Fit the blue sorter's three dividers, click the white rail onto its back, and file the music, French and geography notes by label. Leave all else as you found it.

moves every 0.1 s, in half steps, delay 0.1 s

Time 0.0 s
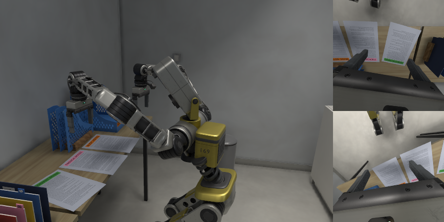C519 R467620602500600500459500409110e518578652 L409617528500600500459500409110e461580481

hold
R500498500 L500498500
R500490500e500490500 L500490500e500490500
R500478500e500478500 L500478500e500478500
R500468500e500468500 L500468500e500468500
R500462500e500462500 L500462500e500462500
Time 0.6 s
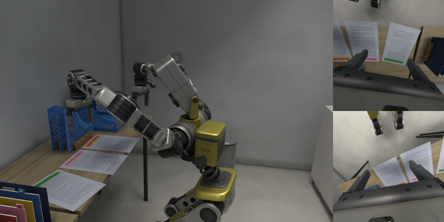C519 R467616602500600500459500409110e518574652 L409614528500600500459500409110e461576481

R500452500e499456498 L500454500e501456502
R500446500e501454497 L500448500e502454504
R500452500e499456498 L500452500e501456502
R500456500e500458500 L500454500e500458500
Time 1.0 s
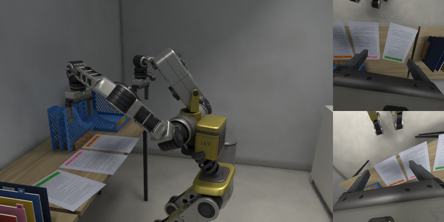C519 R467605602500600500459500409110e518565651 L409603528500600500459500409110e461567482

R500458500e500458500 L500456500e500458500
R500460500e500458500 L500460500e500458500
R500460500e500458500 L500460500e500458500
R500460500e500458500 L500462500e499458498
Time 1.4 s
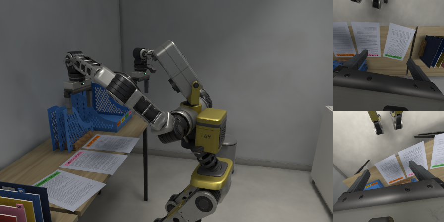C519 R467597602500600500459500409110e518556651 L409595528500600500459500409110e461558482

R500458500e500458500 L500458500e500458500
R500460500e500460500 L500460500e500458500
R500458500e500460500 L500458500e500458500
R500460500e500458500 L500460500e500460500
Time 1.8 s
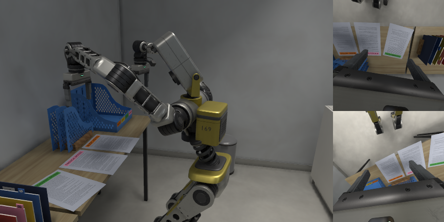C519 R467587602500600500459500409110e518547651 L409585528500600500459500409110e461549482

R500458500e500458500 L500458500e500460500
R500462500e500460500 L500460500e499460498
R500460500e500460500 L500460500e500460500
R500460500e500460500 L500462500e500460500
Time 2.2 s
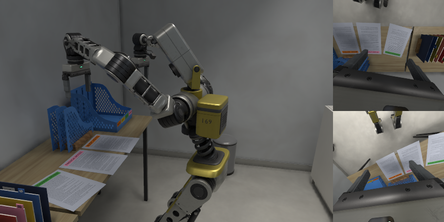C519 R467580602500600500459500409110e518538651 L409577528500600500459500409110e461540482

R500458500e500460500 L500458500e500458500
R500458500e500458500 L500458500e500458500
R500460500e500458500 L500460500e500458500
R500460500e500458500 L500460500e500458500
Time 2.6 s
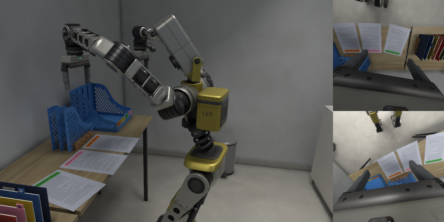C519 R467571602500600500459500409110e518529651 L409568528500600500459500409110e461532482

R500462500e501460502 L500460500e499460498
R500466500e499460503 L500466500e498462496
R500476500e500466504 L500476500e498466496
R500486500e499480503 L500486500e499478498
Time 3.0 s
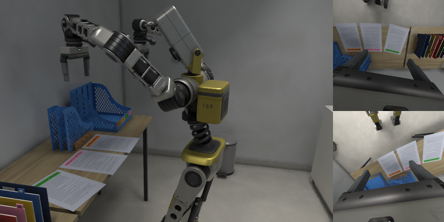C519 R467563602500600500459500409110e518521652 L409561528500600500459500409110e461523481

hold
hold
hold
B500500495
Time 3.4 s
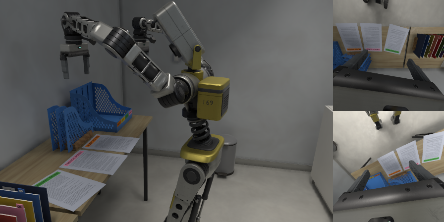C519 R467562602500600500459500409110e518520652 L409560528500600500459500409110e461523481

B501500483
B502500469
L500500504 B504500456
R502500504 B505500444
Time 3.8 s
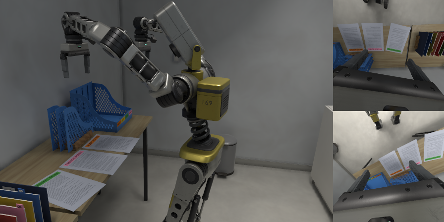C519 R470562606500600500453500412110e525520654 L407560536500600500453500412110e454523488

L499500503 B505500435
L499498503 B505499429
L501498502 B505499425
B506500424
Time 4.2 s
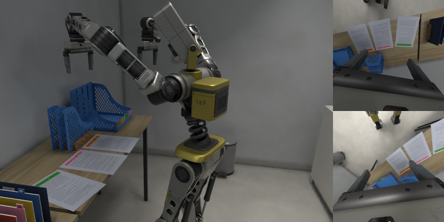C519 R479562620500600500437500422110e543521656 L403560564500600500437500423110e440522509

B506500425
B505500430
B504499438
B504500448
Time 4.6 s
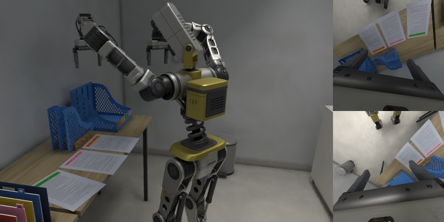C519 R493562634500600500420500439110e562521654 L407560597500600500420500440110e430522532

B503500459
B502500472
R497498499 L498500496 B501500486
B505500492
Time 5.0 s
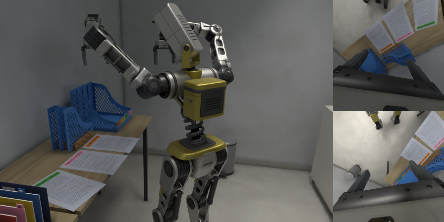C519 R500562638500600500415500447110e569520652 L410560609500600500415500447110e428522542

L498500496 B516500486
B531499473
B545498461
B554498452
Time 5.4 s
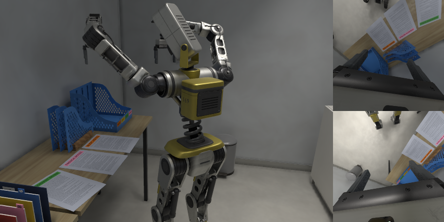C519 R499562647500600500413500452110e570520659 L408559623500600501412500452110e421523559

L501502506 B560497446
L501500502 B562497444
R503500501 B559497446
B553498452
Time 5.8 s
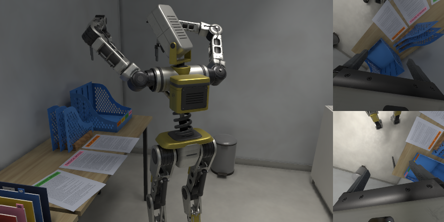C519 R502562675500600500406500466110e574520675 L408560665500600500406500466110e410522600

B543498461
B530499473
B515499486
R498498494 L499498492 B504500498
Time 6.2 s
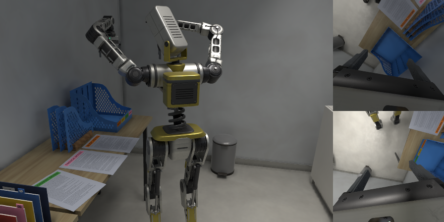C519 R506562693500600500403500476110e577521684 L412560693500600500403500476110e407522623

B501500509
R498500496 L498498496 B503500519
B507500527
L499502503 B510501535
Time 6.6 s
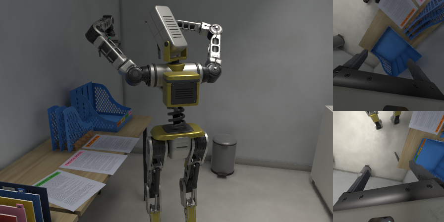C519 R503562693500600500404500473110e572520688 L408559690500600500404500473110e406523619

R498500501 B512501544
L497500497 B514501552
R497500499 B515500558
B517501564
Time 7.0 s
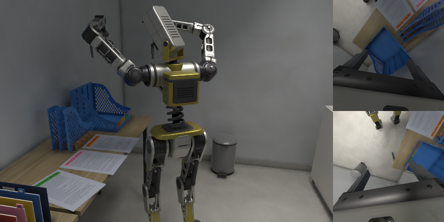C519 R489562695500600500408500460110e558520701 L396559679500600500408500460110e404523608

L500500500 B518501570
B519501575
B520501579
B521502581
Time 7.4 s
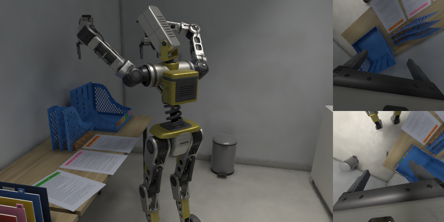C519 R469562695500600500419500442110e534520715 L381560660500600500419500442110e404523591

B521502583
L499500498 B521502584
B521502584
B521501583
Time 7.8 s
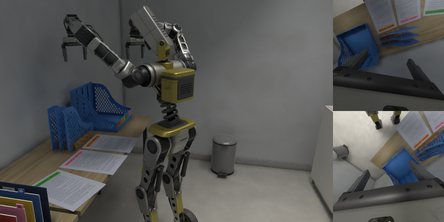C519 R445562689500600500436500423110e504520725 L369559634500600500436500423110e408523572

B520501581
B520501578
B519502573
B518501568
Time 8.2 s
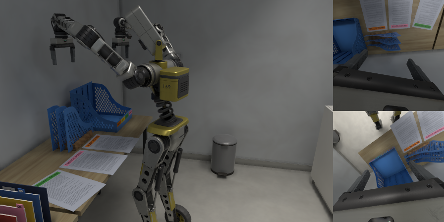C519 R425562679500600500456500410110e474520727 L364559607500600500455500410110e416523557

B516501563
L501500502 B514501557
B512501550
B510500542
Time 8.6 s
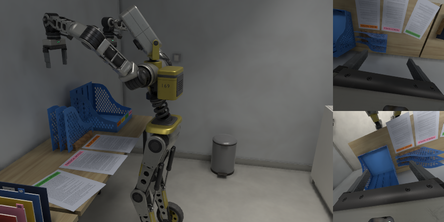C519 R410562666500600500474500403110e452520724 L365560584500600500474500403110e424523546

B509500533
B507500524
R501500502 L499500503 B504500516
L499500503
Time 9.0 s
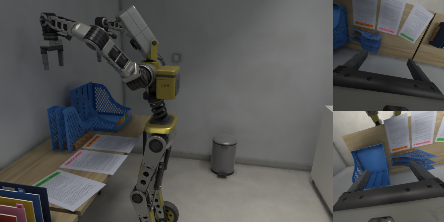C519 R405562661500600500481500402110e442520721 L366560575500600500481500402110e428523542

hold
hold
hold
hold
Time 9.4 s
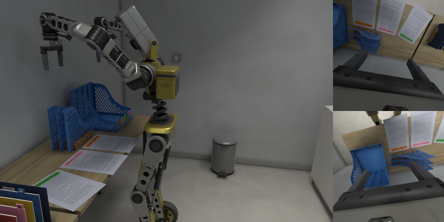C519 R405562661500600500482500402110e442520721 L366559575500600500482500402110e428523542

hold
hold
R504514514497492499460 L517494493503492503460
R508528529495484498460 L534486483506484508460
R513544546492476497460 L553478471507478512460
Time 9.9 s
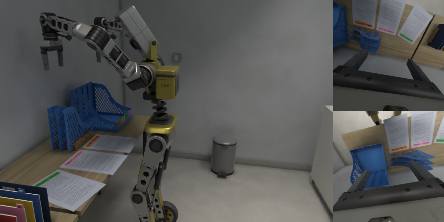C519 R406565663501600498487498401069e442523726 L370558573497600502487502401077e432523539

R518556557490470498466 L566472465511472515460
R518568562490466498500e520554576 L571470463513468514464
R515574561491466499500e525556572 L570472461513468514500
R511582556493466505500e524560566 L566476461513468514500
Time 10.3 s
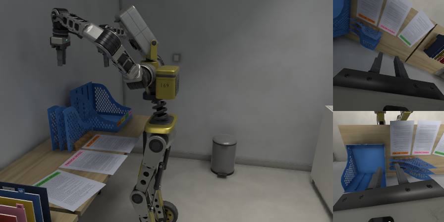C519 R410579676503600491511491401035e446534741 L384552565485598508508510401032e447529526

R508588549496468511500e526560561 L562480462515468515500
R502594536499472518500e525554548 L560484463516468513500
R497598519500476524500e518548536 L557486465516468513500e550554463
R492596497503484527500e502536519 L552490464516468513500e554548473
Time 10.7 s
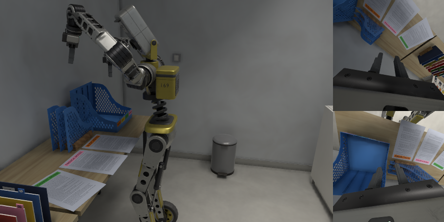C519 R410596684495599489531491405035e451546752 L395549558473595514527522406032e458541516

R488588481504490529500e486524502 L549494466518470512500e551550476
R489566474503496523500 L542500467520470511500e543554479
R492542477500498515500 L537502469521470513500e542556482
R496520486499500509500 L534506472521472513500e538556486
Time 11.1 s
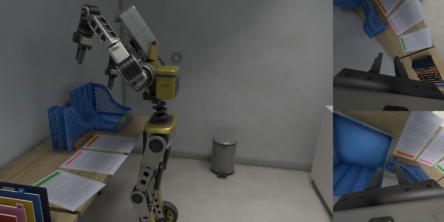C519 R408613679477597490538499407035e447550751 L406548551459589520546540421032e468553511

R498506496 L529512477520474511500e532558488
L521520478524474509500e536558493
L514526481525472509500
L506534484525472509500
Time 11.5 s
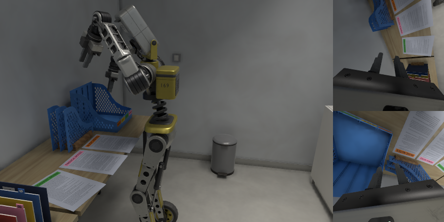C519 R408614679476597490538500407035e447550751 L410552547449582525555554436032e477565509

L500542489525474509500
L488554497527476506500
L473566503528476505500
L460576513528478503500
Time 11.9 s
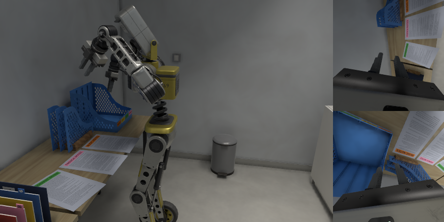C519 R408614679476597490538500407035e447550751 L408564545438573531563569463032e491573513

L451584523524480500500
L445584535521484498500
L441582541515486496500
L438578548509490492500e462480482
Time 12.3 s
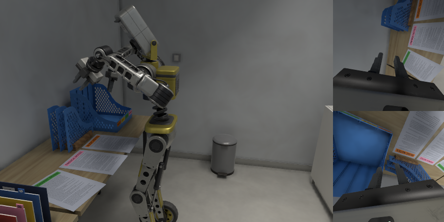C519 R408614679476597490538500407035e447550751 L398579551435568534566572481032e494575514

L439576555506492489500e435476476
L441572560503494486500e413472474
L443566564497496484500e389482474
L444562572494498481500
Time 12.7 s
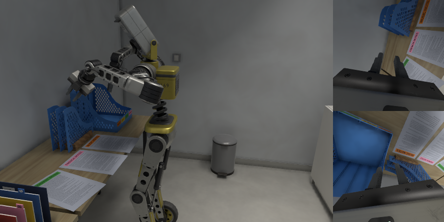C519 R408614679476597490538500407035e447550751 L384596564441574533574566487032e477570509

L446556576491498480500
L452552582485496476500
L457542586482496473500
L465532585479496472500
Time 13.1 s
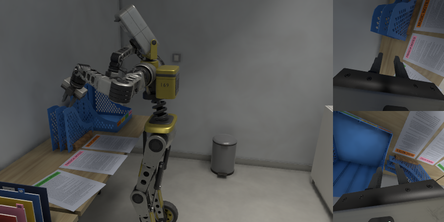C519 R408614679476597490538500407035e447549751 L374607581454586524585550484032e441573511

L472524582477496471500
L481516578475496472500
L487510575475498472500
L493502570475496472500
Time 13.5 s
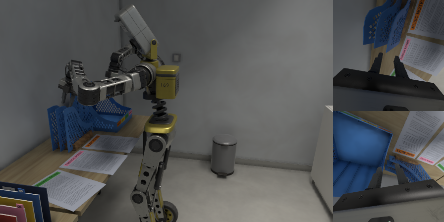C519 R408614679476597490538500407035e447549751 L369611596471595509593531480032e411577530

L498498566473496472500e416480604
Re502502499 L501496563474496474500e436460599
L502496556477494477500e452452590
L502510536484496483500e473462559
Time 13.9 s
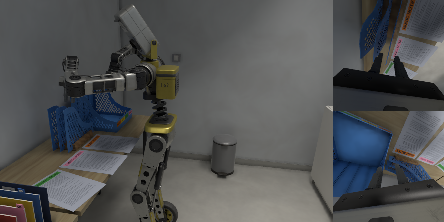C519 R408614679476597490538500407035e447549751 L369611609490599489598507479032e397570551

L500526515492498491500e490474528
L499526503
L498510501500500500500
hold
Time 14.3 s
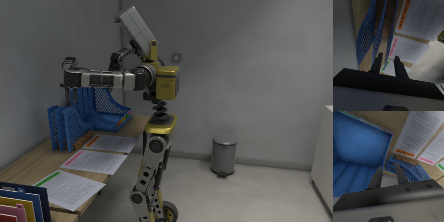C519 R408614679476597490538500407035e447550751 L369614613497599483598500481032e395567555

hold
hold
L500522496
L501544491
L499560487
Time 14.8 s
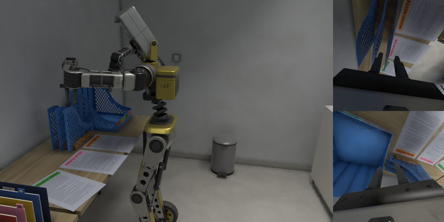C519 R408614679476597490538500407035e447550751 L369619612497599483598500481032e396569554

L497562488
L498556490
L501544491
L500526496
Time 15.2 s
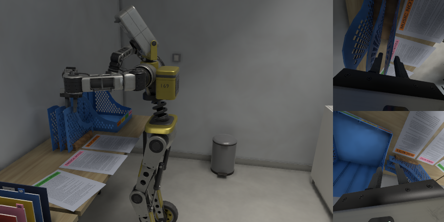C519 R408614679476597490538500407035e447550751 L368629610497599483598500481032e396575552

hold
hold
L500498500500500500468
hold
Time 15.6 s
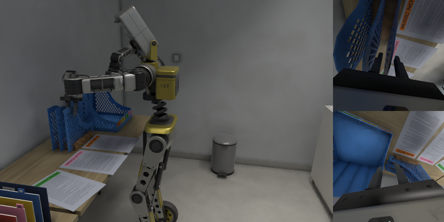C519 R408614679476597490538500407035e447550751 L368632610497599483598500481031e396576552

hold
hold
hold
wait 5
L501476502
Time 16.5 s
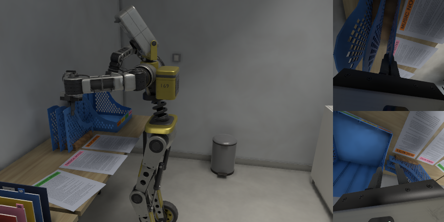C519 R408614679476597490538500407035e447550751 L368631610497599483598500481003e396576552

L501450502
L506430499502506499500e503462497
L513428499504512500500
L523442503508524499500
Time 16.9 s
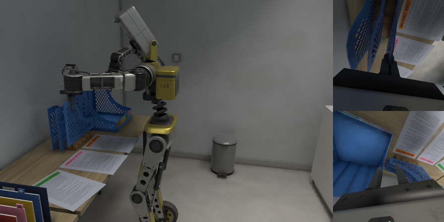C519 R408614679476597490538500407035e447550751 L370617610495599486597501475003e397569550

L532460508512532497500
L541470519514536498500
L547472534517536499500
L550474555517534499500
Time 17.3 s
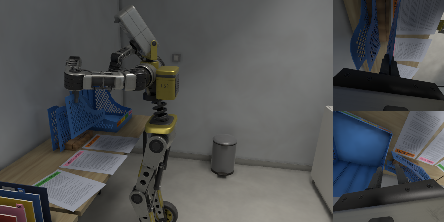C519 R408614679476597490538500407035e447550751 L379611615494600498587504451003e399568547

L549478573517534499500
L540480592514536503500
L525478603511536504500
L501472608504534505500e471476593
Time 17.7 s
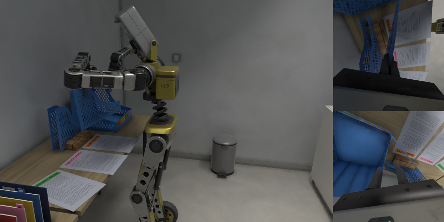C519 R408614679476597490538500407035e447550751 L386606635493599508571510430003e394567557

L480470605498534505500
L457468593491534508500
L439466581487532510500
L428462566482530510500
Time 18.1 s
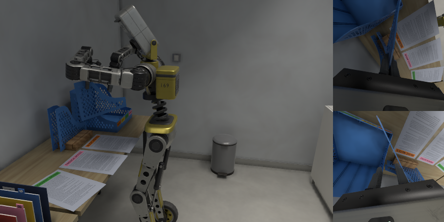C519 R408614679476597490538500407035e447549751 L377599654490599502551507415003e391560580

L424462552482528510500
L437470536486522508500
L455478522490516507500
L475488508
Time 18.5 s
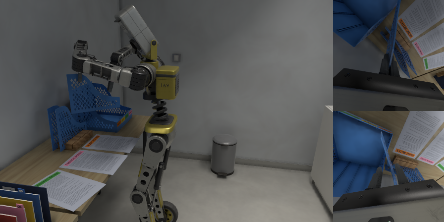C519 R408614679476597490538500407035e447549751 L365593661484599494538500407003e393555596

hold
hold
hold
hold
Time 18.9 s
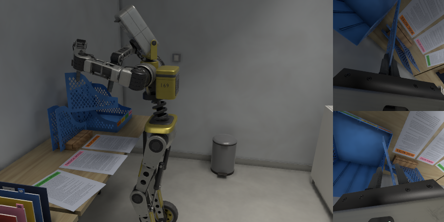C519 R408614679476597490538500407035e447549751 L365593661484599494538501407003e394555597

R496518500
R490536498
R487550495
R486556493
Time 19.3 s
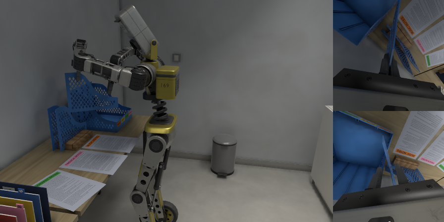C519 R406620678476597490538500407035e444552750 L365593661484599494538500407003e394555597

R486558493501500502500
R485556496
R488546497
R492536497
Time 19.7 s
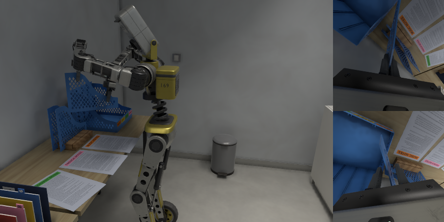C519 R403633677475596490538500407035e439558748 L365593661484599494538500407003e394555597

R497520497
hold
hold
R500498500500500500464
hold
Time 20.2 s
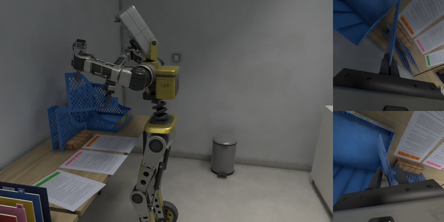C519 R403634677475596490538500407035e438559748 L365593661484599494538500407003e394555597

hold
hold
L500500500
hold
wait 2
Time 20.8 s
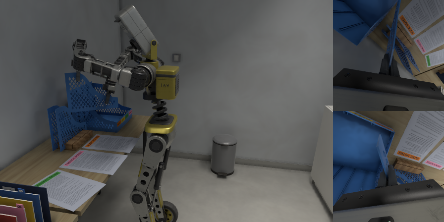C519 R403634677475596490538501407002e438559748 L365593661484599494538501407003e394555597

L500500500498500501529
hold
hold
hold
L503488501
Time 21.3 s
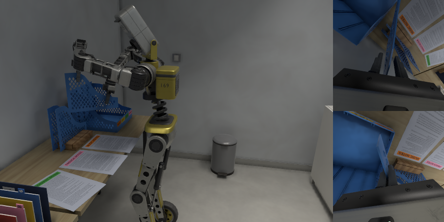C519 R403634677476597491538500407002e437559747 L365593661484598493538500407032e394555597

L505466502
L511438504e517454510
L513414505503500501500e527432512
L510418502509494505500e526434495
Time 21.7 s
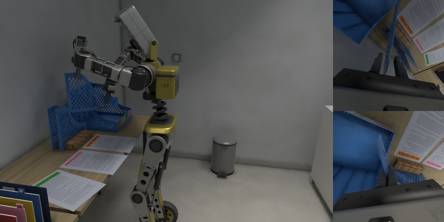C519 R403634677476597491538500407002e437559747 L366584662484598493538500407032e397546599

L501448493517486510500e512456467
L493476483523480514500
L490490476525478518500
L487498471524476516500
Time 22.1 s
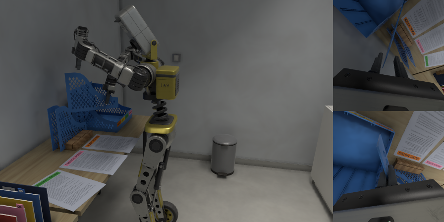C519 R403634677476597491538500407002e438559748 L366574660476597504547515413032e398541589

L486504462522474515500
L486514452518470512500
L487524440516466506500
R500488504498500501500 L488536431512466502500
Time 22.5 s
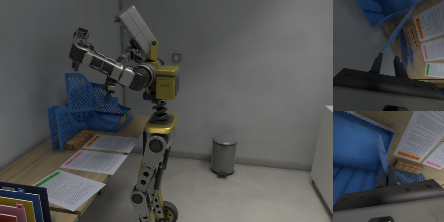C519 R403634677476597491538500407002e438559748 L363576651464593512561533428032e397543574

R498470510495502504500 L486548423505464496500e504516439
R495446519490508507500 L488556422498464490500
R496424530484512509500e569478540 L490558426494466485500
R497416543484516509500 L490562432490468482500
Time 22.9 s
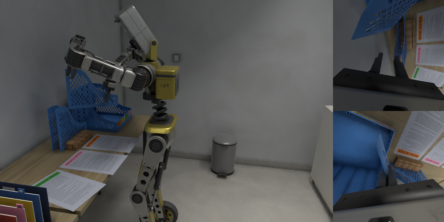C519 R402624681472595485533495406002e447556753 L360588633467594504581530449032e398548562

R499418553487520510500 L491562439489470481500
R502428566491526508500 L491560445489472479500
R506442580494530507500 L493558453488472477500
R511458591499532503500 L493558459489472479500
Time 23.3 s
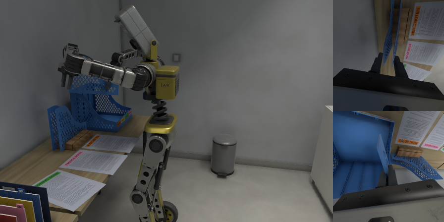C519 R402610692464592483519490402002e466558762 L358599622480598492592516464032e396553560

R516472598504532498500 L494558466489474481500
R522484602507530495500 L495554474491480484500
R525496603508528492500 L497548484496488491500
R528506599510526489500 L499534492498496496500
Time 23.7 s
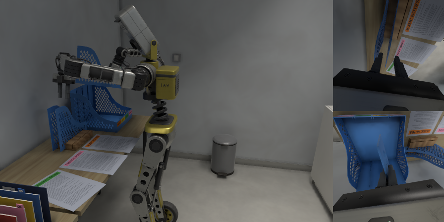C519 R407605716464593495494492400002e481565765 L357612615496598483598501481032e394559561

R531512593512522486500
R529514577509516485500
R523512558506510489500 L500500500
R512508534504506494500 L500500500e501492502
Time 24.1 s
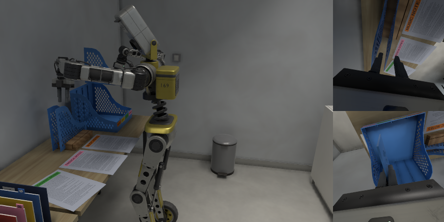C519 R413607731473596504482498402002e488570766 L357614615496598483598500481032e394560561

R504504514
hold
hold
hold
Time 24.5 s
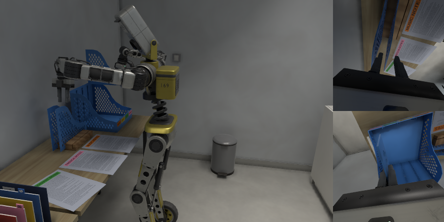C519 R414608734475597505480500402002e489570766 L357614615496598483598500481032e394559561

R500498500
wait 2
R494508501
R489516500
R490520502
R496520502501500502500
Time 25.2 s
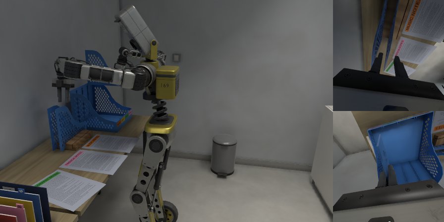C519 R412611734475597505480500402002e488570766 L357614615496598483598500481032e394559561

R500518500
R500516500
R500510500
hold
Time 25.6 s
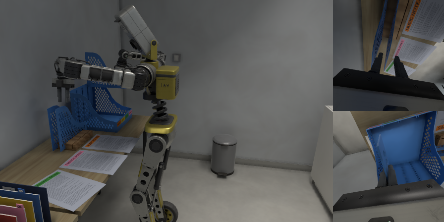C519 R412614734474596505480500402002e489571766 L357614615496598483598500481032e394559561

hold
hold
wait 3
R498522501 L499516498
R498548501501500502500 L499532494
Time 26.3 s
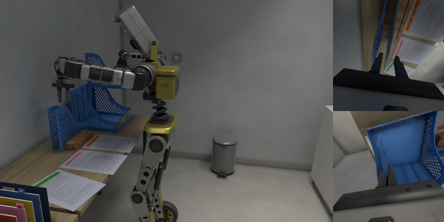C519 R412616734474596505480500402002e489571766 L357615615496598483598501481032e394559561

R498576501 L499544492
R497592499501500502500 L499548492
R498600501502500504500 L499550492
R498598501 L499548494
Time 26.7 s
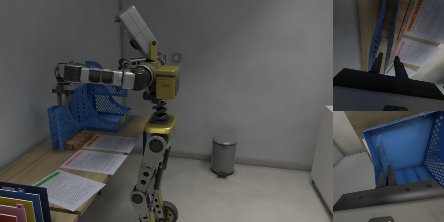C519 R411634734473596506480501402002e489574766 L357625613496598483598500481032e394564560

R498592501 L499540494
R498580501499500503500 L500530496499500498468
R498558501 L498518496
R498538501 L500506500
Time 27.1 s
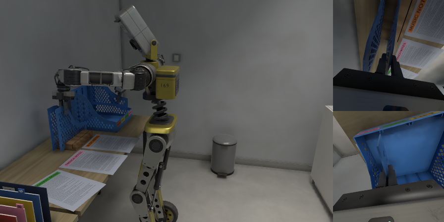C519 R411652735472596506481500402002e485575766 L357631612497598483598500481002e394568559

R498526501
R500522500
R500520500
R500518500
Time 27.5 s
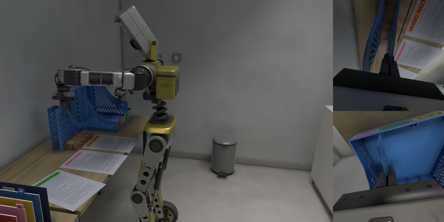C519 R411657735472596506481500402002e483576766 L357631612497598483598500481002e394568559

R500510500
hold
hold
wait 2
R498524501 L500480500
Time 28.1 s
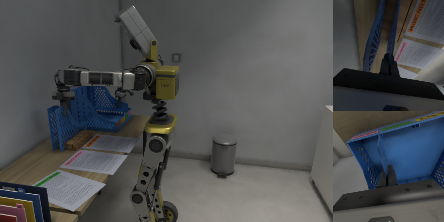C519 R411658734472596506481500402002e483576766 L357631612497598483598500481002e394568559

R498548501500500500500 L500456500e504474498
R499562503501500497500 L503432501502502499500e507464495
R499562503501500497500 L505426502503508501500e508466492
R500552500499500498500 L512434502503520501500e510470487
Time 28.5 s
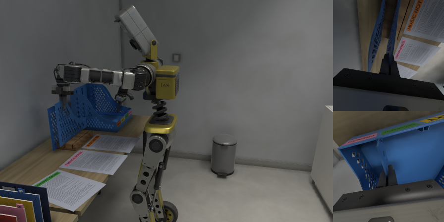C519 R411670735473596506481500402003e476578765 L357619612496599484598500478002e395562558

R502536499499500498523e483514496 L518448505503530503500
R500516500 L524454511503536503500
R503502501500500500513 L528454520506536504500
R506478499 L534456533506536504500
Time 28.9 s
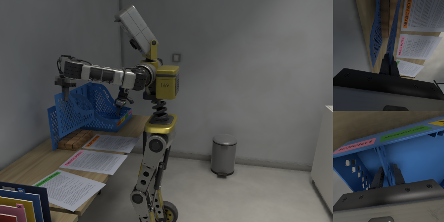C519 R411674735474597505481500402036e474580765 L363608615490599489588504453002e397557555

R512454497 L537456545508536503500
R517428495 L539458560507536501500
R520412487499498498500 L533460571505534502500
R513408468499492494500 L525464583503536501500
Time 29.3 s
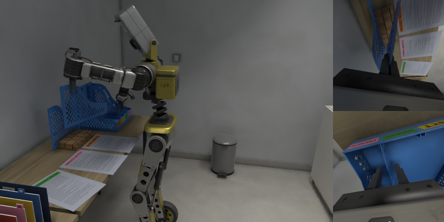C519 R414661733474597505481500402036e483577766 L370600626486599495575507434002e396553560

R502412449498486490500 L514468592501536502500e488480573
R494418435498482490500 L500476596498536501500e490480587
R491420430498480490500 L487482597494534501500e494482598
R491422428499476492500 L477486593492532501500
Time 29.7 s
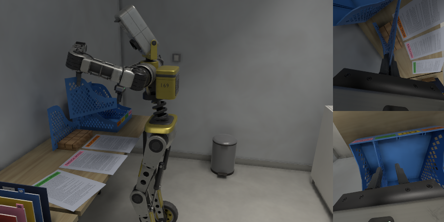C519 R414640719481598501495500400036e479574766 L370594649485599496552505415002e394549578

R490424426496474495500 L470490583490530502500
R488428422496470500500e442464486 L472494562492524501500
R487432419496470502500e436460482 L481496543494516501500
R486438412498468505500 L489498520
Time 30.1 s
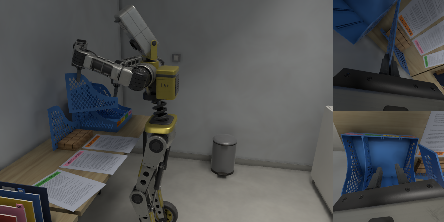C519 R411627704482598495514498401036e466567763 L365593660484598493539500408002e395549596

R486446408499470507500 L496498506500502500500
R488454407499472509500
R489460413499478509500
R492472431501484506500
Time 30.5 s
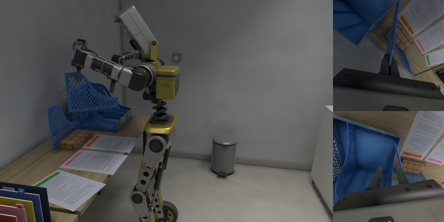C519 R409616683477597491535500406036e450560756 L365593661484598493538500407002e396549597

R495482454500490504500 L500500500
R497492477
R499498492
R500500500501500502500
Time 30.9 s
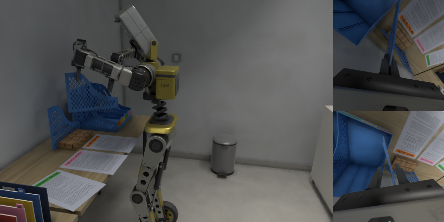C519 R408614679476597490538500407036e445558752 L365593661484598493538500408002e396549597

hold
hold
R500500500
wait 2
R495516498
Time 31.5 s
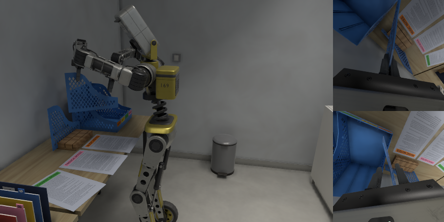C519 R408614679476597491538501407036e445557752 L365593661484598493538500408002e395549597

R489536496e490508498
R487550495499500498500
R485554496
R484558494
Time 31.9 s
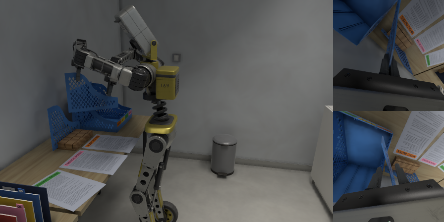C519 R406623678476597490538500407036e442561751 L365593661484598493538500408002e396549597

R484556494
R489546494
R492534497
R496520500
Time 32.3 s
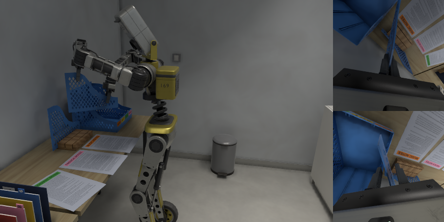C519 R403634677476597491538500407036e438566749 L365593661484598493538500408002e396549597

hold
R500500500
R500498500500500500464
hold
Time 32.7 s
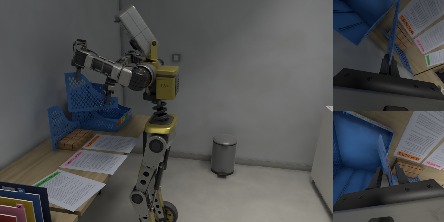C519 R403634677476597490538500408034e438567749 L365593661484598493538500408002e396549597

R500500500
hold
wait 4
L500500500500500500530
hold
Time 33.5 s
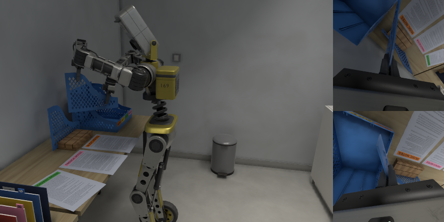C519 R403634677476597490538500408002e438567749 L365593661484598493538500407004e396549597

hold
hold
L503488501
L505466502
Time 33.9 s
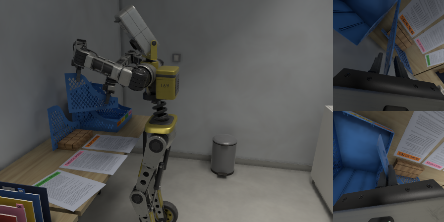C519 R403635677477597491538500407002e438567749 L365593661484598493538500408032e396549597

L511440504
L513418505
L505420491504494505500
L489446470511484510500e505470456
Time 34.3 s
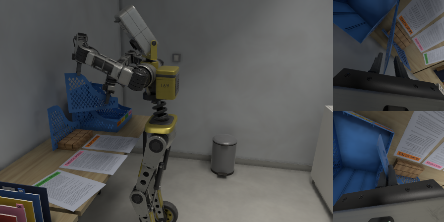C519 R403634677477597491538500408002e438567749 L367579662483598494538501408032e399543599

L473476448517474514500e495484428
L464498437518470512500e490500417
L462514432517468508500
L461526430512466503500
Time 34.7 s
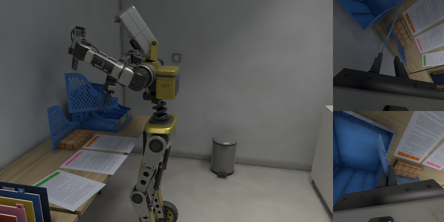C519 R403634677477597491538500408002e438567749 L360575649474597502557516419032e397542582

R499486503497502503500 L460540428508466499500
R496462506495508509500 L463550429506466493500
R494434516494516511500 L468556435502464490500
R493412529493524514500 L472558440500464489500
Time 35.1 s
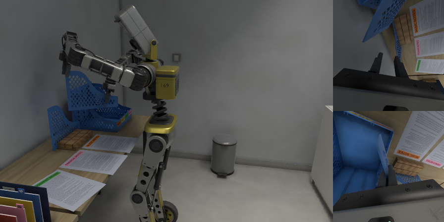C519 R402629678473596489534499406002e442564752 L353584636477597501573518435032e395548571

R495406544491530515500 L475560448497466488500e495522483
R500412555491534510500 L479560452494466487500
R508430569494538502500 L482560458493466488500
R514450583498538496500e571490528 L484560463491466489500
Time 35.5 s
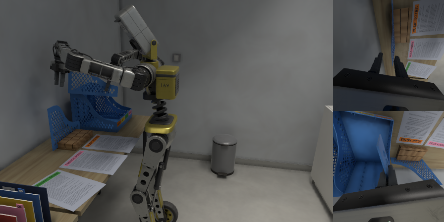C519 R402609690463593492508495400002e455559758 L347598624488599492590508458032e394553569

R521472593502536490500 L489558470492468491500
R529496598504532485500 L493556475491470493500
R531510587506524484500 L496552480491476495500
R524514566505516487500 L497546488494486496500
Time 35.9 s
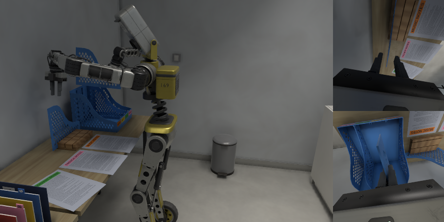C519 R407606707470595501486497401002e469562763 L345609619495599485597501477032e392559570

R515510539505510491500 L499532494
L498514496
R501500502
L500500500
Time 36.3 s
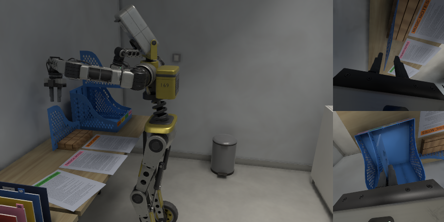C519 R410608714476597505480500402002e472563764 L345614617497599483598500481032e392561570

hold
hold
R500500500
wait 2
R492508501499500503500
R485516504500500504500
R489520505
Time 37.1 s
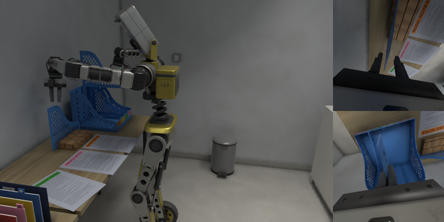C519 R408610715475597505481500402002e472564764 L345614617497599483598500481032e392561570

R494518502
R500518500
R500516500
R500510500
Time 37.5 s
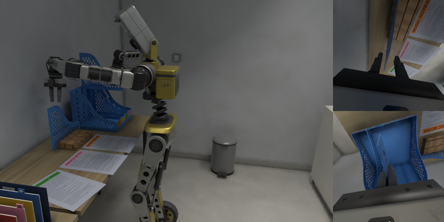C519 R408613715474596505481500402002e472565764 L345614617497599483598500481032e392561570

R500504500
hold
hold
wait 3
R500522500 L500522496
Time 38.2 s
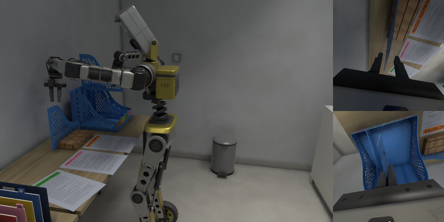C519 R408614715474596505481500402002e472566764 L345614617497599483598500481032e392561570

R500548500 L499546492
R498574501501500502500 L500560489e500522489
R496590500e496518500 L498560490e499520492
R498600501 L498554490501498502500
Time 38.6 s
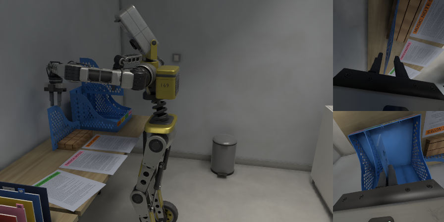C519 R407629715474596505481500402002e471569765 L345625615497599483598499481032e391565569

R498598501 L499546492501498502468
R500592500501500502500 L499528494
R500580500500500504500
R500558500
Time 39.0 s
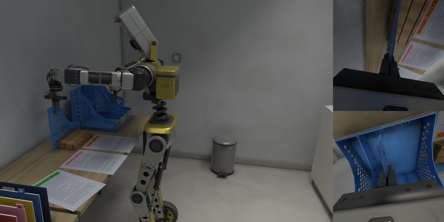C519 R407649715473596505481500402003e468575764 L345631614497599483598500481002e391568568

R498538501
R497526499
R500522500
R498520501
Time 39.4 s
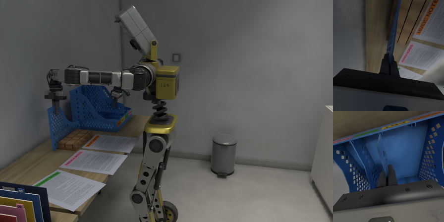C519 R407656715472596505481500402002e466577764 L345631614497599483598500481002e391568568

R498518501
hold
R498502501
hold
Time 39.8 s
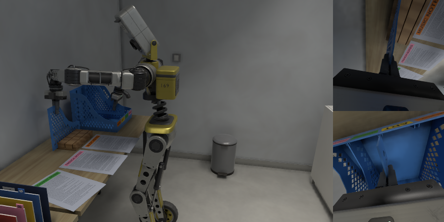C519 R407658715472596505481500402002e465578764 L345631614497599483598500481002e391568568

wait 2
R498524501500500500500 L500480500
R498548501501500497500e477512492 L500456500
R500564500e468518487 L501432502500504500500
R500562500499500498500 L503426503501512502500
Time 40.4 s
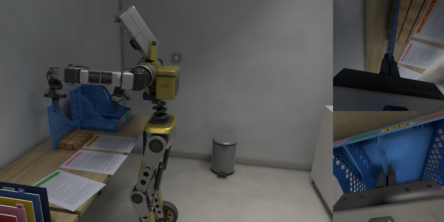C519 R407667715474596506481500402002e462580762 L345623614496598483598500480002e392565567

R500550500 L507440506499522503500
R500536500499500498523 L510458509499532503500
R500518500 L513466514500536504500
R502502499500500500528 L517464519502538506500
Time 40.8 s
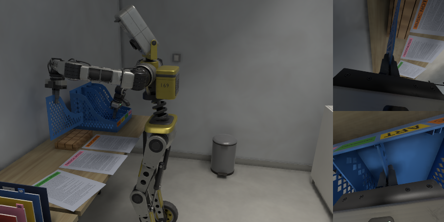C519 R407675715475597505481500402025e459583761 L347613616490598484592503460002e393560565

R508478499 L520464526503538503500
R513454499 L523464534503536503500e504480500
R518428497501498502500 L528464545503536503500e504474509
R520410491500496500500 L531464556505536502500
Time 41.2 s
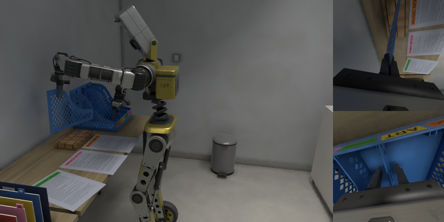C519 R408668715475597505481500402036e463580763 L351606622485598489580506440002e394555565

R511400484502486499500 L533464571504536500500
R500400476504476498500 L536466583502536499500
R494402466501472497500 L533468592499536498500
R491404458498470496500 L530470596498532496500
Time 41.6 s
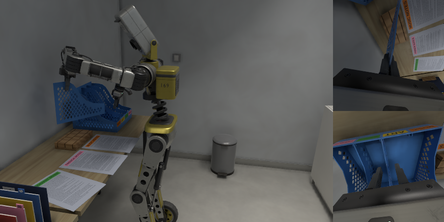C519 R410647711474597503493501400036e467573764 L358599637482598495561507421002e393552575

R490406452496470495500e474460490 L528474595494530496500
R491410443494470496500e468456487 L524478590492528497500
R493418433495470498500 L517482571495520498500
R496428425495472498500 L510488548497514499500
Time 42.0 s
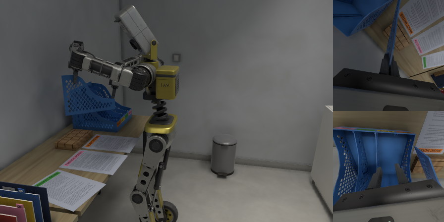C519 R408627700477597495515498401036e460565761 L364594657484599494542501409002e395550593

R497440418498472501500 L503494523e507490525
R499452418502474504500
R501468432502480506500 L500500500500500500500
R502482454502488506500
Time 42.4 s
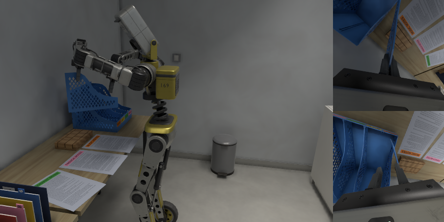C519 R408615682477597490535499406036e448558754 L365593661484599494538501408002e396549597

R501494478502494504500
hold
hold
R500500500
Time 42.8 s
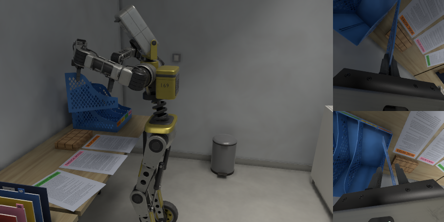C519 R408614679476597490538500407036e445556752 L365593661484599494538500408002e396549597

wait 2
R495518498
R489536496
R487550495
R485556496e481520491
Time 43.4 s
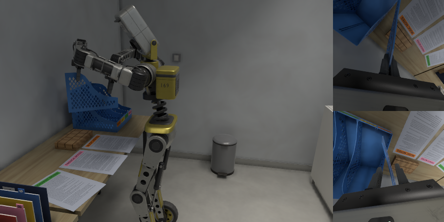C519 R407619678476597490538500407036e443560752 L365593661484599494538500408002e396549597

R485560496
R485558496500498500500
R488548497
R489534496
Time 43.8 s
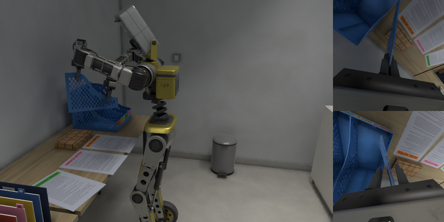C519 R403632677476597490539500408036e439565750 L365593661484599494538500408002e395549597

R495518498
hold
hold
R502500499500500500464
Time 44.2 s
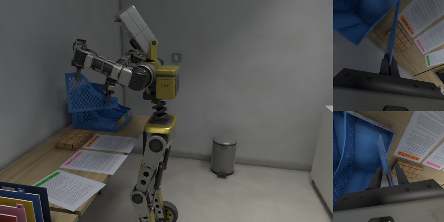C519 R402635677476597490539500408036e438566749 L365593661484599494538500408002e395549597

hold
R500500500
hold
hold
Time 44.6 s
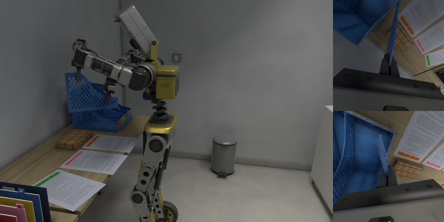C519 R403635677476597490539500408002e438566749 L365593661484598494538500408002e395549597

hold
hold
hold
L500500500500500500530
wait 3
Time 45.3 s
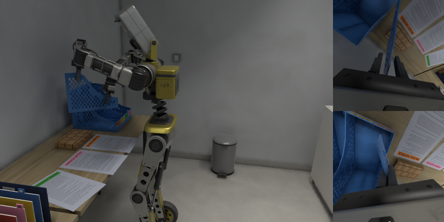C519 R403635677477597490539500408002e438566749 L365593661484598494538500408032e395549597

L503486501
L507464501
L512438502
L518416501502502499497
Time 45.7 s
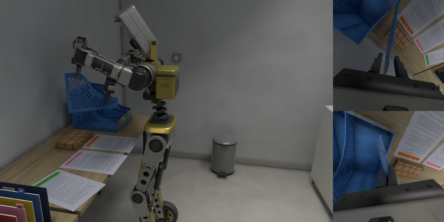C519 R403635677477597490539500408002e438566749 L366586661484598494538500408032e397546598

L523432482505506502500
L525476448511512504500
R498492496501504502500 L528516418515514504500e486510371
R499474492500510504500 L530532409516516506500e493522362
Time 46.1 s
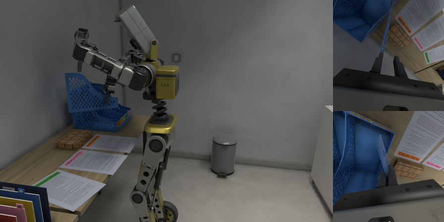C519 R402634677476597491537500407002e438566749 L372580650481598504530509405029e396543583

R499452492499518507500 L534538407515518504500e502532364
R499432498497526508500 L534538407514518503500
R498422505496532511500 L533540405512518502500
R499422518496534511500 L534542407509518501500
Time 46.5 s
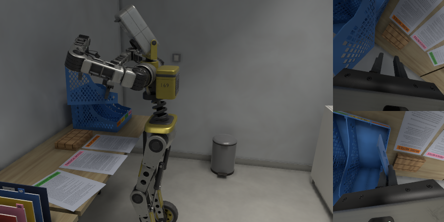C519 R402621676469595494520500402002e439560749 L378587632479597515518519403029e399551555

R503428532495534509500e538464516 L532542408506516499500
R505438548496534506500 L532544408505514496500
R509454557498534501500 L532546408502514495500
R511474561501530491500 L532548408500516496500
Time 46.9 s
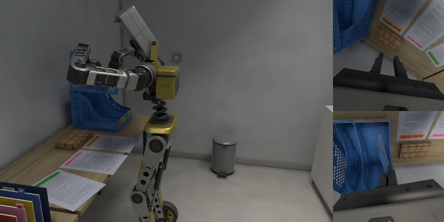C519 R404608687466594500492498400002e448554754 L386597610482596521506523403029e410561533

R509492557503524486500 L532548408496516495500e576532424
R508502544503518486500 L531550406492514492500
R507504527502510490500 L530554409490512491500
R505504511 L530556409487512490500
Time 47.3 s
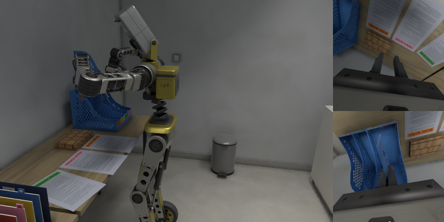C519 R406608695475597505481500402002e453555756 L392608591489598518497518402029e426568518

L531556406485510491500
L534556407485510491500
L534556407483510492500
L535554409484510494500
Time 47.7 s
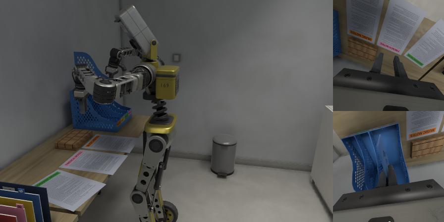C519 R406608695475597505481500402002e453556757 L398619573495599509491509401029e443573511

L536552411487510495500
L534548413489510496500
R500498500501502502500 L532542423491510499500e581506491
Re500500500 L525530441e566508498
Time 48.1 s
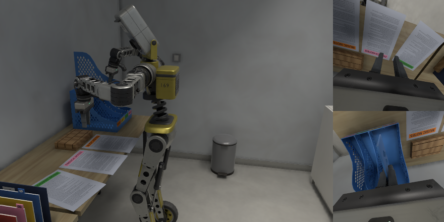C519 R406608695475597505481500402002e453556756 L405629555498600501484501401029e461574508

L517518464498504501500
L506508484
L502504495
hold
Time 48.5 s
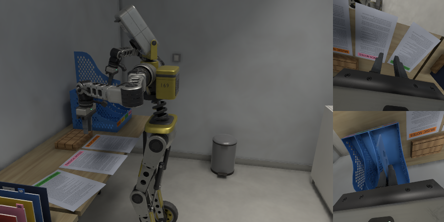C519 R406608695475597505481500402002e453556756 L408632550498600501482500402029e467575508

hold
R492508501
R486516504
R488520503
R494520501
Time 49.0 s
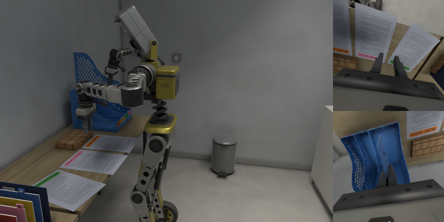C519 R404611696475597505481500402002e452557756 L407632550498600501482500402029e467575508

R500518500
R500518500
R500510500
hold
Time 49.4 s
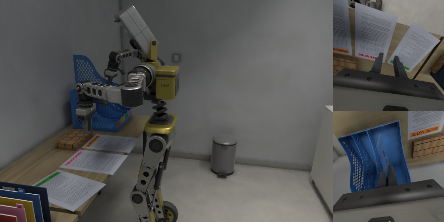C519 R404614696475597505481500402002e452558756 L408632550498600501482500402029e467575508

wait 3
R500500500
hold
hold
R500522500
R498548501501498502500
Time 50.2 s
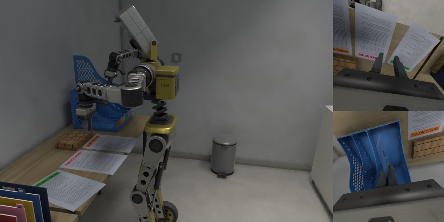C519 R404615696475597505481500402002e451559757 L408632550498600501482500402029e467575508

R498576501e492526501
R498592501499500503500e488534498
R500600500e487542499
R500598500500500504500e485546496
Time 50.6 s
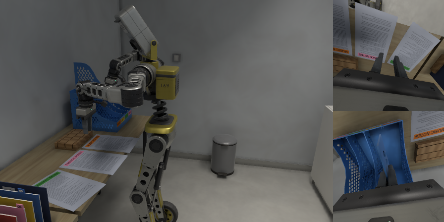C519 R403632696474596505481500402002e449566757 L407632550498600501482500402029e467575508

R497592499e485546496
R497580499e483538492
R500558500
R500538500
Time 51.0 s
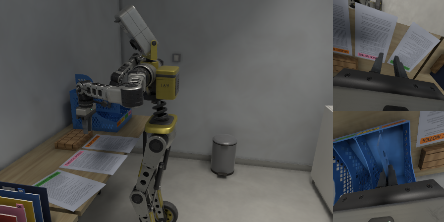C519 R403651696473596505481500402003e446574755 L408632550498600501482500402029e467575508

R500526500
R500522500
R500520500
R500518500
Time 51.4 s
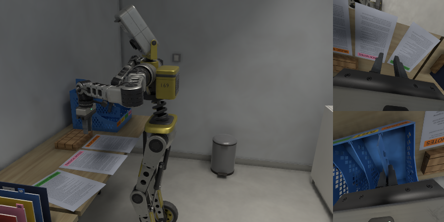C519 R403657696473596505481500402002e445577755 L408632550498600501482500402029e467575508

R500510500
hold
hold
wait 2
R498522501
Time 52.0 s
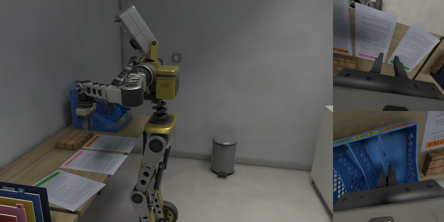C519 R403658696473596505481500402002e445578754 L408632550498600501482500402029e467575508

R498548501500498500500
R498564501499498498500
R500562500499500498500
R500550500499500498500
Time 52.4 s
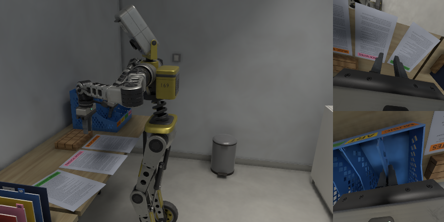C519 R403668696474596505481500402002e443584752 L408632550498600501482500402029e467575508

R500536500499500498523
R500518500
hold
hold
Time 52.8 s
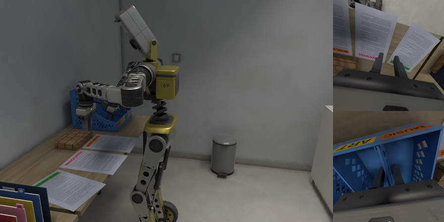C519 R403675696475597505481500402025e442587751 L408632550498600501482500402029e467575508

hold
hold
R506476499
R514450496500500500503
R520424496500504500500
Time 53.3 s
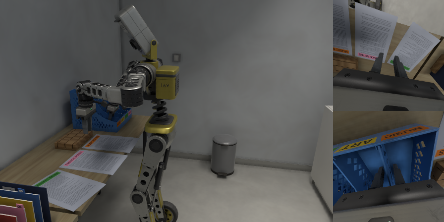C519 R405668695475597504481500402028e443584753 L408632550498600501482500402029e467575508

R523416497498510501500e518458516
R515440500496520500500
R508472503495532498500
R504490505492538497500
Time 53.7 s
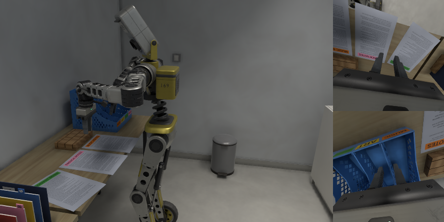C519 R408657695476597505468497405028e446579755 L408632550498600501482500402029e467575508

R504494505492538497500
R505492507493538499500
R505492507493538499500
R507492506492538497500
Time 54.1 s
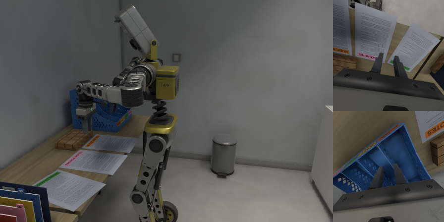C519 R409656697479597506442493419028e448579756 L408632550498600501482500402029e467575508

R508492508492538497500
R505490511493538499500
R507490510493538499500
R507492510493538499500
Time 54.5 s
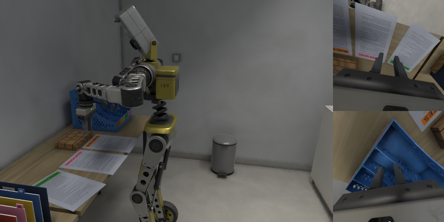C519 R410653699482598506420489441028e450580758 L408632550498600501482500402029e467575508

R507492512493538499500e515494509
R508490514490538498500e518494507
R508490514490538498500e522494510
R509490516491536499500
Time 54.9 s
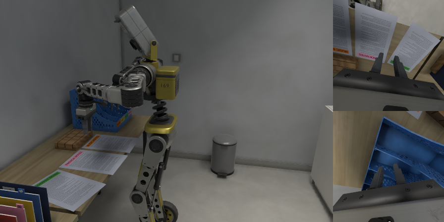C519 R412651702485599504406488467028e454579759 L408632550498600501482500402029e467575508

R508490518493536499500
R508492518493538499500
R509492520492538497500
R509490522490538498500
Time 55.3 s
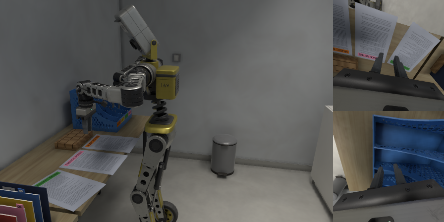C519 R414649706488599502401488494028e460578762 L408632550498600501482500402029e467575508

R510490524491538499500
R511492526491538499500
R509492527491538499500
R510492528490538498500
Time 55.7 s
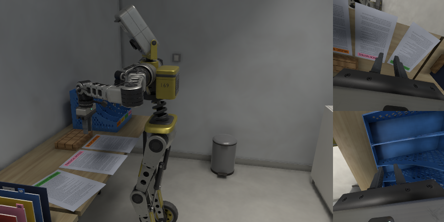C519 R416648711488599499403488520028e469578764 L408632550498600501482500402029e467575508

R511492530490536498500
R512492534491536499500
R513492536493538499500
R514492538493538499500
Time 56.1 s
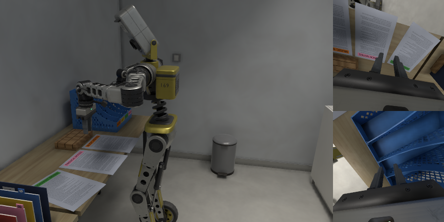C519 R418646718488599496412492546028e478577766 L408632550498600501482500402029e467575508

R512494538491538499500
R512496543489538500500
R513496545491536499500
R513498546491536499500
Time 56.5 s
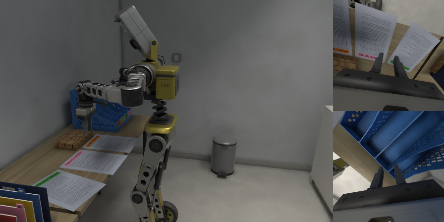C519 R421645728487599492430497572028e489576766 L408632550498600501482500402029e467575508

R514500548491538499500
R514502553491538499500
R512504554491538499500
R515506555491538499500
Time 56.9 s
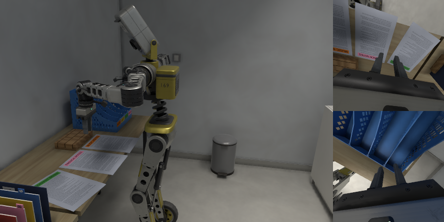C519 R424645739485598489453502588028e499575765 L408632550498600501482500402029e467575508

R513510555491536499500
R513516555491536499500e527502493
R510520554491538499500e524506494
R510524554491538499500
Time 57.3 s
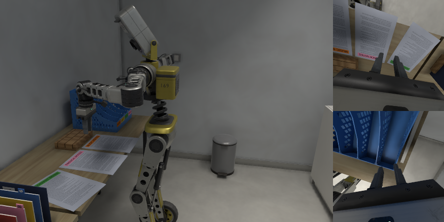C519 R427649751482597487479509597028e506575763 L408632550498600500482500402029e467576508

R506526550491536499500
R505520531496522500500
hold
hold
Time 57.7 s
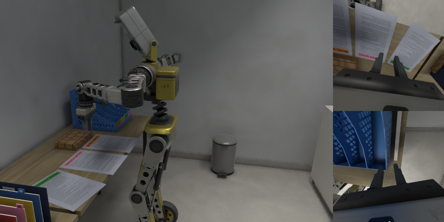C519 R428652756480597487492512599028e507574763 L408632550498600501482500402029e467576508

R499498498500500500500
R500500500
R501502502500502500500
R501518517496516500500
R501536532493530499500
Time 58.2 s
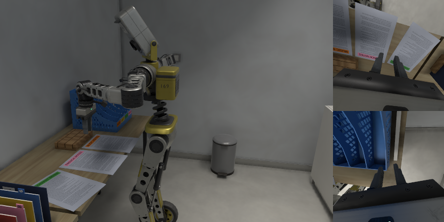C519 R428654758479597486500514599028e507574763 L408632550498600501482500402029e467576508

R499550533493534499500
R496556526493532499500
R494552511496520500500
R492544501
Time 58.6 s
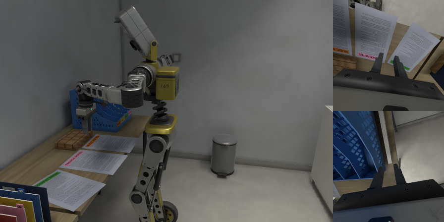C519 R427664763477596486518518597028e502575764 L408632550498600501482500402029e467576508

R495526498
hold
hold
hold
R498498501500502500500
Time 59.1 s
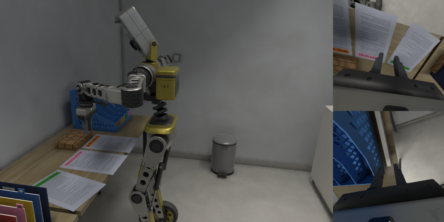C519 R427668762477596486518518597028e500576764 L408632550498600501482500402029e467576508

hold
R499500498
hold
R500502500
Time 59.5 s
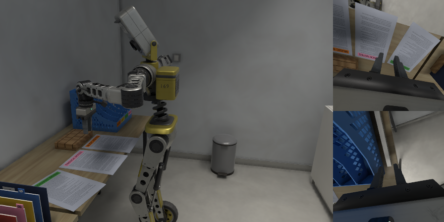C519 R426668762477596487519518597028e500576764 L408632550498600501482500402029e467576508

R497514499
R494528496
R491536495
R491536495
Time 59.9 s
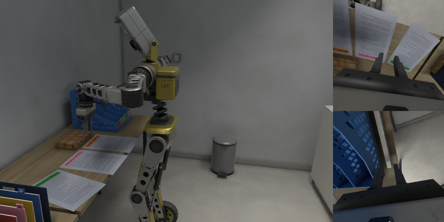C519 R425673761477596487519518596028e496577765 L408632550498600501482500402029e467576508

R491538495e467506503
R491538495e466506506
R491534495e468506503
R494526496e477506503
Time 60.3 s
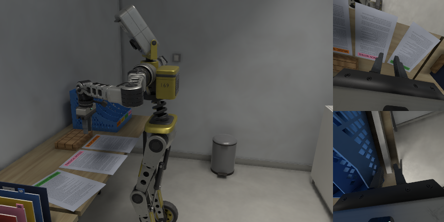C519 R423680760477596486519518597028e489579766 L407632550498600501482500402029e467575508

R497514497
hold
hold
R500500500500500500471
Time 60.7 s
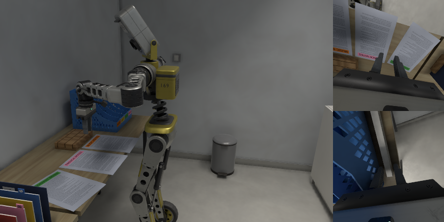C519 R423682760477596487519518597028e488579766 L408632550498600501482500402029e467575508

hold
hold
hold
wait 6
R516494497
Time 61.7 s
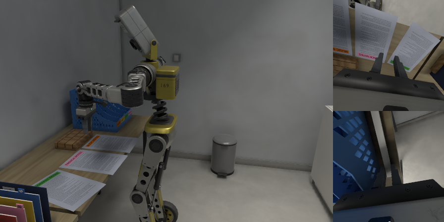C519 R423682760477596487519518597015e488579766 L408632550498600501482500402029e467575508

R534490494
R554490490
R570496485
R578500484
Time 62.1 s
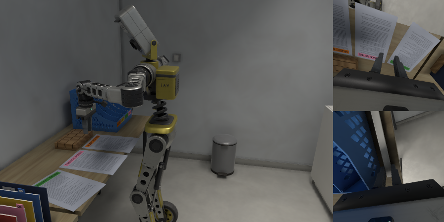C519 R436681758477596487519518597015e498577765 L408632550498600501482500402029e467575508

R579500486
R579500486504500500500
R576500485508500499500
R574500485512500497500
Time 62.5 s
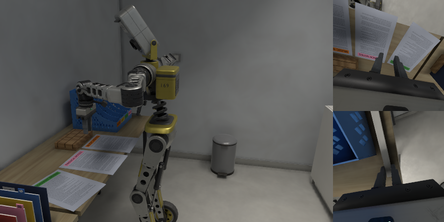C519 R452681754478597491519514597015e510573762 L408632550498600501482500402029e467575508

R571500487514500496500e554486479
R569498488516500497500e552490475
R564500488516500497500e546492476
R549506492512500497500
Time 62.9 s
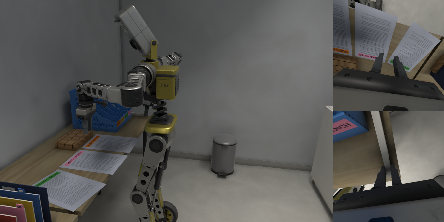C519 R465681752480598500519503598015e520570757 L408632550498600501482500402029e467575508

R528510494508500499517
R512508497
hold
hold
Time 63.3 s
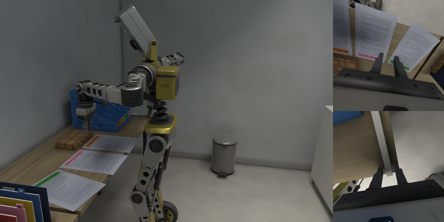C519 R469682751481598504520500598032e522570756 L408632550498600501482500402029e467575508

hold
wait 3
R481500506498500496500
R461500510499500492500e448502527
R444498511500500489500
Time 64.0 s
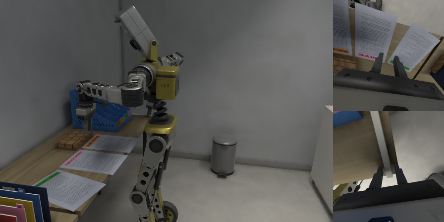C519 R465682752483599503519500598032e518571758 L408632550498600501482500402029e467575508

R438498512499500487500
R436498512496500486500
R439500511496500486500
R442502512497500488500
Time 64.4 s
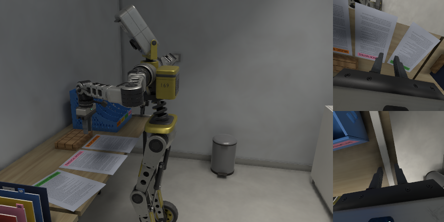C519 R452682755493600501520500598032e504574763 L408632550498600501482500402029e467575508

R446504510498500490500
R454504509499500492500
R464502507499500494500
R478500505500500496500
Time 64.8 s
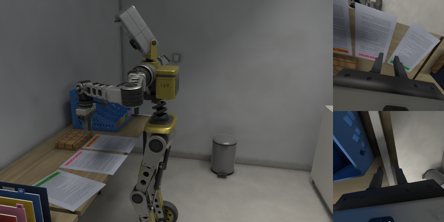C519 R442682757499600500520500598032e494578765 L408632550498600501482500402029e467575508

hold
hold
R500500500500500500468
hold
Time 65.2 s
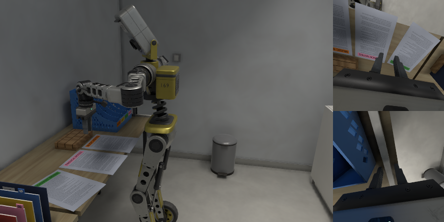C519 R441682757500600500520500598018e493578765 L408632550498600501482500402029e467575508

hold
hold
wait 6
R502476499
R500450500500502500500
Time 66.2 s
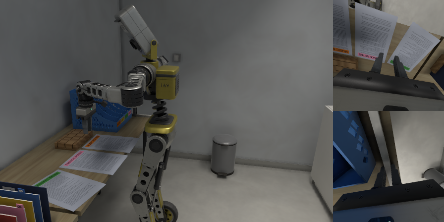C519 R441681757501600500520500598015e494578765 L407632550498600501482500402029e467575508

R489424505499508503500
R475410508497516503500
R464402511494526502500
R455400513494532502500
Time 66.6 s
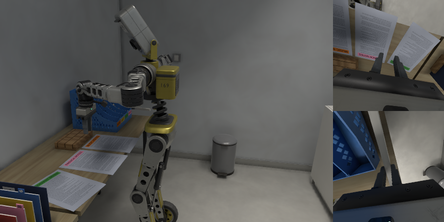C519 R435660759498600498534503594015e501575764 L408632550498600501482500402029e467575508

R451400512495532504500
R449400509496534506500
R447402503496534506500
R443404499499534507500
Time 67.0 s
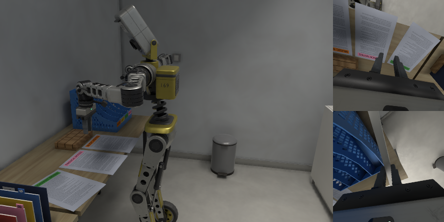C519 R426641760494600496553507584015e500574764 L408632550498600501482500402029e467575508

R437408490501534506500
R434412483501536506500
R429420472501536506500
R423428463502538506500
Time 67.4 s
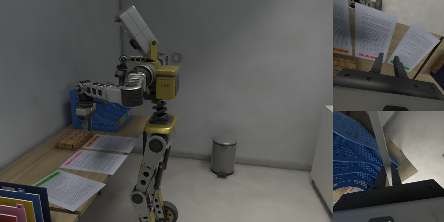C519 R412623757489599498573510568015e490574766 L408632550498600501482500402029e467575508

R416442456502538506500e410480499 Le499500498
R411454451503538503500e405472491
R412464447502536499500e397474483
R410472443501536497500
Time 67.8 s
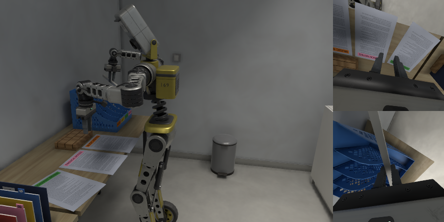C519 R394612747487599504588510546015e469569764 L408632550498600500482500402029e467576508

R407480442499538498500
R406486443498538496500
R406488445496538495500
R406492445496538495500
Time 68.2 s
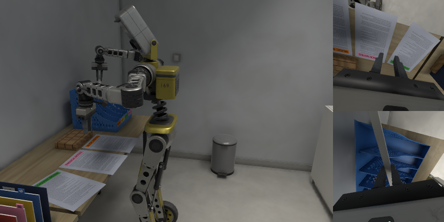C519 R374608735492600505598507519015e446565755 L408632550498600500482500402029e467576508

R407494446496538495500
R408494448495536493500
R416498456493534494500
R424502461494530496500
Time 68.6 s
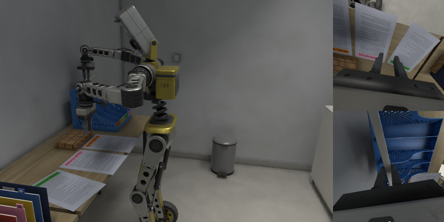C519 R353607723499600501599501489015e426564736 L407632550498600500482500402029e467576508

R445512474497522497500
R470528485499512498500
R488530497
hold
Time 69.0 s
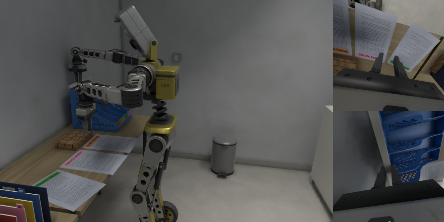C519 R347612720500600500598500481015e418565724 L408632550498600500482500402029e467576508

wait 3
R500500500
hold
hold
R501510502498502501500
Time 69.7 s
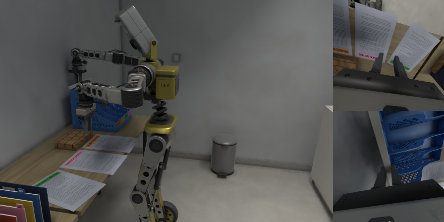C519 R347612720500600500598500481015e418566725 L408632550498600501482500402029e467576508

R502520504
R500524504
R498524501
R500522500
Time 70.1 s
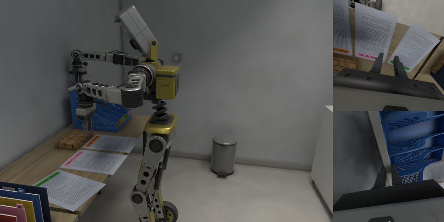C519 R347616720500600499598500481015e419568726 L408632550498600501482500402029e467576508

R500520500
hold
hold
hold
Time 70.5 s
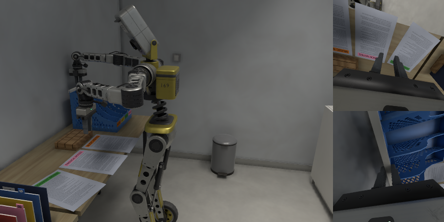C519 R347618720500600500598500481015e419568726 L408632550498600501482500402029e467576508

R500524500
R500534500
R500544500500500500500
R500552500
R500552500
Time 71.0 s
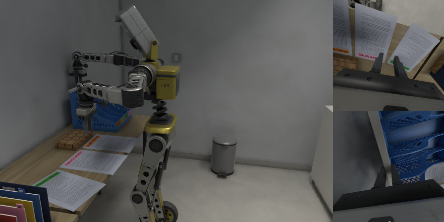C519 R347618720498600500598502481015e419569727 L408632550497600501482500402029e467575508

R500550500
R500536500
R500520500
R500506500
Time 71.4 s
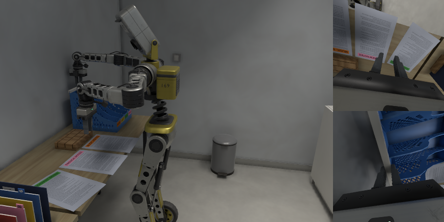C519 R347618720498600500598502481015e419569727 L408632550498600501482500402029e467576508

R500494500
R500492500
hold
hold
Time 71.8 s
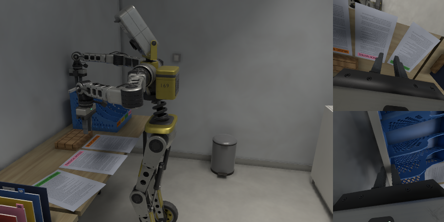C519 R347618720499600500598501481015e419569727 L407632550498600501482500402029e467576508

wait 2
R502494499
R502498499500500500523
R502500499
hold
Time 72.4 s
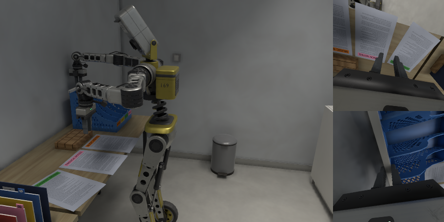C519 R347618720499600500598501480038e419568727 L408632550498600501482500402029e467576508

R500504500
R500500500
R500486500
R500468500
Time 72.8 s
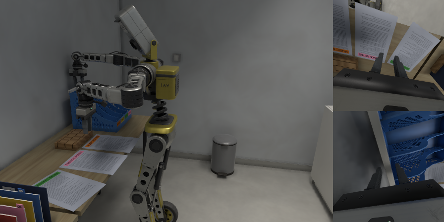C519 R347618720499600500598501480038e419568726 L408632550498600501482500402029e467576508

R500452500
R502444499
R500452500
R500466500
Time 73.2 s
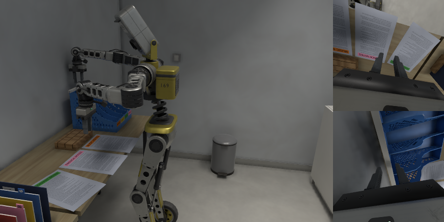C519 R347607720499600500598501480038e418563724 L408632550498600501482500402029e467576508

R500484500
R500494500
hold
hold
B499500499
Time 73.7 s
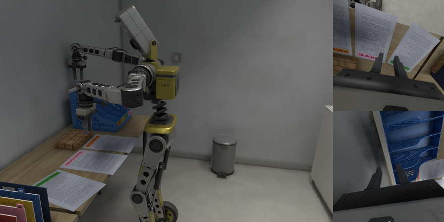C519 R347604720499600500598501481038e418562723 L408632550498600501482500402029e467576508

B494500496
B484500490
B472500482
B461501475
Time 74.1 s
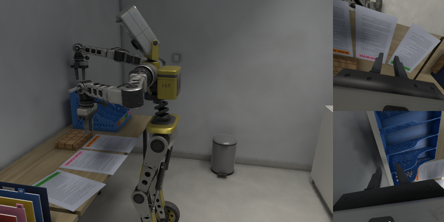C519 R358604724499600500597500477038e427562724 L412632552498600501478500402029e470576507

R505498502 L503498501 B451502469
B444502464
B438502460
B434502458
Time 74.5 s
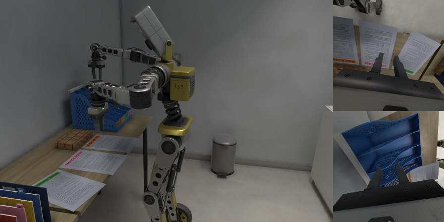C519 R387604731499600500595501468038e459562725 L425632554498600501469500405029e479576504

L500500500 B432503456
B433503457
R500500500 B437503459
B442502462
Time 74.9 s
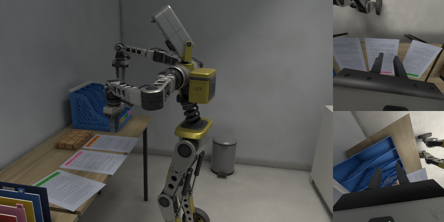C519 R433604736499600500589501455038e498562721 L445631556498600501456500410029e490576499

B448502466
B456501471
R497500499 B466501478
R496502500 B477500485
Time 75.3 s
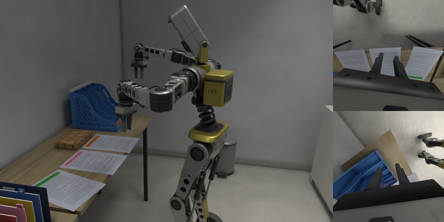C519 R458604736499600500585501448038e524562715 L456631555498600501449500414029e497576495

R495502498 L497502499 B489500493
hold
hold
R498502501
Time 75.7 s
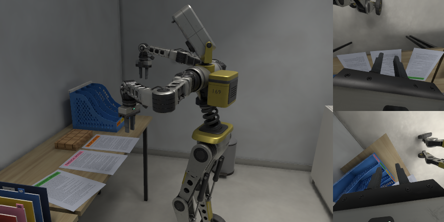C519 R459604736499600500585501447038e528562714 L457632555498600501449500414029e498576494

hold
hold
hold
R519508505498496505497
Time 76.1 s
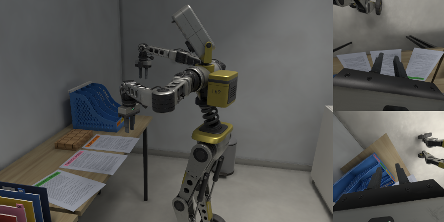C519 R460604736499600500585501448038e528562714 L457632555498600501449500414029e498576495

R543516508497492512500
R569522514493488520500
R582528513491484524500
R589532510490480528500
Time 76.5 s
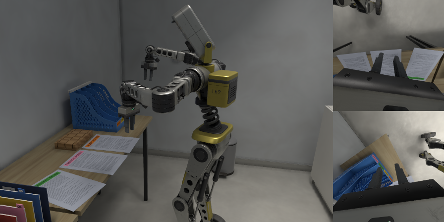C519 R474610738484599495589512456035e550567729 L457632555498600501449500414029e498576495

R590534502491478530500
R589536499491478530500
R582538493491478530500
R573538488491480530500
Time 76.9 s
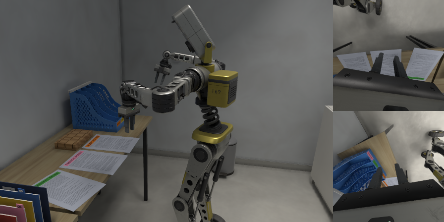C519 R492617738464592485590530469035e580575735 L457632555498600501449500414029e498576494

R569538483491480530500
R562540478494480531500
R555540472494480531500
R548542464494480531500
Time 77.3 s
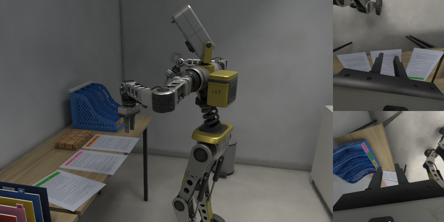C519 R504625733449582476586547479035e603577731 L457632555498600501449500414029e498576494

R541542458494480531500
R533544451495480533500
R527544447495480535500
R520546439497480534500
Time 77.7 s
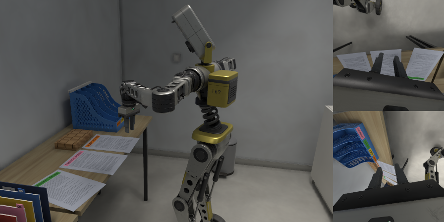C519 R511634723435567465574566488035e614575726 L457632555498600501449500414029e498576494

R513548434499480533500
R502550425497482534500
R494552420497484534500
R483552416499484533500
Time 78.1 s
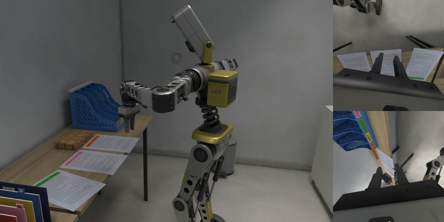C519 R512645708426549455557582495035e613577727 L457632555498600501449500414029e498576494

R475550413501484532500
R468550411501488532500
R464548411500490530500
R458546413501492528500e445582498
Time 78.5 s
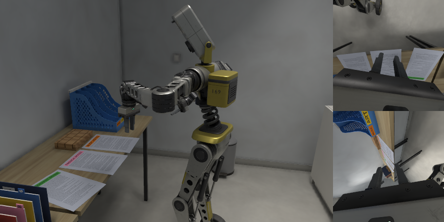C519 R506656689421532447538592499035e603591729 L457632555498600501449500414029e498576494

R454544418502492525500
R448546420501494523500
R444546422501496522500
R443542422500498520500
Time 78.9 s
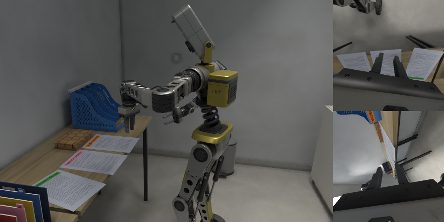C519 R495665671419518444521598501035e591610725 L457632555498600501449500414029e498575494

R440542426502498519500
R436544427501500517500
R431544432500502515500
R428542435500502515500
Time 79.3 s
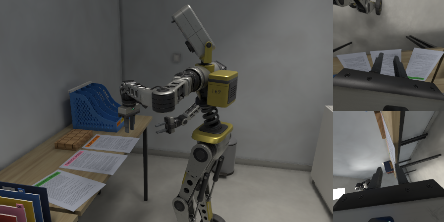C519 R482675656418507443508600501035e579628712 L457632555498600501449500414029e498575494

R426542438499504513500e427556427
R426536445498506510500
R427530451499506507500
R440518463
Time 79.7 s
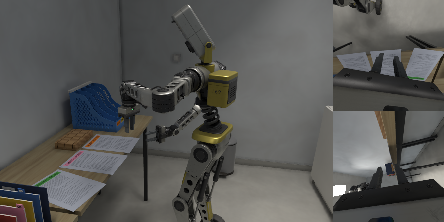C519 R466682644416499446500600499035e564638697 L457632555498600501449500414029e498576494

R456506473
R477502486
R491500495
hold
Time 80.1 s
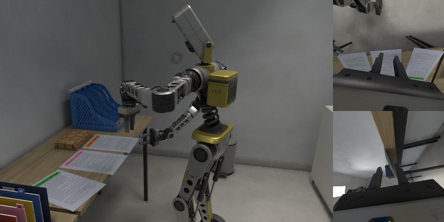C519 R460683640416499446500600500035e559639692 L457632555498600501449500414029e498576494

hold
hold
R491502493
R479502487
R472500481501500502500
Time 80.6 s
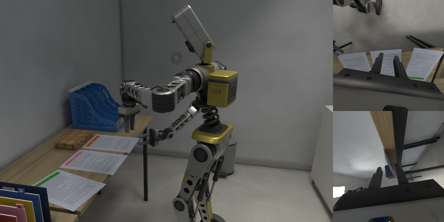C519 R458683639416499446499600500035e557639690 L457632555498600501449500414029e498576494

R472502481
R475502482
R479502487
R488500492
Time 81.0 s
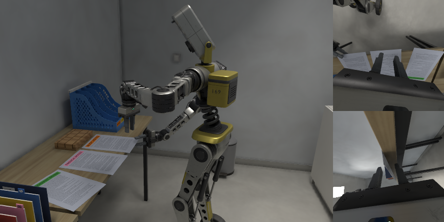C519 R452684635416499446499600500035e551639685 L457632555498600501449500414029e498576494

hold
hold
R500500500500500500465
hold
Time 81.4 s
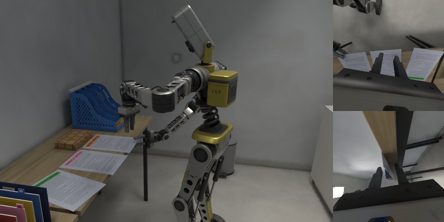C519 R452684635416499446499600500020e551639685 L457632555498600501449500414029e498576494

hold
hold
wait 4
R500492500500500496500
R498484501499500492500
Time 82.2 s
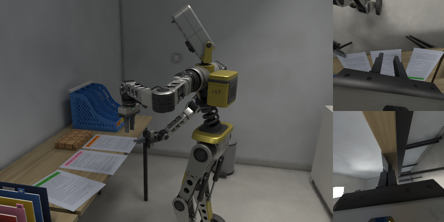C519 R452683635416499446499600500001e551639686 L457632555498600501449500414029e498576494

R496472502496500486500
R494464502497500482500
R493454503497500477500
R491446504495500474500
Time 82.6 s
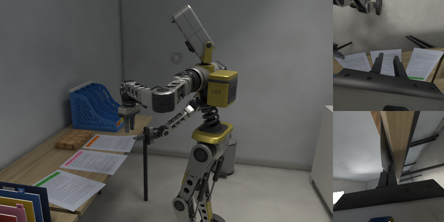C519 R451677635416508446510599498001e554637693 L457632555498600501449500414029e498576494

R485436504494502470500
R481428506491502465500
R476426506490502463500
R475428507492502462500e459450537
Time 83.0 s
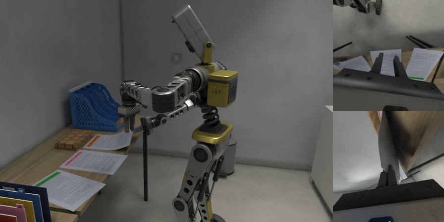C519 R448663636419524447533594493001e551629703 L457632555498600501449500414029e498576494

R471428508492502462500
R469428509490502463500
R469430509490504463500
R470430511492504462500
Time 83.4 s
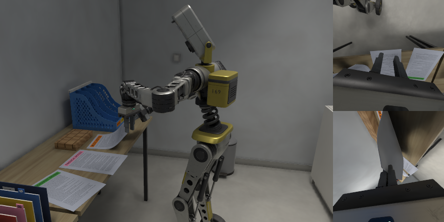C519 R441646638428544446560579485001e540616709 L457632555498600501449500414029e498576494

R468428512492504462500
R467428510490504463500
R470428511490504463500
R472428512489506465500
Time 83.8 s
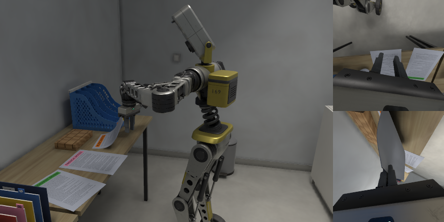C519 R434631641441559445578559479001e528601709 L457632555498600501449500414029e498576494

R475430513489510465500
R478432514488512468500
R481434517489516470500
R487438521488520472500
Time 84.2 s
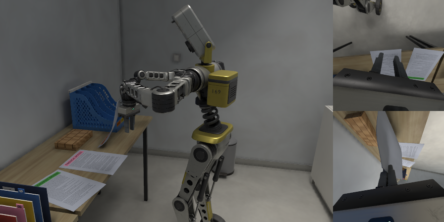C519 R429616644451567444587536467001e521590705 L457632555498600501449500414029e498576494

R492440523487522475500
R496444526488526477500
R498448525489528479500
R498454527488530481500
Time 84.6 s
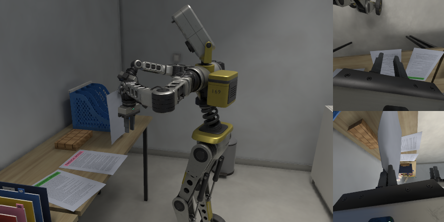C519 R428604649453571447584518449001e519582705 L457632555498600501449500414029e498576494

R500460526488528483500
R503466523492524486500
R504472520493520488500
R503478516494518492500
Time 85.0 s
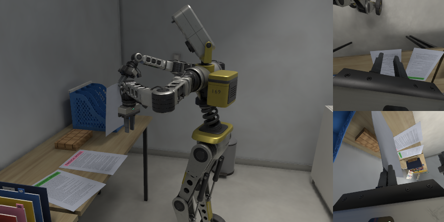C519 R429597654452572451575505434001e520578706 L457632555498600501449500414029e498576494

R501482513495514493500
R501488506498508494500
R502494504
Re501494502
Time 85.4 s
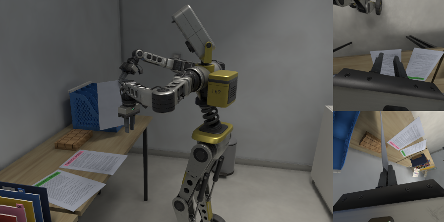C519 R429594656451573453570501429001e520576707 L457632555498600501449500414029e498576494

hold
hold
hold
B500500502
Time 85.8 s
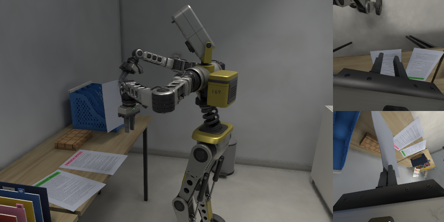C519 R429594656451573453570501429001e520575707 L457632555498600501449500414029e498576494

B500500509
B500500521
R499500498 B500500536
R498500496 L501500497 B500500549
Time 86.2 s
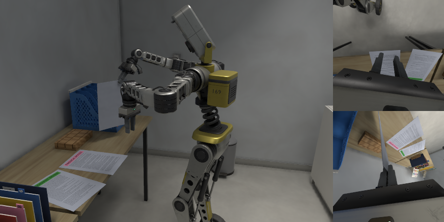C519 R427594651453573451573501432001e514575704 L459632551498600501452500412029e505576491

B500500559
L501500497 B500500567
R501498497 B500500573
B500500576
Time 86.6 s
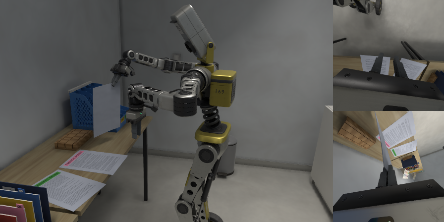C519 R421594621464573442586501448001e496575693 L473632531498600501472500404029e528576482

B500500577
R500500500 B500500575
B500500569
B500500561
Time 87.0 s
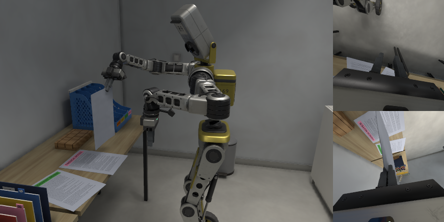C519 R421594593476573436594501466001e479575677 L490632515498600500491500400029e556576478

B500500552
R499500503 B500500541
B500500528
L499500503 B500500514
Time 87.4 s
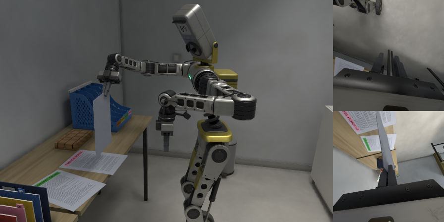C519 R424594573486573433598501481001e471575666 L504632505498600500506500400029e573576479

R500500504 L497500503
hold
hold
hold
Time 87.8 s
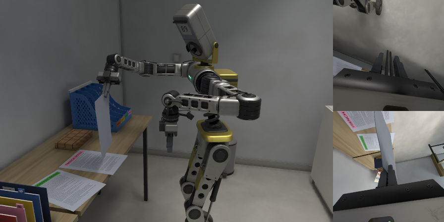C519 R424594572487573433598501481001e470575666 L504632506498600500507500400029e573576479

hold
R496494502500504500500
R492488506502508499500
R488482512502512499500
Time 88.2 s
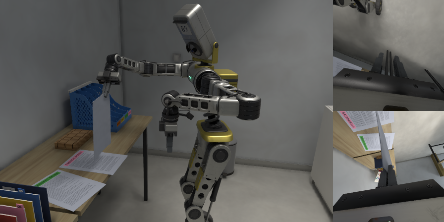C519 R424593572485573434598501479001e470574666 L504632505498600500507500400029e573576479

R485480515504518498500
R482474525504524498500
R480470535504528498500
R479466548503532497500
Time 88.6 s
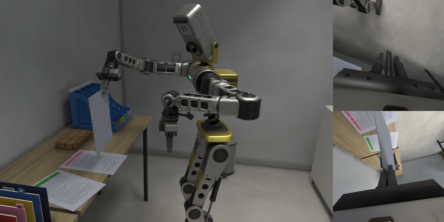C519 R420588578475575439593500463001e471570669 L504632505498600500507500400029e573576479

R481464558503536497500
R485466572503538497500
R490472583501538497500
R495476594500540496500e520476567
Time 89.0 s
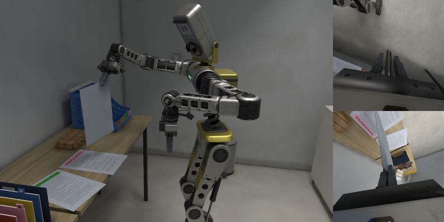C519 R417581590463577448582499442001e473565678 L504632505498600500507500400029e573576479

R500480600500540496500
R506484604500540496500
R510490609501538497500
R513494612501540497500
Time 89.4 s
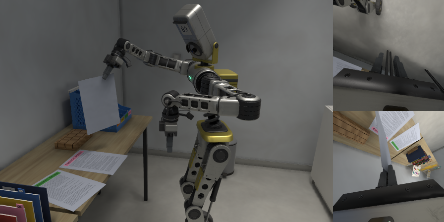C519 R417578611452578460561497421001e478562693 L504632505498600500507500400029e573576479

R517496615500540496500
R520498613500540496500
R524502612503538497500e547496565
R526504611503538497500
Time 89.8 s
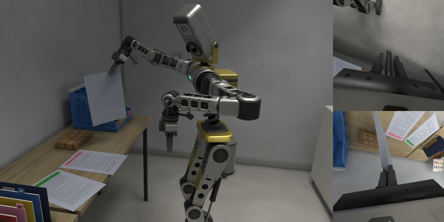C519 R422577639444579478533497406001e487562707 L504632505498600500507500400029e573576479

R528506610502540495500
R531508607504540494500
R531510602505538496500
R529510592505534496500
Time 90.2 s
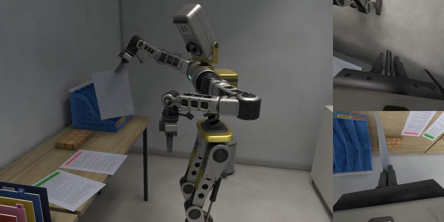C519 R428578659442581493508498400001e498564718 L504632505498600500507500400029e573576479

R528508580503530497500
R523506564503526497500
R518506551503522497500
R514506538503516497500e517494510
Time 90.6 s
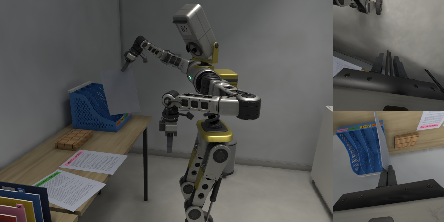C519 R433580675444583507487500401001e504565723 L505632505498600500507500400029e573576479

R511504526501510497500
R506502515500506500500
hold
hold
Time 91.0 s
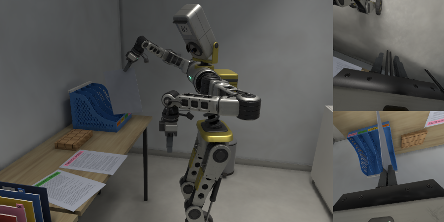C519 R435581680446583511481501402001e506564724 L505632505498600500507500400029e573576479

hold
hold
hold
R486502504
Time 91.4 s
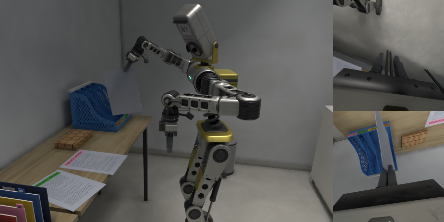C519 R435581680446583511481501402001e506564724 L504632505498600500507500400029e573576479

R472506506
R456512508
R441514510501500502500
R424520515502500504500
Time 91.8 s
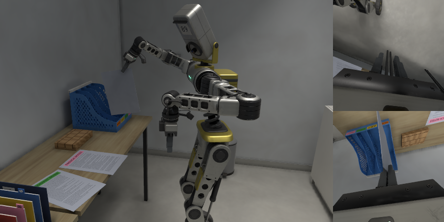C519 R428583681446583511481501402001e503565722 L504632505498600500507500400029e573576479

R409524517
R405528517501500506500
R408530518501500508500
R414538518501502508500e468508472
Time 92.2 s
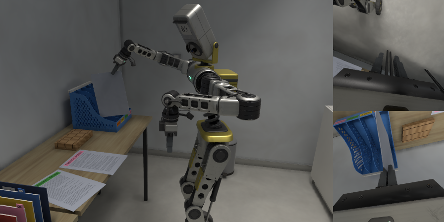C519 R409588684444582512481501402001e495567716 L504632505498600500507500400029e573576479

R418544516501502508500
R423548514502500510500
R432554514503500512500
R442556512504500514500
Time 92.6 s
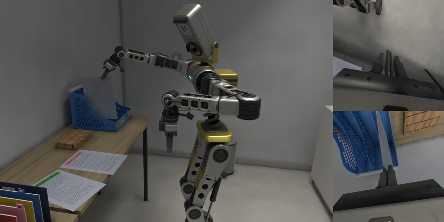C519 R392598688439579513480501402001e489571710 L504632505498600500507500400029e573576479

R452558510503500512500
R461554506501500508500
R472550506501500506500
R482540503501500506500
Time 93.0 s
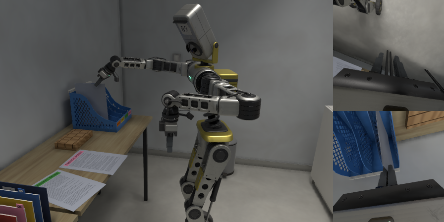C519 R383610690434574514480502402001e486577707 L504632505498600500507500400029e573576479

R490532502
R494522501
R498516501500500500524
R500508500
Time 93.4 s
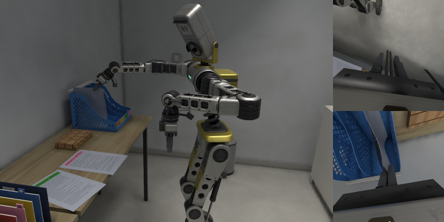C519 R380616690433572514480501402001e486579706 L504632505498600500507500400029e573576479

hold
hold
hold
hold
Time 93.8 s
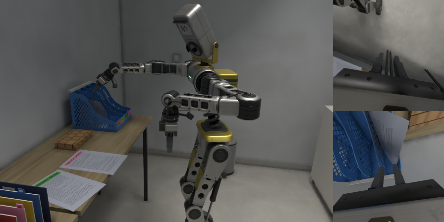C519 R381617690432572514480501402025e486579707 L504632505498600500507500400029e573576479

R515482496500500500510
R535462491e521476528
R554440490e531472537
R568432486500498500500e535476541
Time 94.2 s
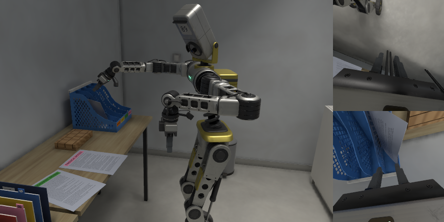C519 R387610689432572514481501402035e490576711 L504632505498600500507500400029e573576479

R571440478504490505500e542482543
R571462472510480509500e547490543
R565486468514472512500
R557502467514468513500
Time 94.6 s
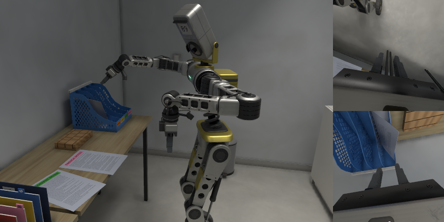C519 R400601684428568511490505401035e499574720 L505632505498600500507500400029e573576479

R553514466514468513500
R553518466515468515500
R552526464516468517500
R554530464516470517500
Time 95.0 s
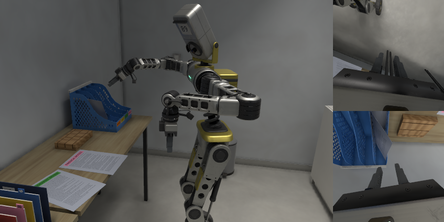C519 R412604677419559500512517402035e510576727 L504632505498600500507500400029e573576479

R554536464516470517500
R553540462517470519500
R553548462518470521500
R554552459516472522500
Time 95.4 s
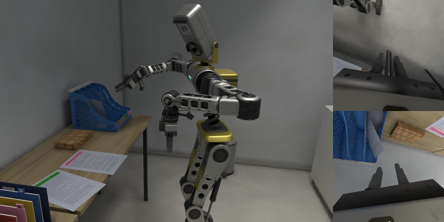C519 R423612669413548489530532410035e518579731 L505632505498600500507500400029e573576479

R553558456516472522500
R552562454516474522500
R549568453518474523500
R548570449519474524500
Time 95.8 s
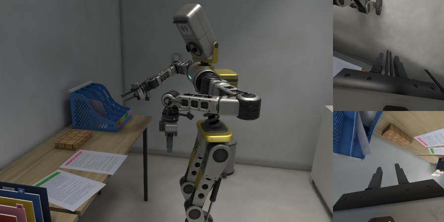C519 R434624660410537476540547422035e521585731 L504632505498600500507500400029e573576479

R546574445519476524500e480544485
R545574442519478524500e473552477
R541576439520478526500e469560470
R538578436522480525500
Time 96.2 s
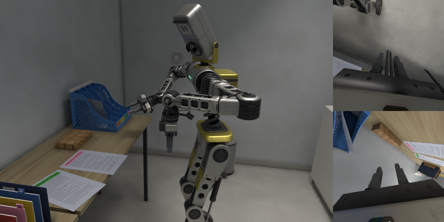C519 R445642646410524464542567439035e516596726 L504632505498600500507500400029e573576479

R533576431522482525500
R530576428522484525500
R527574425523484527500
R524572420524486526500e472572429
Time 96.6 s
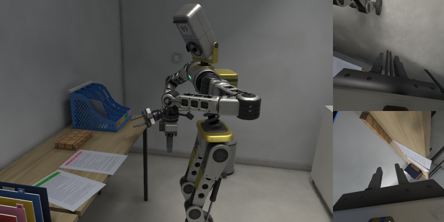C519 R451657633411514456536581454035e510612715 L504632505498600500507500400029e573576479

R520568415526488524500e473568422
R514564411526490524500e479564415
R509560409526490526500e484560411
R507556405526492526500e487556405
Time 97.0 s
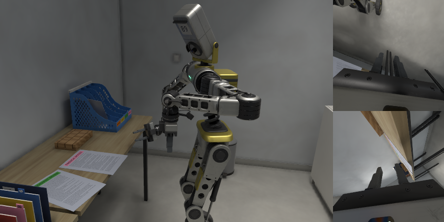C519 R455671615413506451522594473035e505626697 L504632505498600500507500400029e573576479

R503550401527494523500e492548401
R498542400527494523500
R487534405524496520500
R478526414520498515500
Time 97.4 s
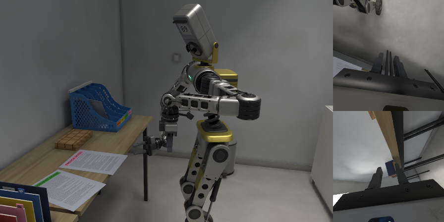C519 R455681594415500447505600493035e504635676 L504632505498600500507500400029e573576479

R469514437513498510500
R467506464
R477502486502500499500
hold
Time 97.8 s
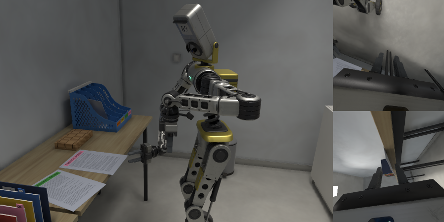C519 R449684582416499446498600500035e503636665 L504632505498600500507500400029e573576479

hold
hold
R500500500
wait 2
R490500491
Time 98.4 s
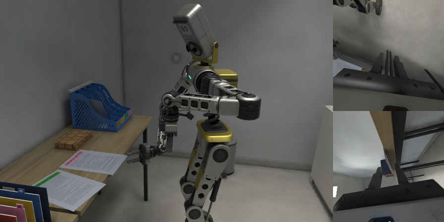C519 R448684582416500446499600500035e503636665 L504632505498600500507500400029e573576479

R478500483
R472500480
R471500478
R472498481
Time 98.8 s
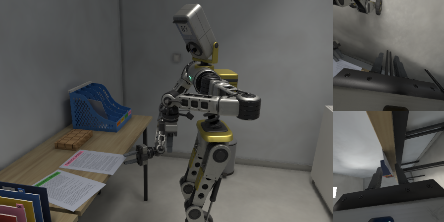C519 R443684578416499446499600500035e502636659 L504632505498600500507500400029e573576479

R476498484499500498500
R487500490
hold
hold
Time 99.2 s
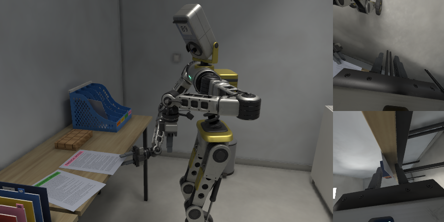C519 R440683576416500446500600500035e502635656 L504632505498600500507500400029e573576479

R501500502500500500464
hold
hold
hold
hold
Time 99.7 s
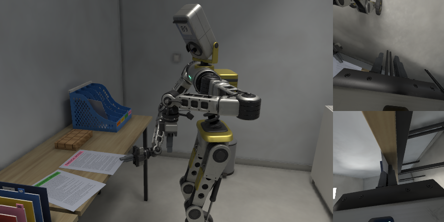C519 R440683576416500446500600500001e502635657 L504632505498600500507500400029e573576479

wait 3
R500492500498500496500
R497484499499500492500
R496472500499500487500e479486531
R494462501497500482500
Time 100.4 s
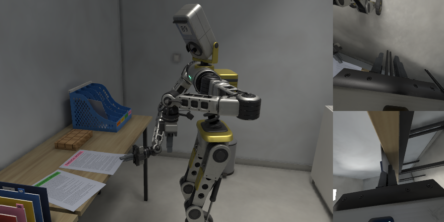C519 R440681576416503446504600499001e499634661 L505632505498600500507500400029e573576479

R493452503495500478500
R488442503493500475500
R483432505491502469500
R478426505489502465500e464458542
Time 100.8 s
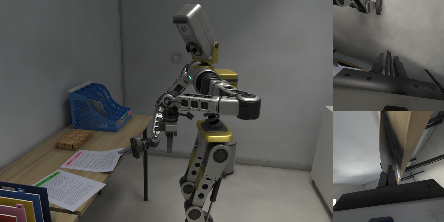C519 R438670576417515446521598495001e494629671 L505632505498600500507500400029e573576479

R475424507489502464500e457446536
R473424507490502461500
R471426508490502461500
R469428509490504461500
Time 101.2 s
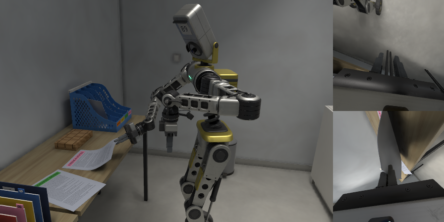C519 R431652578424535446549586487001e485616677 L504632505498600500507500400029e573576479

R467428510490504461500
R467428510490504461500
R465428511488504462500e464414513
R467428510488504462500e470412511
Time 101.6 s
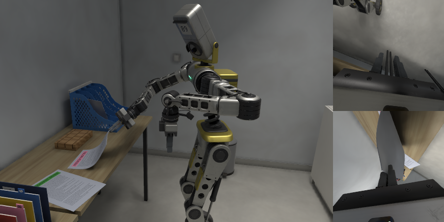C519 R424637580434550444570568479001e478600681 L505632505498600500507500400029e573576479

R469426513490504461500e478418509
R470424517489506464500e486430508
R474426524487506469500e494440516
R480428535486508473500
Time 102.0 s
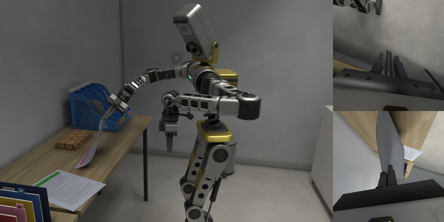C519 R419622583445560442583549472001e474585683 L504632505498600500507500400029e573575479

R486428548486512478500
R491430556486514482500
R497436569487518486500
R504440579487520490500
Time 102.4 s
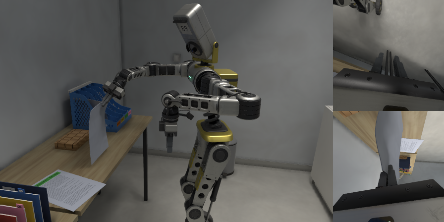C519 R416607594449562441586533460001e477578692 L504632505498600500507500400029e573575479

R509446592489524494500
R514452598491526495500e545480574
R518456603491526495500e549480573
R521460604492528492500e556482569
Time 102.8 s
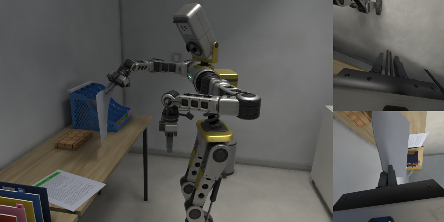C519 R419595616440560447577525441001e486574708 L504632505498600500507500400029e573575479

R522466606492528492500e561486565
R522468606494528492500
R523472608496530491500
R523472610496530491500
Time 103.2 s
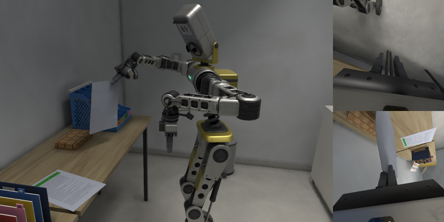C519 R423589636434561456566518427001e500572720 L505632505498600500507500400029e573576479

R526476611496530491500
R526480611495530489500
R526482611495530489500
R525484613496530491500
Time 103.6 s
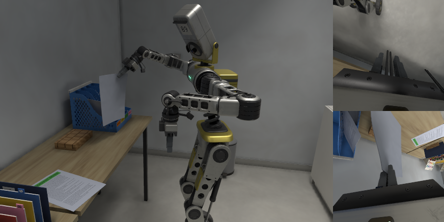C519 R429584660431565468550511414001e514571729 L504632505498600500507500400029e573576479

R527486613498530490500
R527486613497532488500
R525490613497532488500
R525492613497530488500
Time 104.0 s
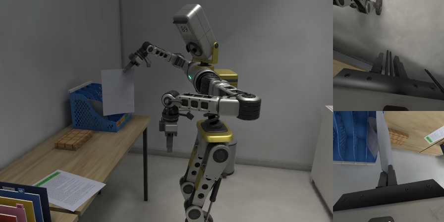C519 R434581684430570482530506405001e527572734 L505632505498600500507500400029e573576479

R525496613497530488500
R525496613497532488500
R523500614498532490500
R522502612498530490500
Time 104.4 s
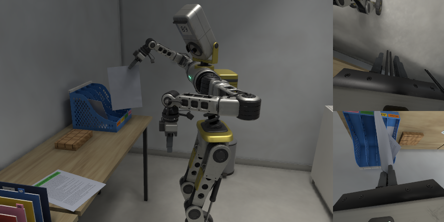C519 R440580708434575496508502400001e536572735 L505632505498600500507500400029e573576479

R520504602498528490500
R518504588499526492500
R514504572499520494500
R513504560499516494500
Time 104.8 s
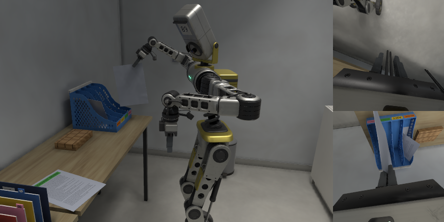C519 R444581730440580507488500401001e540572736 L504632505498600500507500400029e573576479

R508502544500514496500
R505502531499510498500
R502500514499504498500
hold
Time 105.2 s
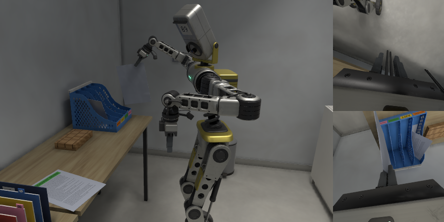C519 R446581737442581511481500402001e540572736 L504632505498600500507500400029e573576479

hold
R500500500
hold
R500500500500502500500
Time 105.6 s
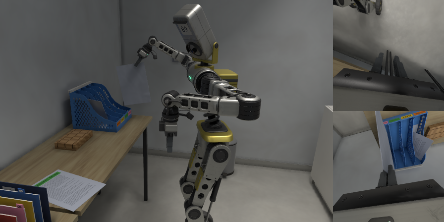C519 R446581738443581511481500402001e540572736 L504632505498600500507500400029e573576479

R496500500
R486504502
R472508506501500502500
R454512509
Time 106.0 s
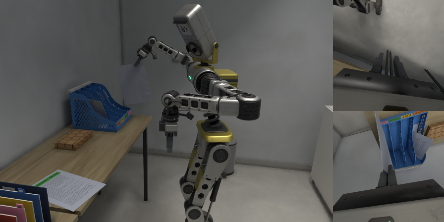C519 R443582738443581511481500402001e538572735 L505632505498600500507500400029e573576479

R438516512501500502500
R421520514502500504500e442494488
R409524517e435490485 Le499494498
R406528519501502506500
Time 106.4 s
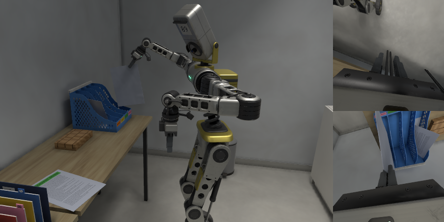C519 R429586741442580511481500402001e525571733 L504632505498600500507500400029e573575479

R408534518501502506500
R414538518501500508500
R420544517502500510500
R427550516503502512500
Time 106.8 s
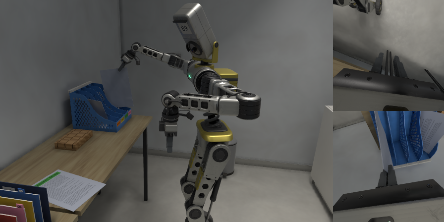C519 R410593744438578512481500402001e511572728 L504632505498600500507500400029e573575479

R434554513503502512500
R444556511503500512500
R452556510502500510500e470514480
R462554508501500508500
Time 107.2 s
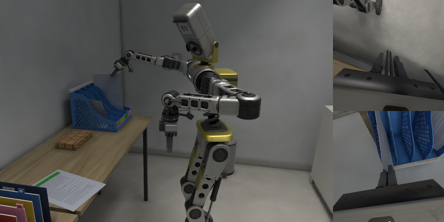C519 R396607747432572513481500402001e503576723 L504632505498600500507500400029e573575479

R472546506501500508500
R484542503
R490532502
R494522502
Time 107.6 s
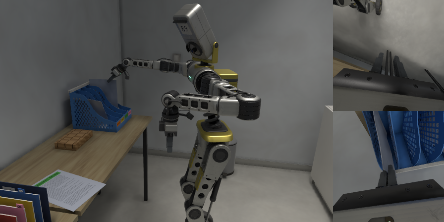C519 R392615748430570513481500402001e500579720 L505632505498600500507500400029e573576479

R498514501500500500524
R500506500
hold
hold
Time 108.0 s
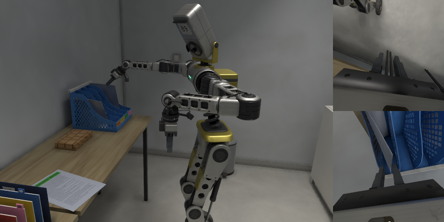C519 R391618748430570513481500402025e499580720 L505632505498600500507500400029e573576479

hold
hold
hold
R514484496
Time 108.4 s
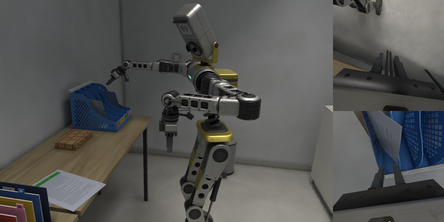C519 R391618748430570513481500402025e499580720 L505632505498600500507500400029e573576479

R532468493
R553450492
R565438489
R567434489
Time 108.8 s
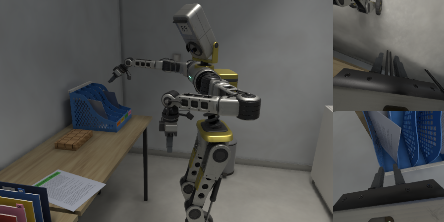C519 R401608746430570514481500402025e511577728 L504632505498600500507500400029e573576479

R562438488
R550450489500500500500
R534466494
R516482497
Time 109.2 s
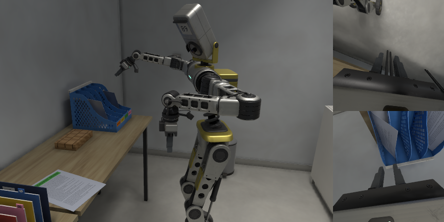C519 R412597744430570514481500402025e521574732 L505632505498600500507500400029e573576479

hold
hold
hold
B501500503
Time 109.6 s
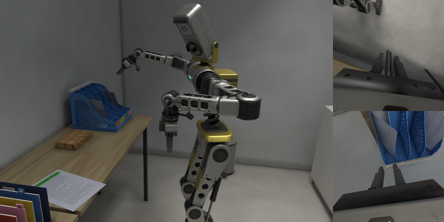C519 R413597744430570514481500402025e522574732 L504632505498600500507500400029e573576479

B504500511
R499502498 B508500523
R497502497 B513500536
B517501548
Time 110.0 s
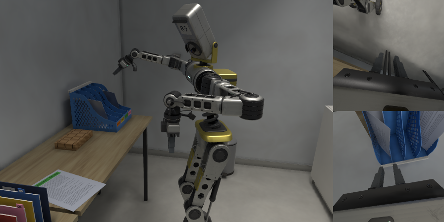C519 R398597731429570508489500401025e511574729 L509632501498600500515500401029e578576480

R497500497 L502500499 B521501558
B524501566
R498500496 B526502572
B527502576
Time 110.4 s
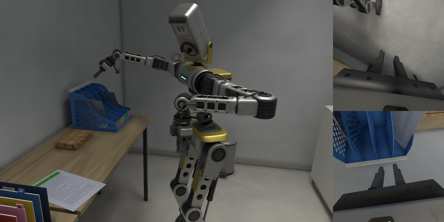C519 R370597700429570496506500400025e479574716 L519631493498600499531500405029e592576484

L501502497 B528502579
B528502579
B527502577
L500500500 B525502572
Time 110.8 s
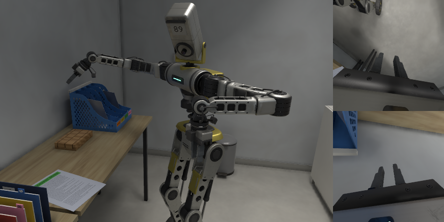C519 R342597651431570480529500404025e444574692 L535632484498600499552500415029e608576492

B523502566
R501498502 B521501558
B517501548
L498500501 B513500537
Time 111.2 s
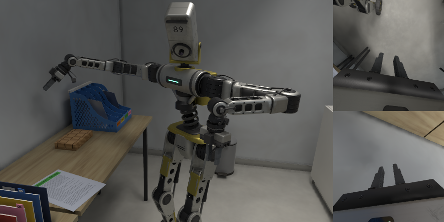C519 R328597611436570468545500411025e422574668 L548632480498600499566500425029e618576501

R502498504 B509500525
R502498506 B504500512
R501500506 L497500499
hold
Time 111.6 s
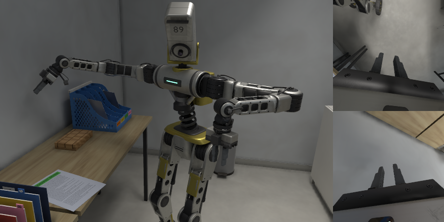C519 R326597600438570465549500413025e417574662 L551632479498600499570500428029e621576503

hold
L500500500
hold
hold
hold
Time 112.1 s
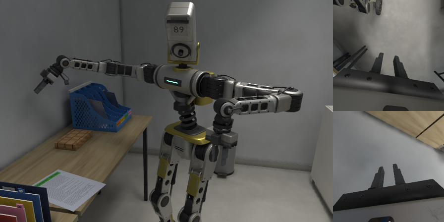C519 R327597601438570465549500413025e417574663 L551632479498600499570500428029e621576503

R516510487505498502510
R534520472513496505500
R553530456519492509500
R564536446523490512500
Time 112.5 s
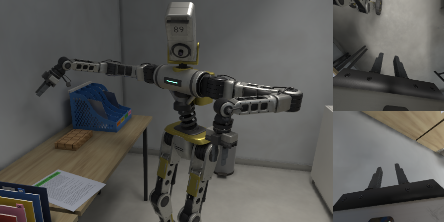C519 R335601594435570469552511416035e418575663 L551632479498600499570500428029e621576503

R571542443523488512500
R574544444523488514500
R577546445522488515500
R576546443520486515500
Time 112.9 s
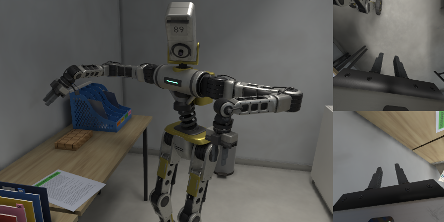C519 R350611582430567475557531424035e417577663 L551632479498600499570500428029e621576503

R577546445518484516500
R576548448518484516500
R576548450519484518500e484516468
R576550450517484519500
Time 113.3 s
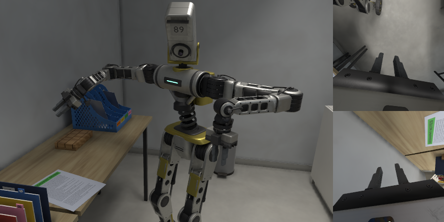C519 R367621571425561475560548436035e415580657 L551632479498600499570500428029e621576503

R576550450515482520500
R577552452514482518500
R578550453513482520500
R578552453511482521500
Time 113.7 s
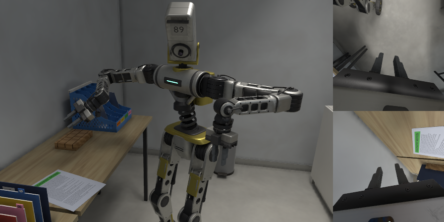C519 R381630562421554472560561448035e411587647 L551632479498600499570500428029e621576503

R578554453511482521500e492544431
R576554454511482521500
R576554454512480523500
R577556456512480523500
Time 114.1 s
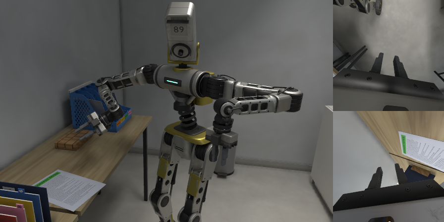C519 R400643551417542463554576463035e411598633 L551632479498600499570500428029e621576503

R577556456512482523500
R574558455510482524500e524554424
R574560455511482526500e530552424
R574560455511482526500e536552428
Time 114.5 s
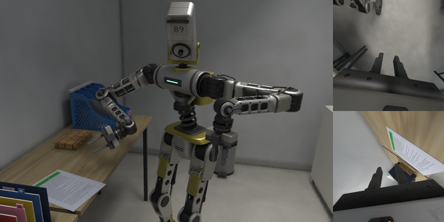C519 R414654542416531456545586475035e416610617 L551632479498600498570500428029e621576503

R572560456511482526500e546554430
R570562455512484528500e554552433
R569564453513486529500e563552434
R566566452513486529500e572550434
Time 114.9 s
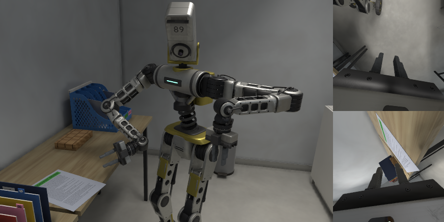C519 R429667533416518449528595487035e428622602 L551632479498600498570500428029e621576503

R558566449513490531500e583550440
R548564449513494531500e595554457
R528556449513498529500e593544464
R505544452510502524500
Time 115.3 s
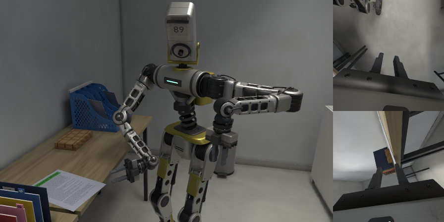C519 R439680522416503445506600497035e447632592 L551632479498600498570500428029e621576503

R483526461506502515500
R471510473
R475502487502500499500
hold
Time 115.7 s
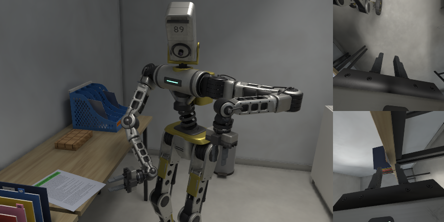C519 R435683515416499446499600500035e453633588 L551632479498600499570500428029e621576503

hold
hold
hold
R488500492
R478500483
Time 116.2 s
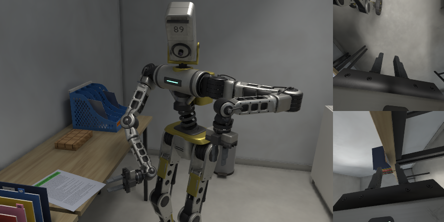C519 R435684515416500446499600500035e453633588 L551632479498600499570500428029e621576503

R472500480
R472500481
R473500483
R478500485
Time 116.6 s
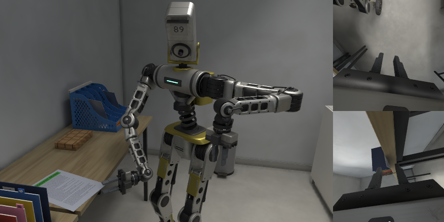C519 R428683511416499446499600500035e453632586 L551632479498600499570500428029e621576503

R487500490
hold
hold
R500500500499500498464
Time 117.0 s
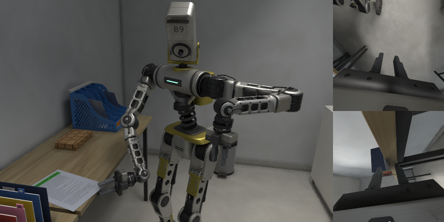C519 R427683510416500446499600500035e453631585 L551632479498600499570500428029e621576503

hold
R498500501500500500500
hold
hold
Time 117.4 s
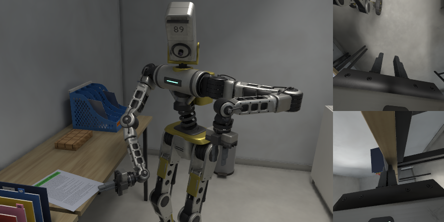C519 R427683510416500446500600500001e453631585 L551632479498600499570500428029e621576503

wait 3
R500492500498500496500
R498482501497500493500
R496470502495500489500
R496462502494500485500
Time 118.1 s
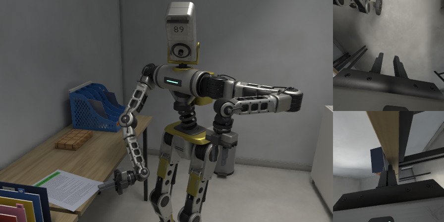C519 R426681510416502446504600499001e448630587 L551632479498600499570500428029e621576503

R492452501489502481500e446472512
R488444503487502475500e441466515
R485434504486502471500
R480428504482502469500
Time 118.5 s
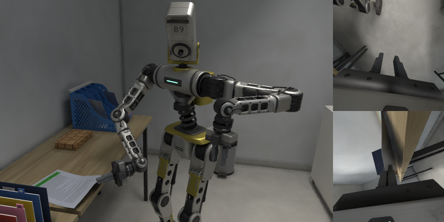C519 R424670510416512446520598491001e435623591 L551632479498600499570500428029e621576503

R476424506481502467500
R473424507481502467500
R469426509481502467500e449458537
R466426508481504467500
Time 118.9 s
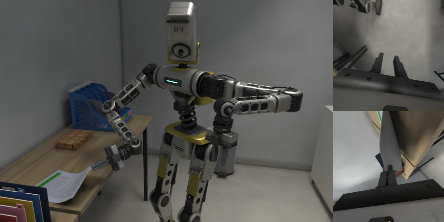C519 R419654512420525445542588478001e423615599 L551632479498600499570500428029e621576503

R466426508481504467500
R467426510481504467500
R467428510482504469500
R467428510482504469500e471460539
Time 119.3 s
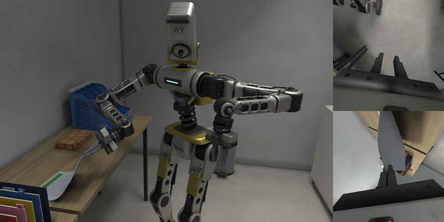C519 R411637514427537443563569465001e416607608 L551632479498600499570500428029e621576503

R467428510481504467500
R468426512481506467500
R473430514480510469500
R476432515481512471500
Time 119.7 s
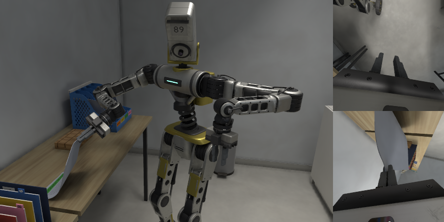C519 R405623517434545441574550455001e411600615 L551632479498600499570500428029e621576503

R479434518482516473500
R483436521481518476500e491476510
R489442524482522479500
R492446527483526481500
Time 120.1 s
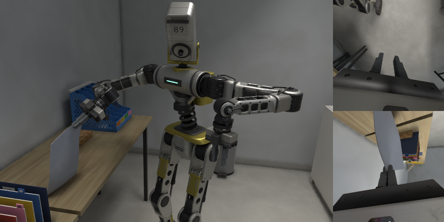C519 R401610521436550442575528440001e410596618 L551632479498600499570500428029e621576503

R497450528484528483500
R499452529485530485500
R500458526486528487500
R501466523488526488500
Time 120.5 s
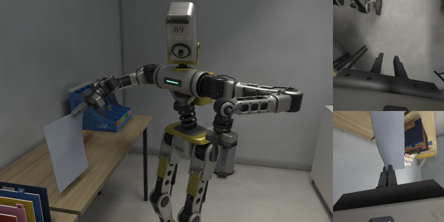C519 R401598527430552451562509422001e409594616 L551632479498600499570500428029e621576503

R502472519490522491500
R503476516493518494500
R501482513494512496500
R501488508496508495500
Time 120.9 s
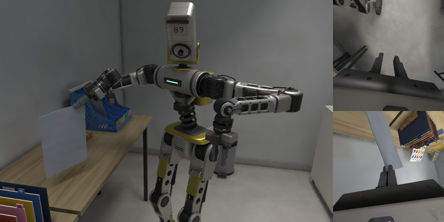C519 R401593531427553457552502414001e410593613 L551632479498600499570500428029e621576503

hold
R500498500500502500500
hold
hold
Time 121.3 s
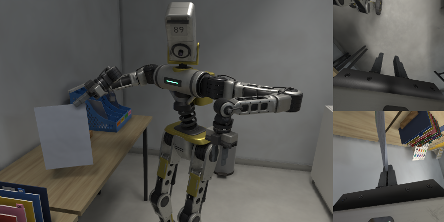C519 R401592531427554458550500413001e410593612 L551632479498600499570500428029e621576503

hold
hold
hold
B495500496
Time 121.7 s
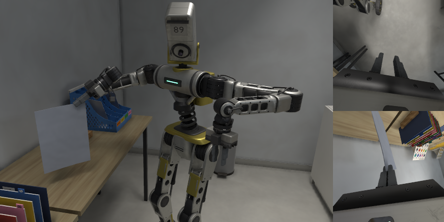C519 R401592531427554458550501413001e410593612 L551632479498600499570500428029e621576503

B485500489
B472501480
R502496506 L502498504 B459501471
B449501463
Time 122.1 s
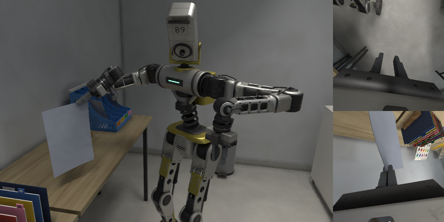C519 R404593542425554461546501411001e419593625 L552632483498600499567500426029e623576505

R502498504 B442502458
R502500504 B437503454
B434503453
L500500500 B435503453
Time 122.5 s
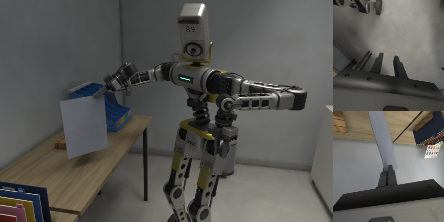C519 R421593579420554472533501406001e444593657 L558632500498600499555500417029e631576510

B438503455
R499500498500502500500 B444502458
B452502464
B462501472
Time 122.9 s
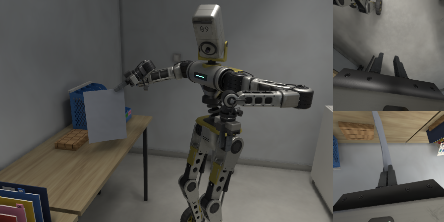C519 R437592606418553482522500402001e471593682 L564632512498600499546500411029e638576514

R497502497 L499502498 B474501481
B487500490
R496502495500500500500 L499502498
hold
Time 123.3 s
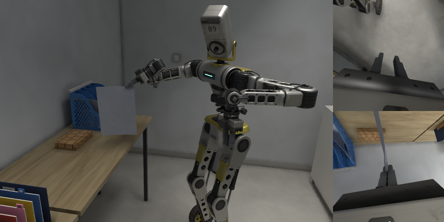C519 R445592617417553486517500401001e480593689 L568632516498600499541500409029e641576515

hold
R503498501
hold
hold
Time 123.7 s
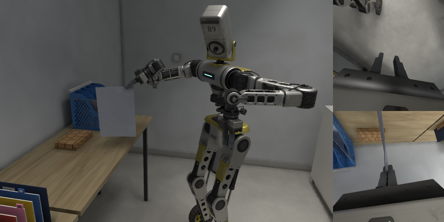C519 R444592616417553485517500402001e479593689 L567632516498600499541500409029e641576515

hold
R495496509
R491492519499498503500
R488486533497496503500
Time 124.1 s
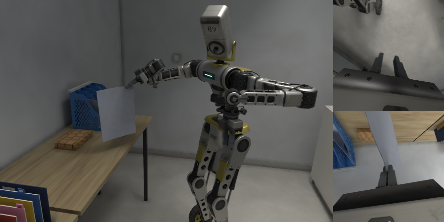C519 R443592618417553485518500402001e480593691 L567632516498600499541500409029e641576515

R486482543496496502500
R484478555496498502500
R483476566497498503500
R483472581497500503500
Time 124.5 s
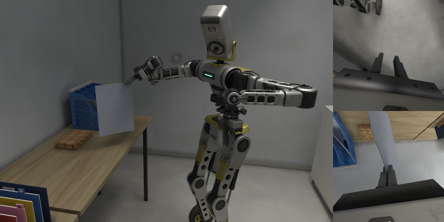C519 R440587629416551482520498402001e483591704 L567632516498600499541500409029e641576515

R486468593496502502500
R491470600497504499500e551466593
R494472603497506497500
R499476605498510496500
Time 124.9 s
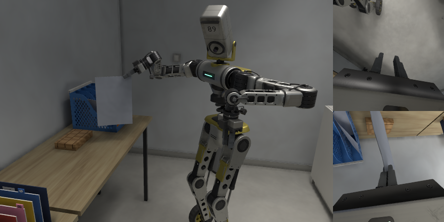C519 R438581650416551482518496402001e494585724 L567632516498600499541500409029e641576515

R502480606500512496500
R507484606501514493500
R510486609502514490500
R513488610502516490500
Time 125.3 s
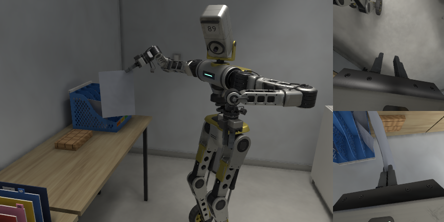C519 R439578673417555490509496400001e511575739 L567632516498600499541500409029e641576515

R513490610502518490500e594444547
R514496609502520490500e588450532
R515500607502522490500e582458523
R514500598502520490500e570466516
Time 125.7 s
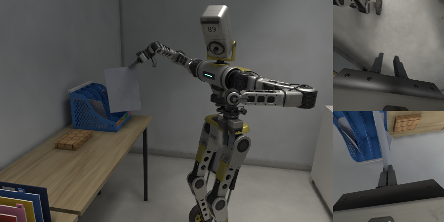C519 R442576696421561502495497400001e530564747 L567632516498600499541500409029e641576515

R514502588502518490500e557478510
R511502571503514492500
R510504559501512493500
R507504543502510495500
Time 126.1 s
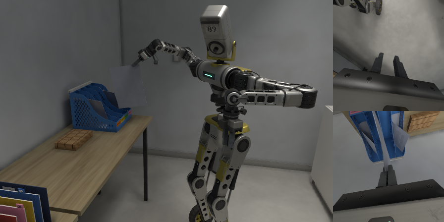C519 R445577712426566511484499401001e540560748 L567632516498600499541500409029e641576515

R505502531501508497500
R503502516501506497500
hold
R500500500500500500500
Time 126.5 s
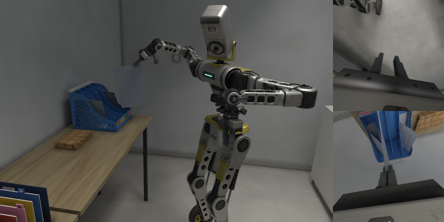C519 R445577716428567515480500402001e542559748 L567632516498600499541500409029e641576515

hold
hold
hold
hold
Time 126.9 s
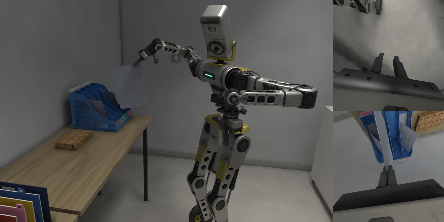C519 R445577716427567514481500402001e542559748 L567632516498600499541500409029e641576515

R487502501
R472506506
R454512509501500502500
R439516511
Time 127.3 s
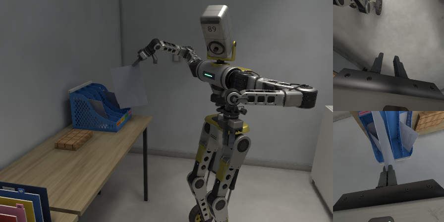C519 R442578717427567514481500402001e538560748 L567632516498600499541500409029e641576515

R424522515502500504500
R411526516
R406530519500500504500
R408534518501502506500
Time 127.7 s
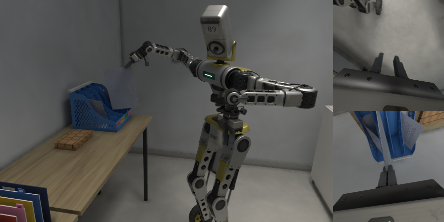C519 R422584720426566514481500402001e524567745 L567632516498600499541500409029e641576515

R414538518501502508500
R421544514502500510500
R428552514503500512500
R434556513503500512500
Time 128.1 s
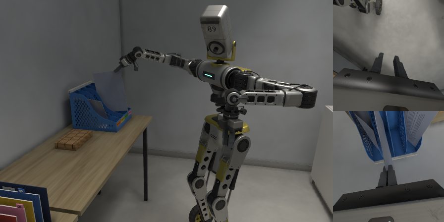C519 R405594724422561515481500402001e514575741 L567632516498600499541500409029e641576515

R444558511503500512500
R454556509503500512500
R464554507502500510500
R472550506501500506500
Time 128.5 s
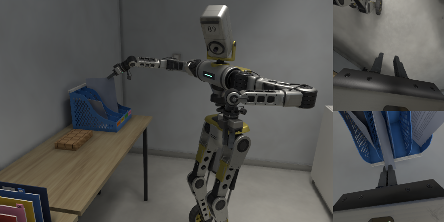C519 R395606726418555516481500402001e509580738 L567632516498600499541500409029e641576515

R482544503
R490532502501502502500
R496522502501502502500
R498514501501500502524
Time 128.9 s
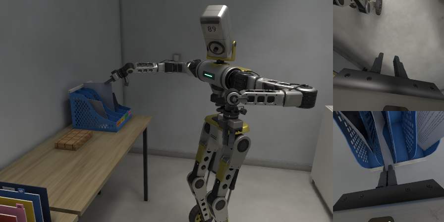C519 R392614726417553517480500402001e507583736 L567632516498600499541500409029e641576515

hold
hold
hold
hold
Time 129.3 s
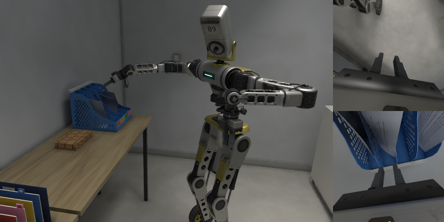C519 R392614726417553517481500402025e507583736 L567632516498600499541500409029e641576515

hold
hold
R518490497
R540476492
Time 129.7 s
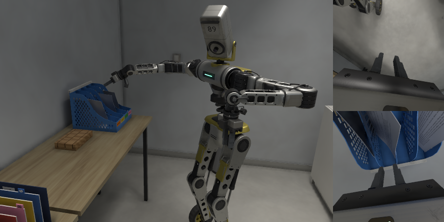C519 R393614726417553517481500402025e508582737 L567632516498600499541500409029e641576515

R561460489
R574452485
R579450486499500498500
R574454485
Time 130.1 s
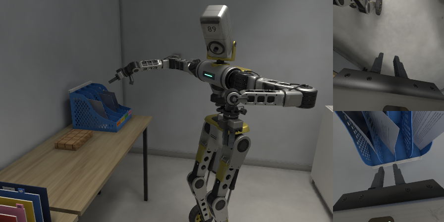C519 R408604723417553517480500402025e519570743 L567632516498600499541500409029e641576515

R559464490
R540476492e533476510
R520488496
hold
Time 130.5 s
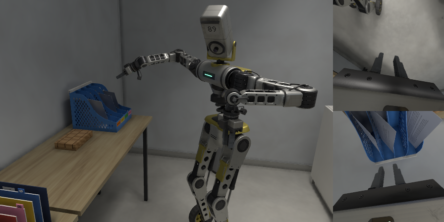C519 R417598721417553517480500402025e526564746 L567632516498600499541500409029e641576515

hold
hold
hold
hold
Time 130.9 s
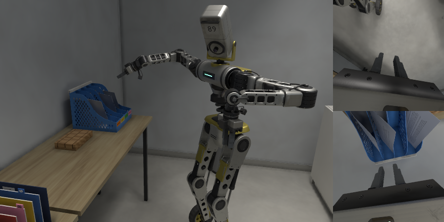C519 R417598721417553517480500402025e526564746 L567632516498600499541500409029e641576515

hold
hold
hold
hold
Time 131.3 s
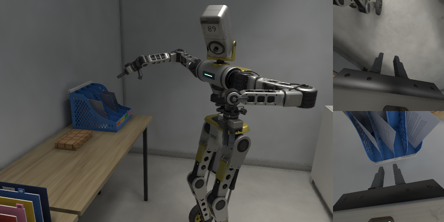C519 R417598721417553517481500402025e526564746 L567632516498600499541500409029e641576515

done
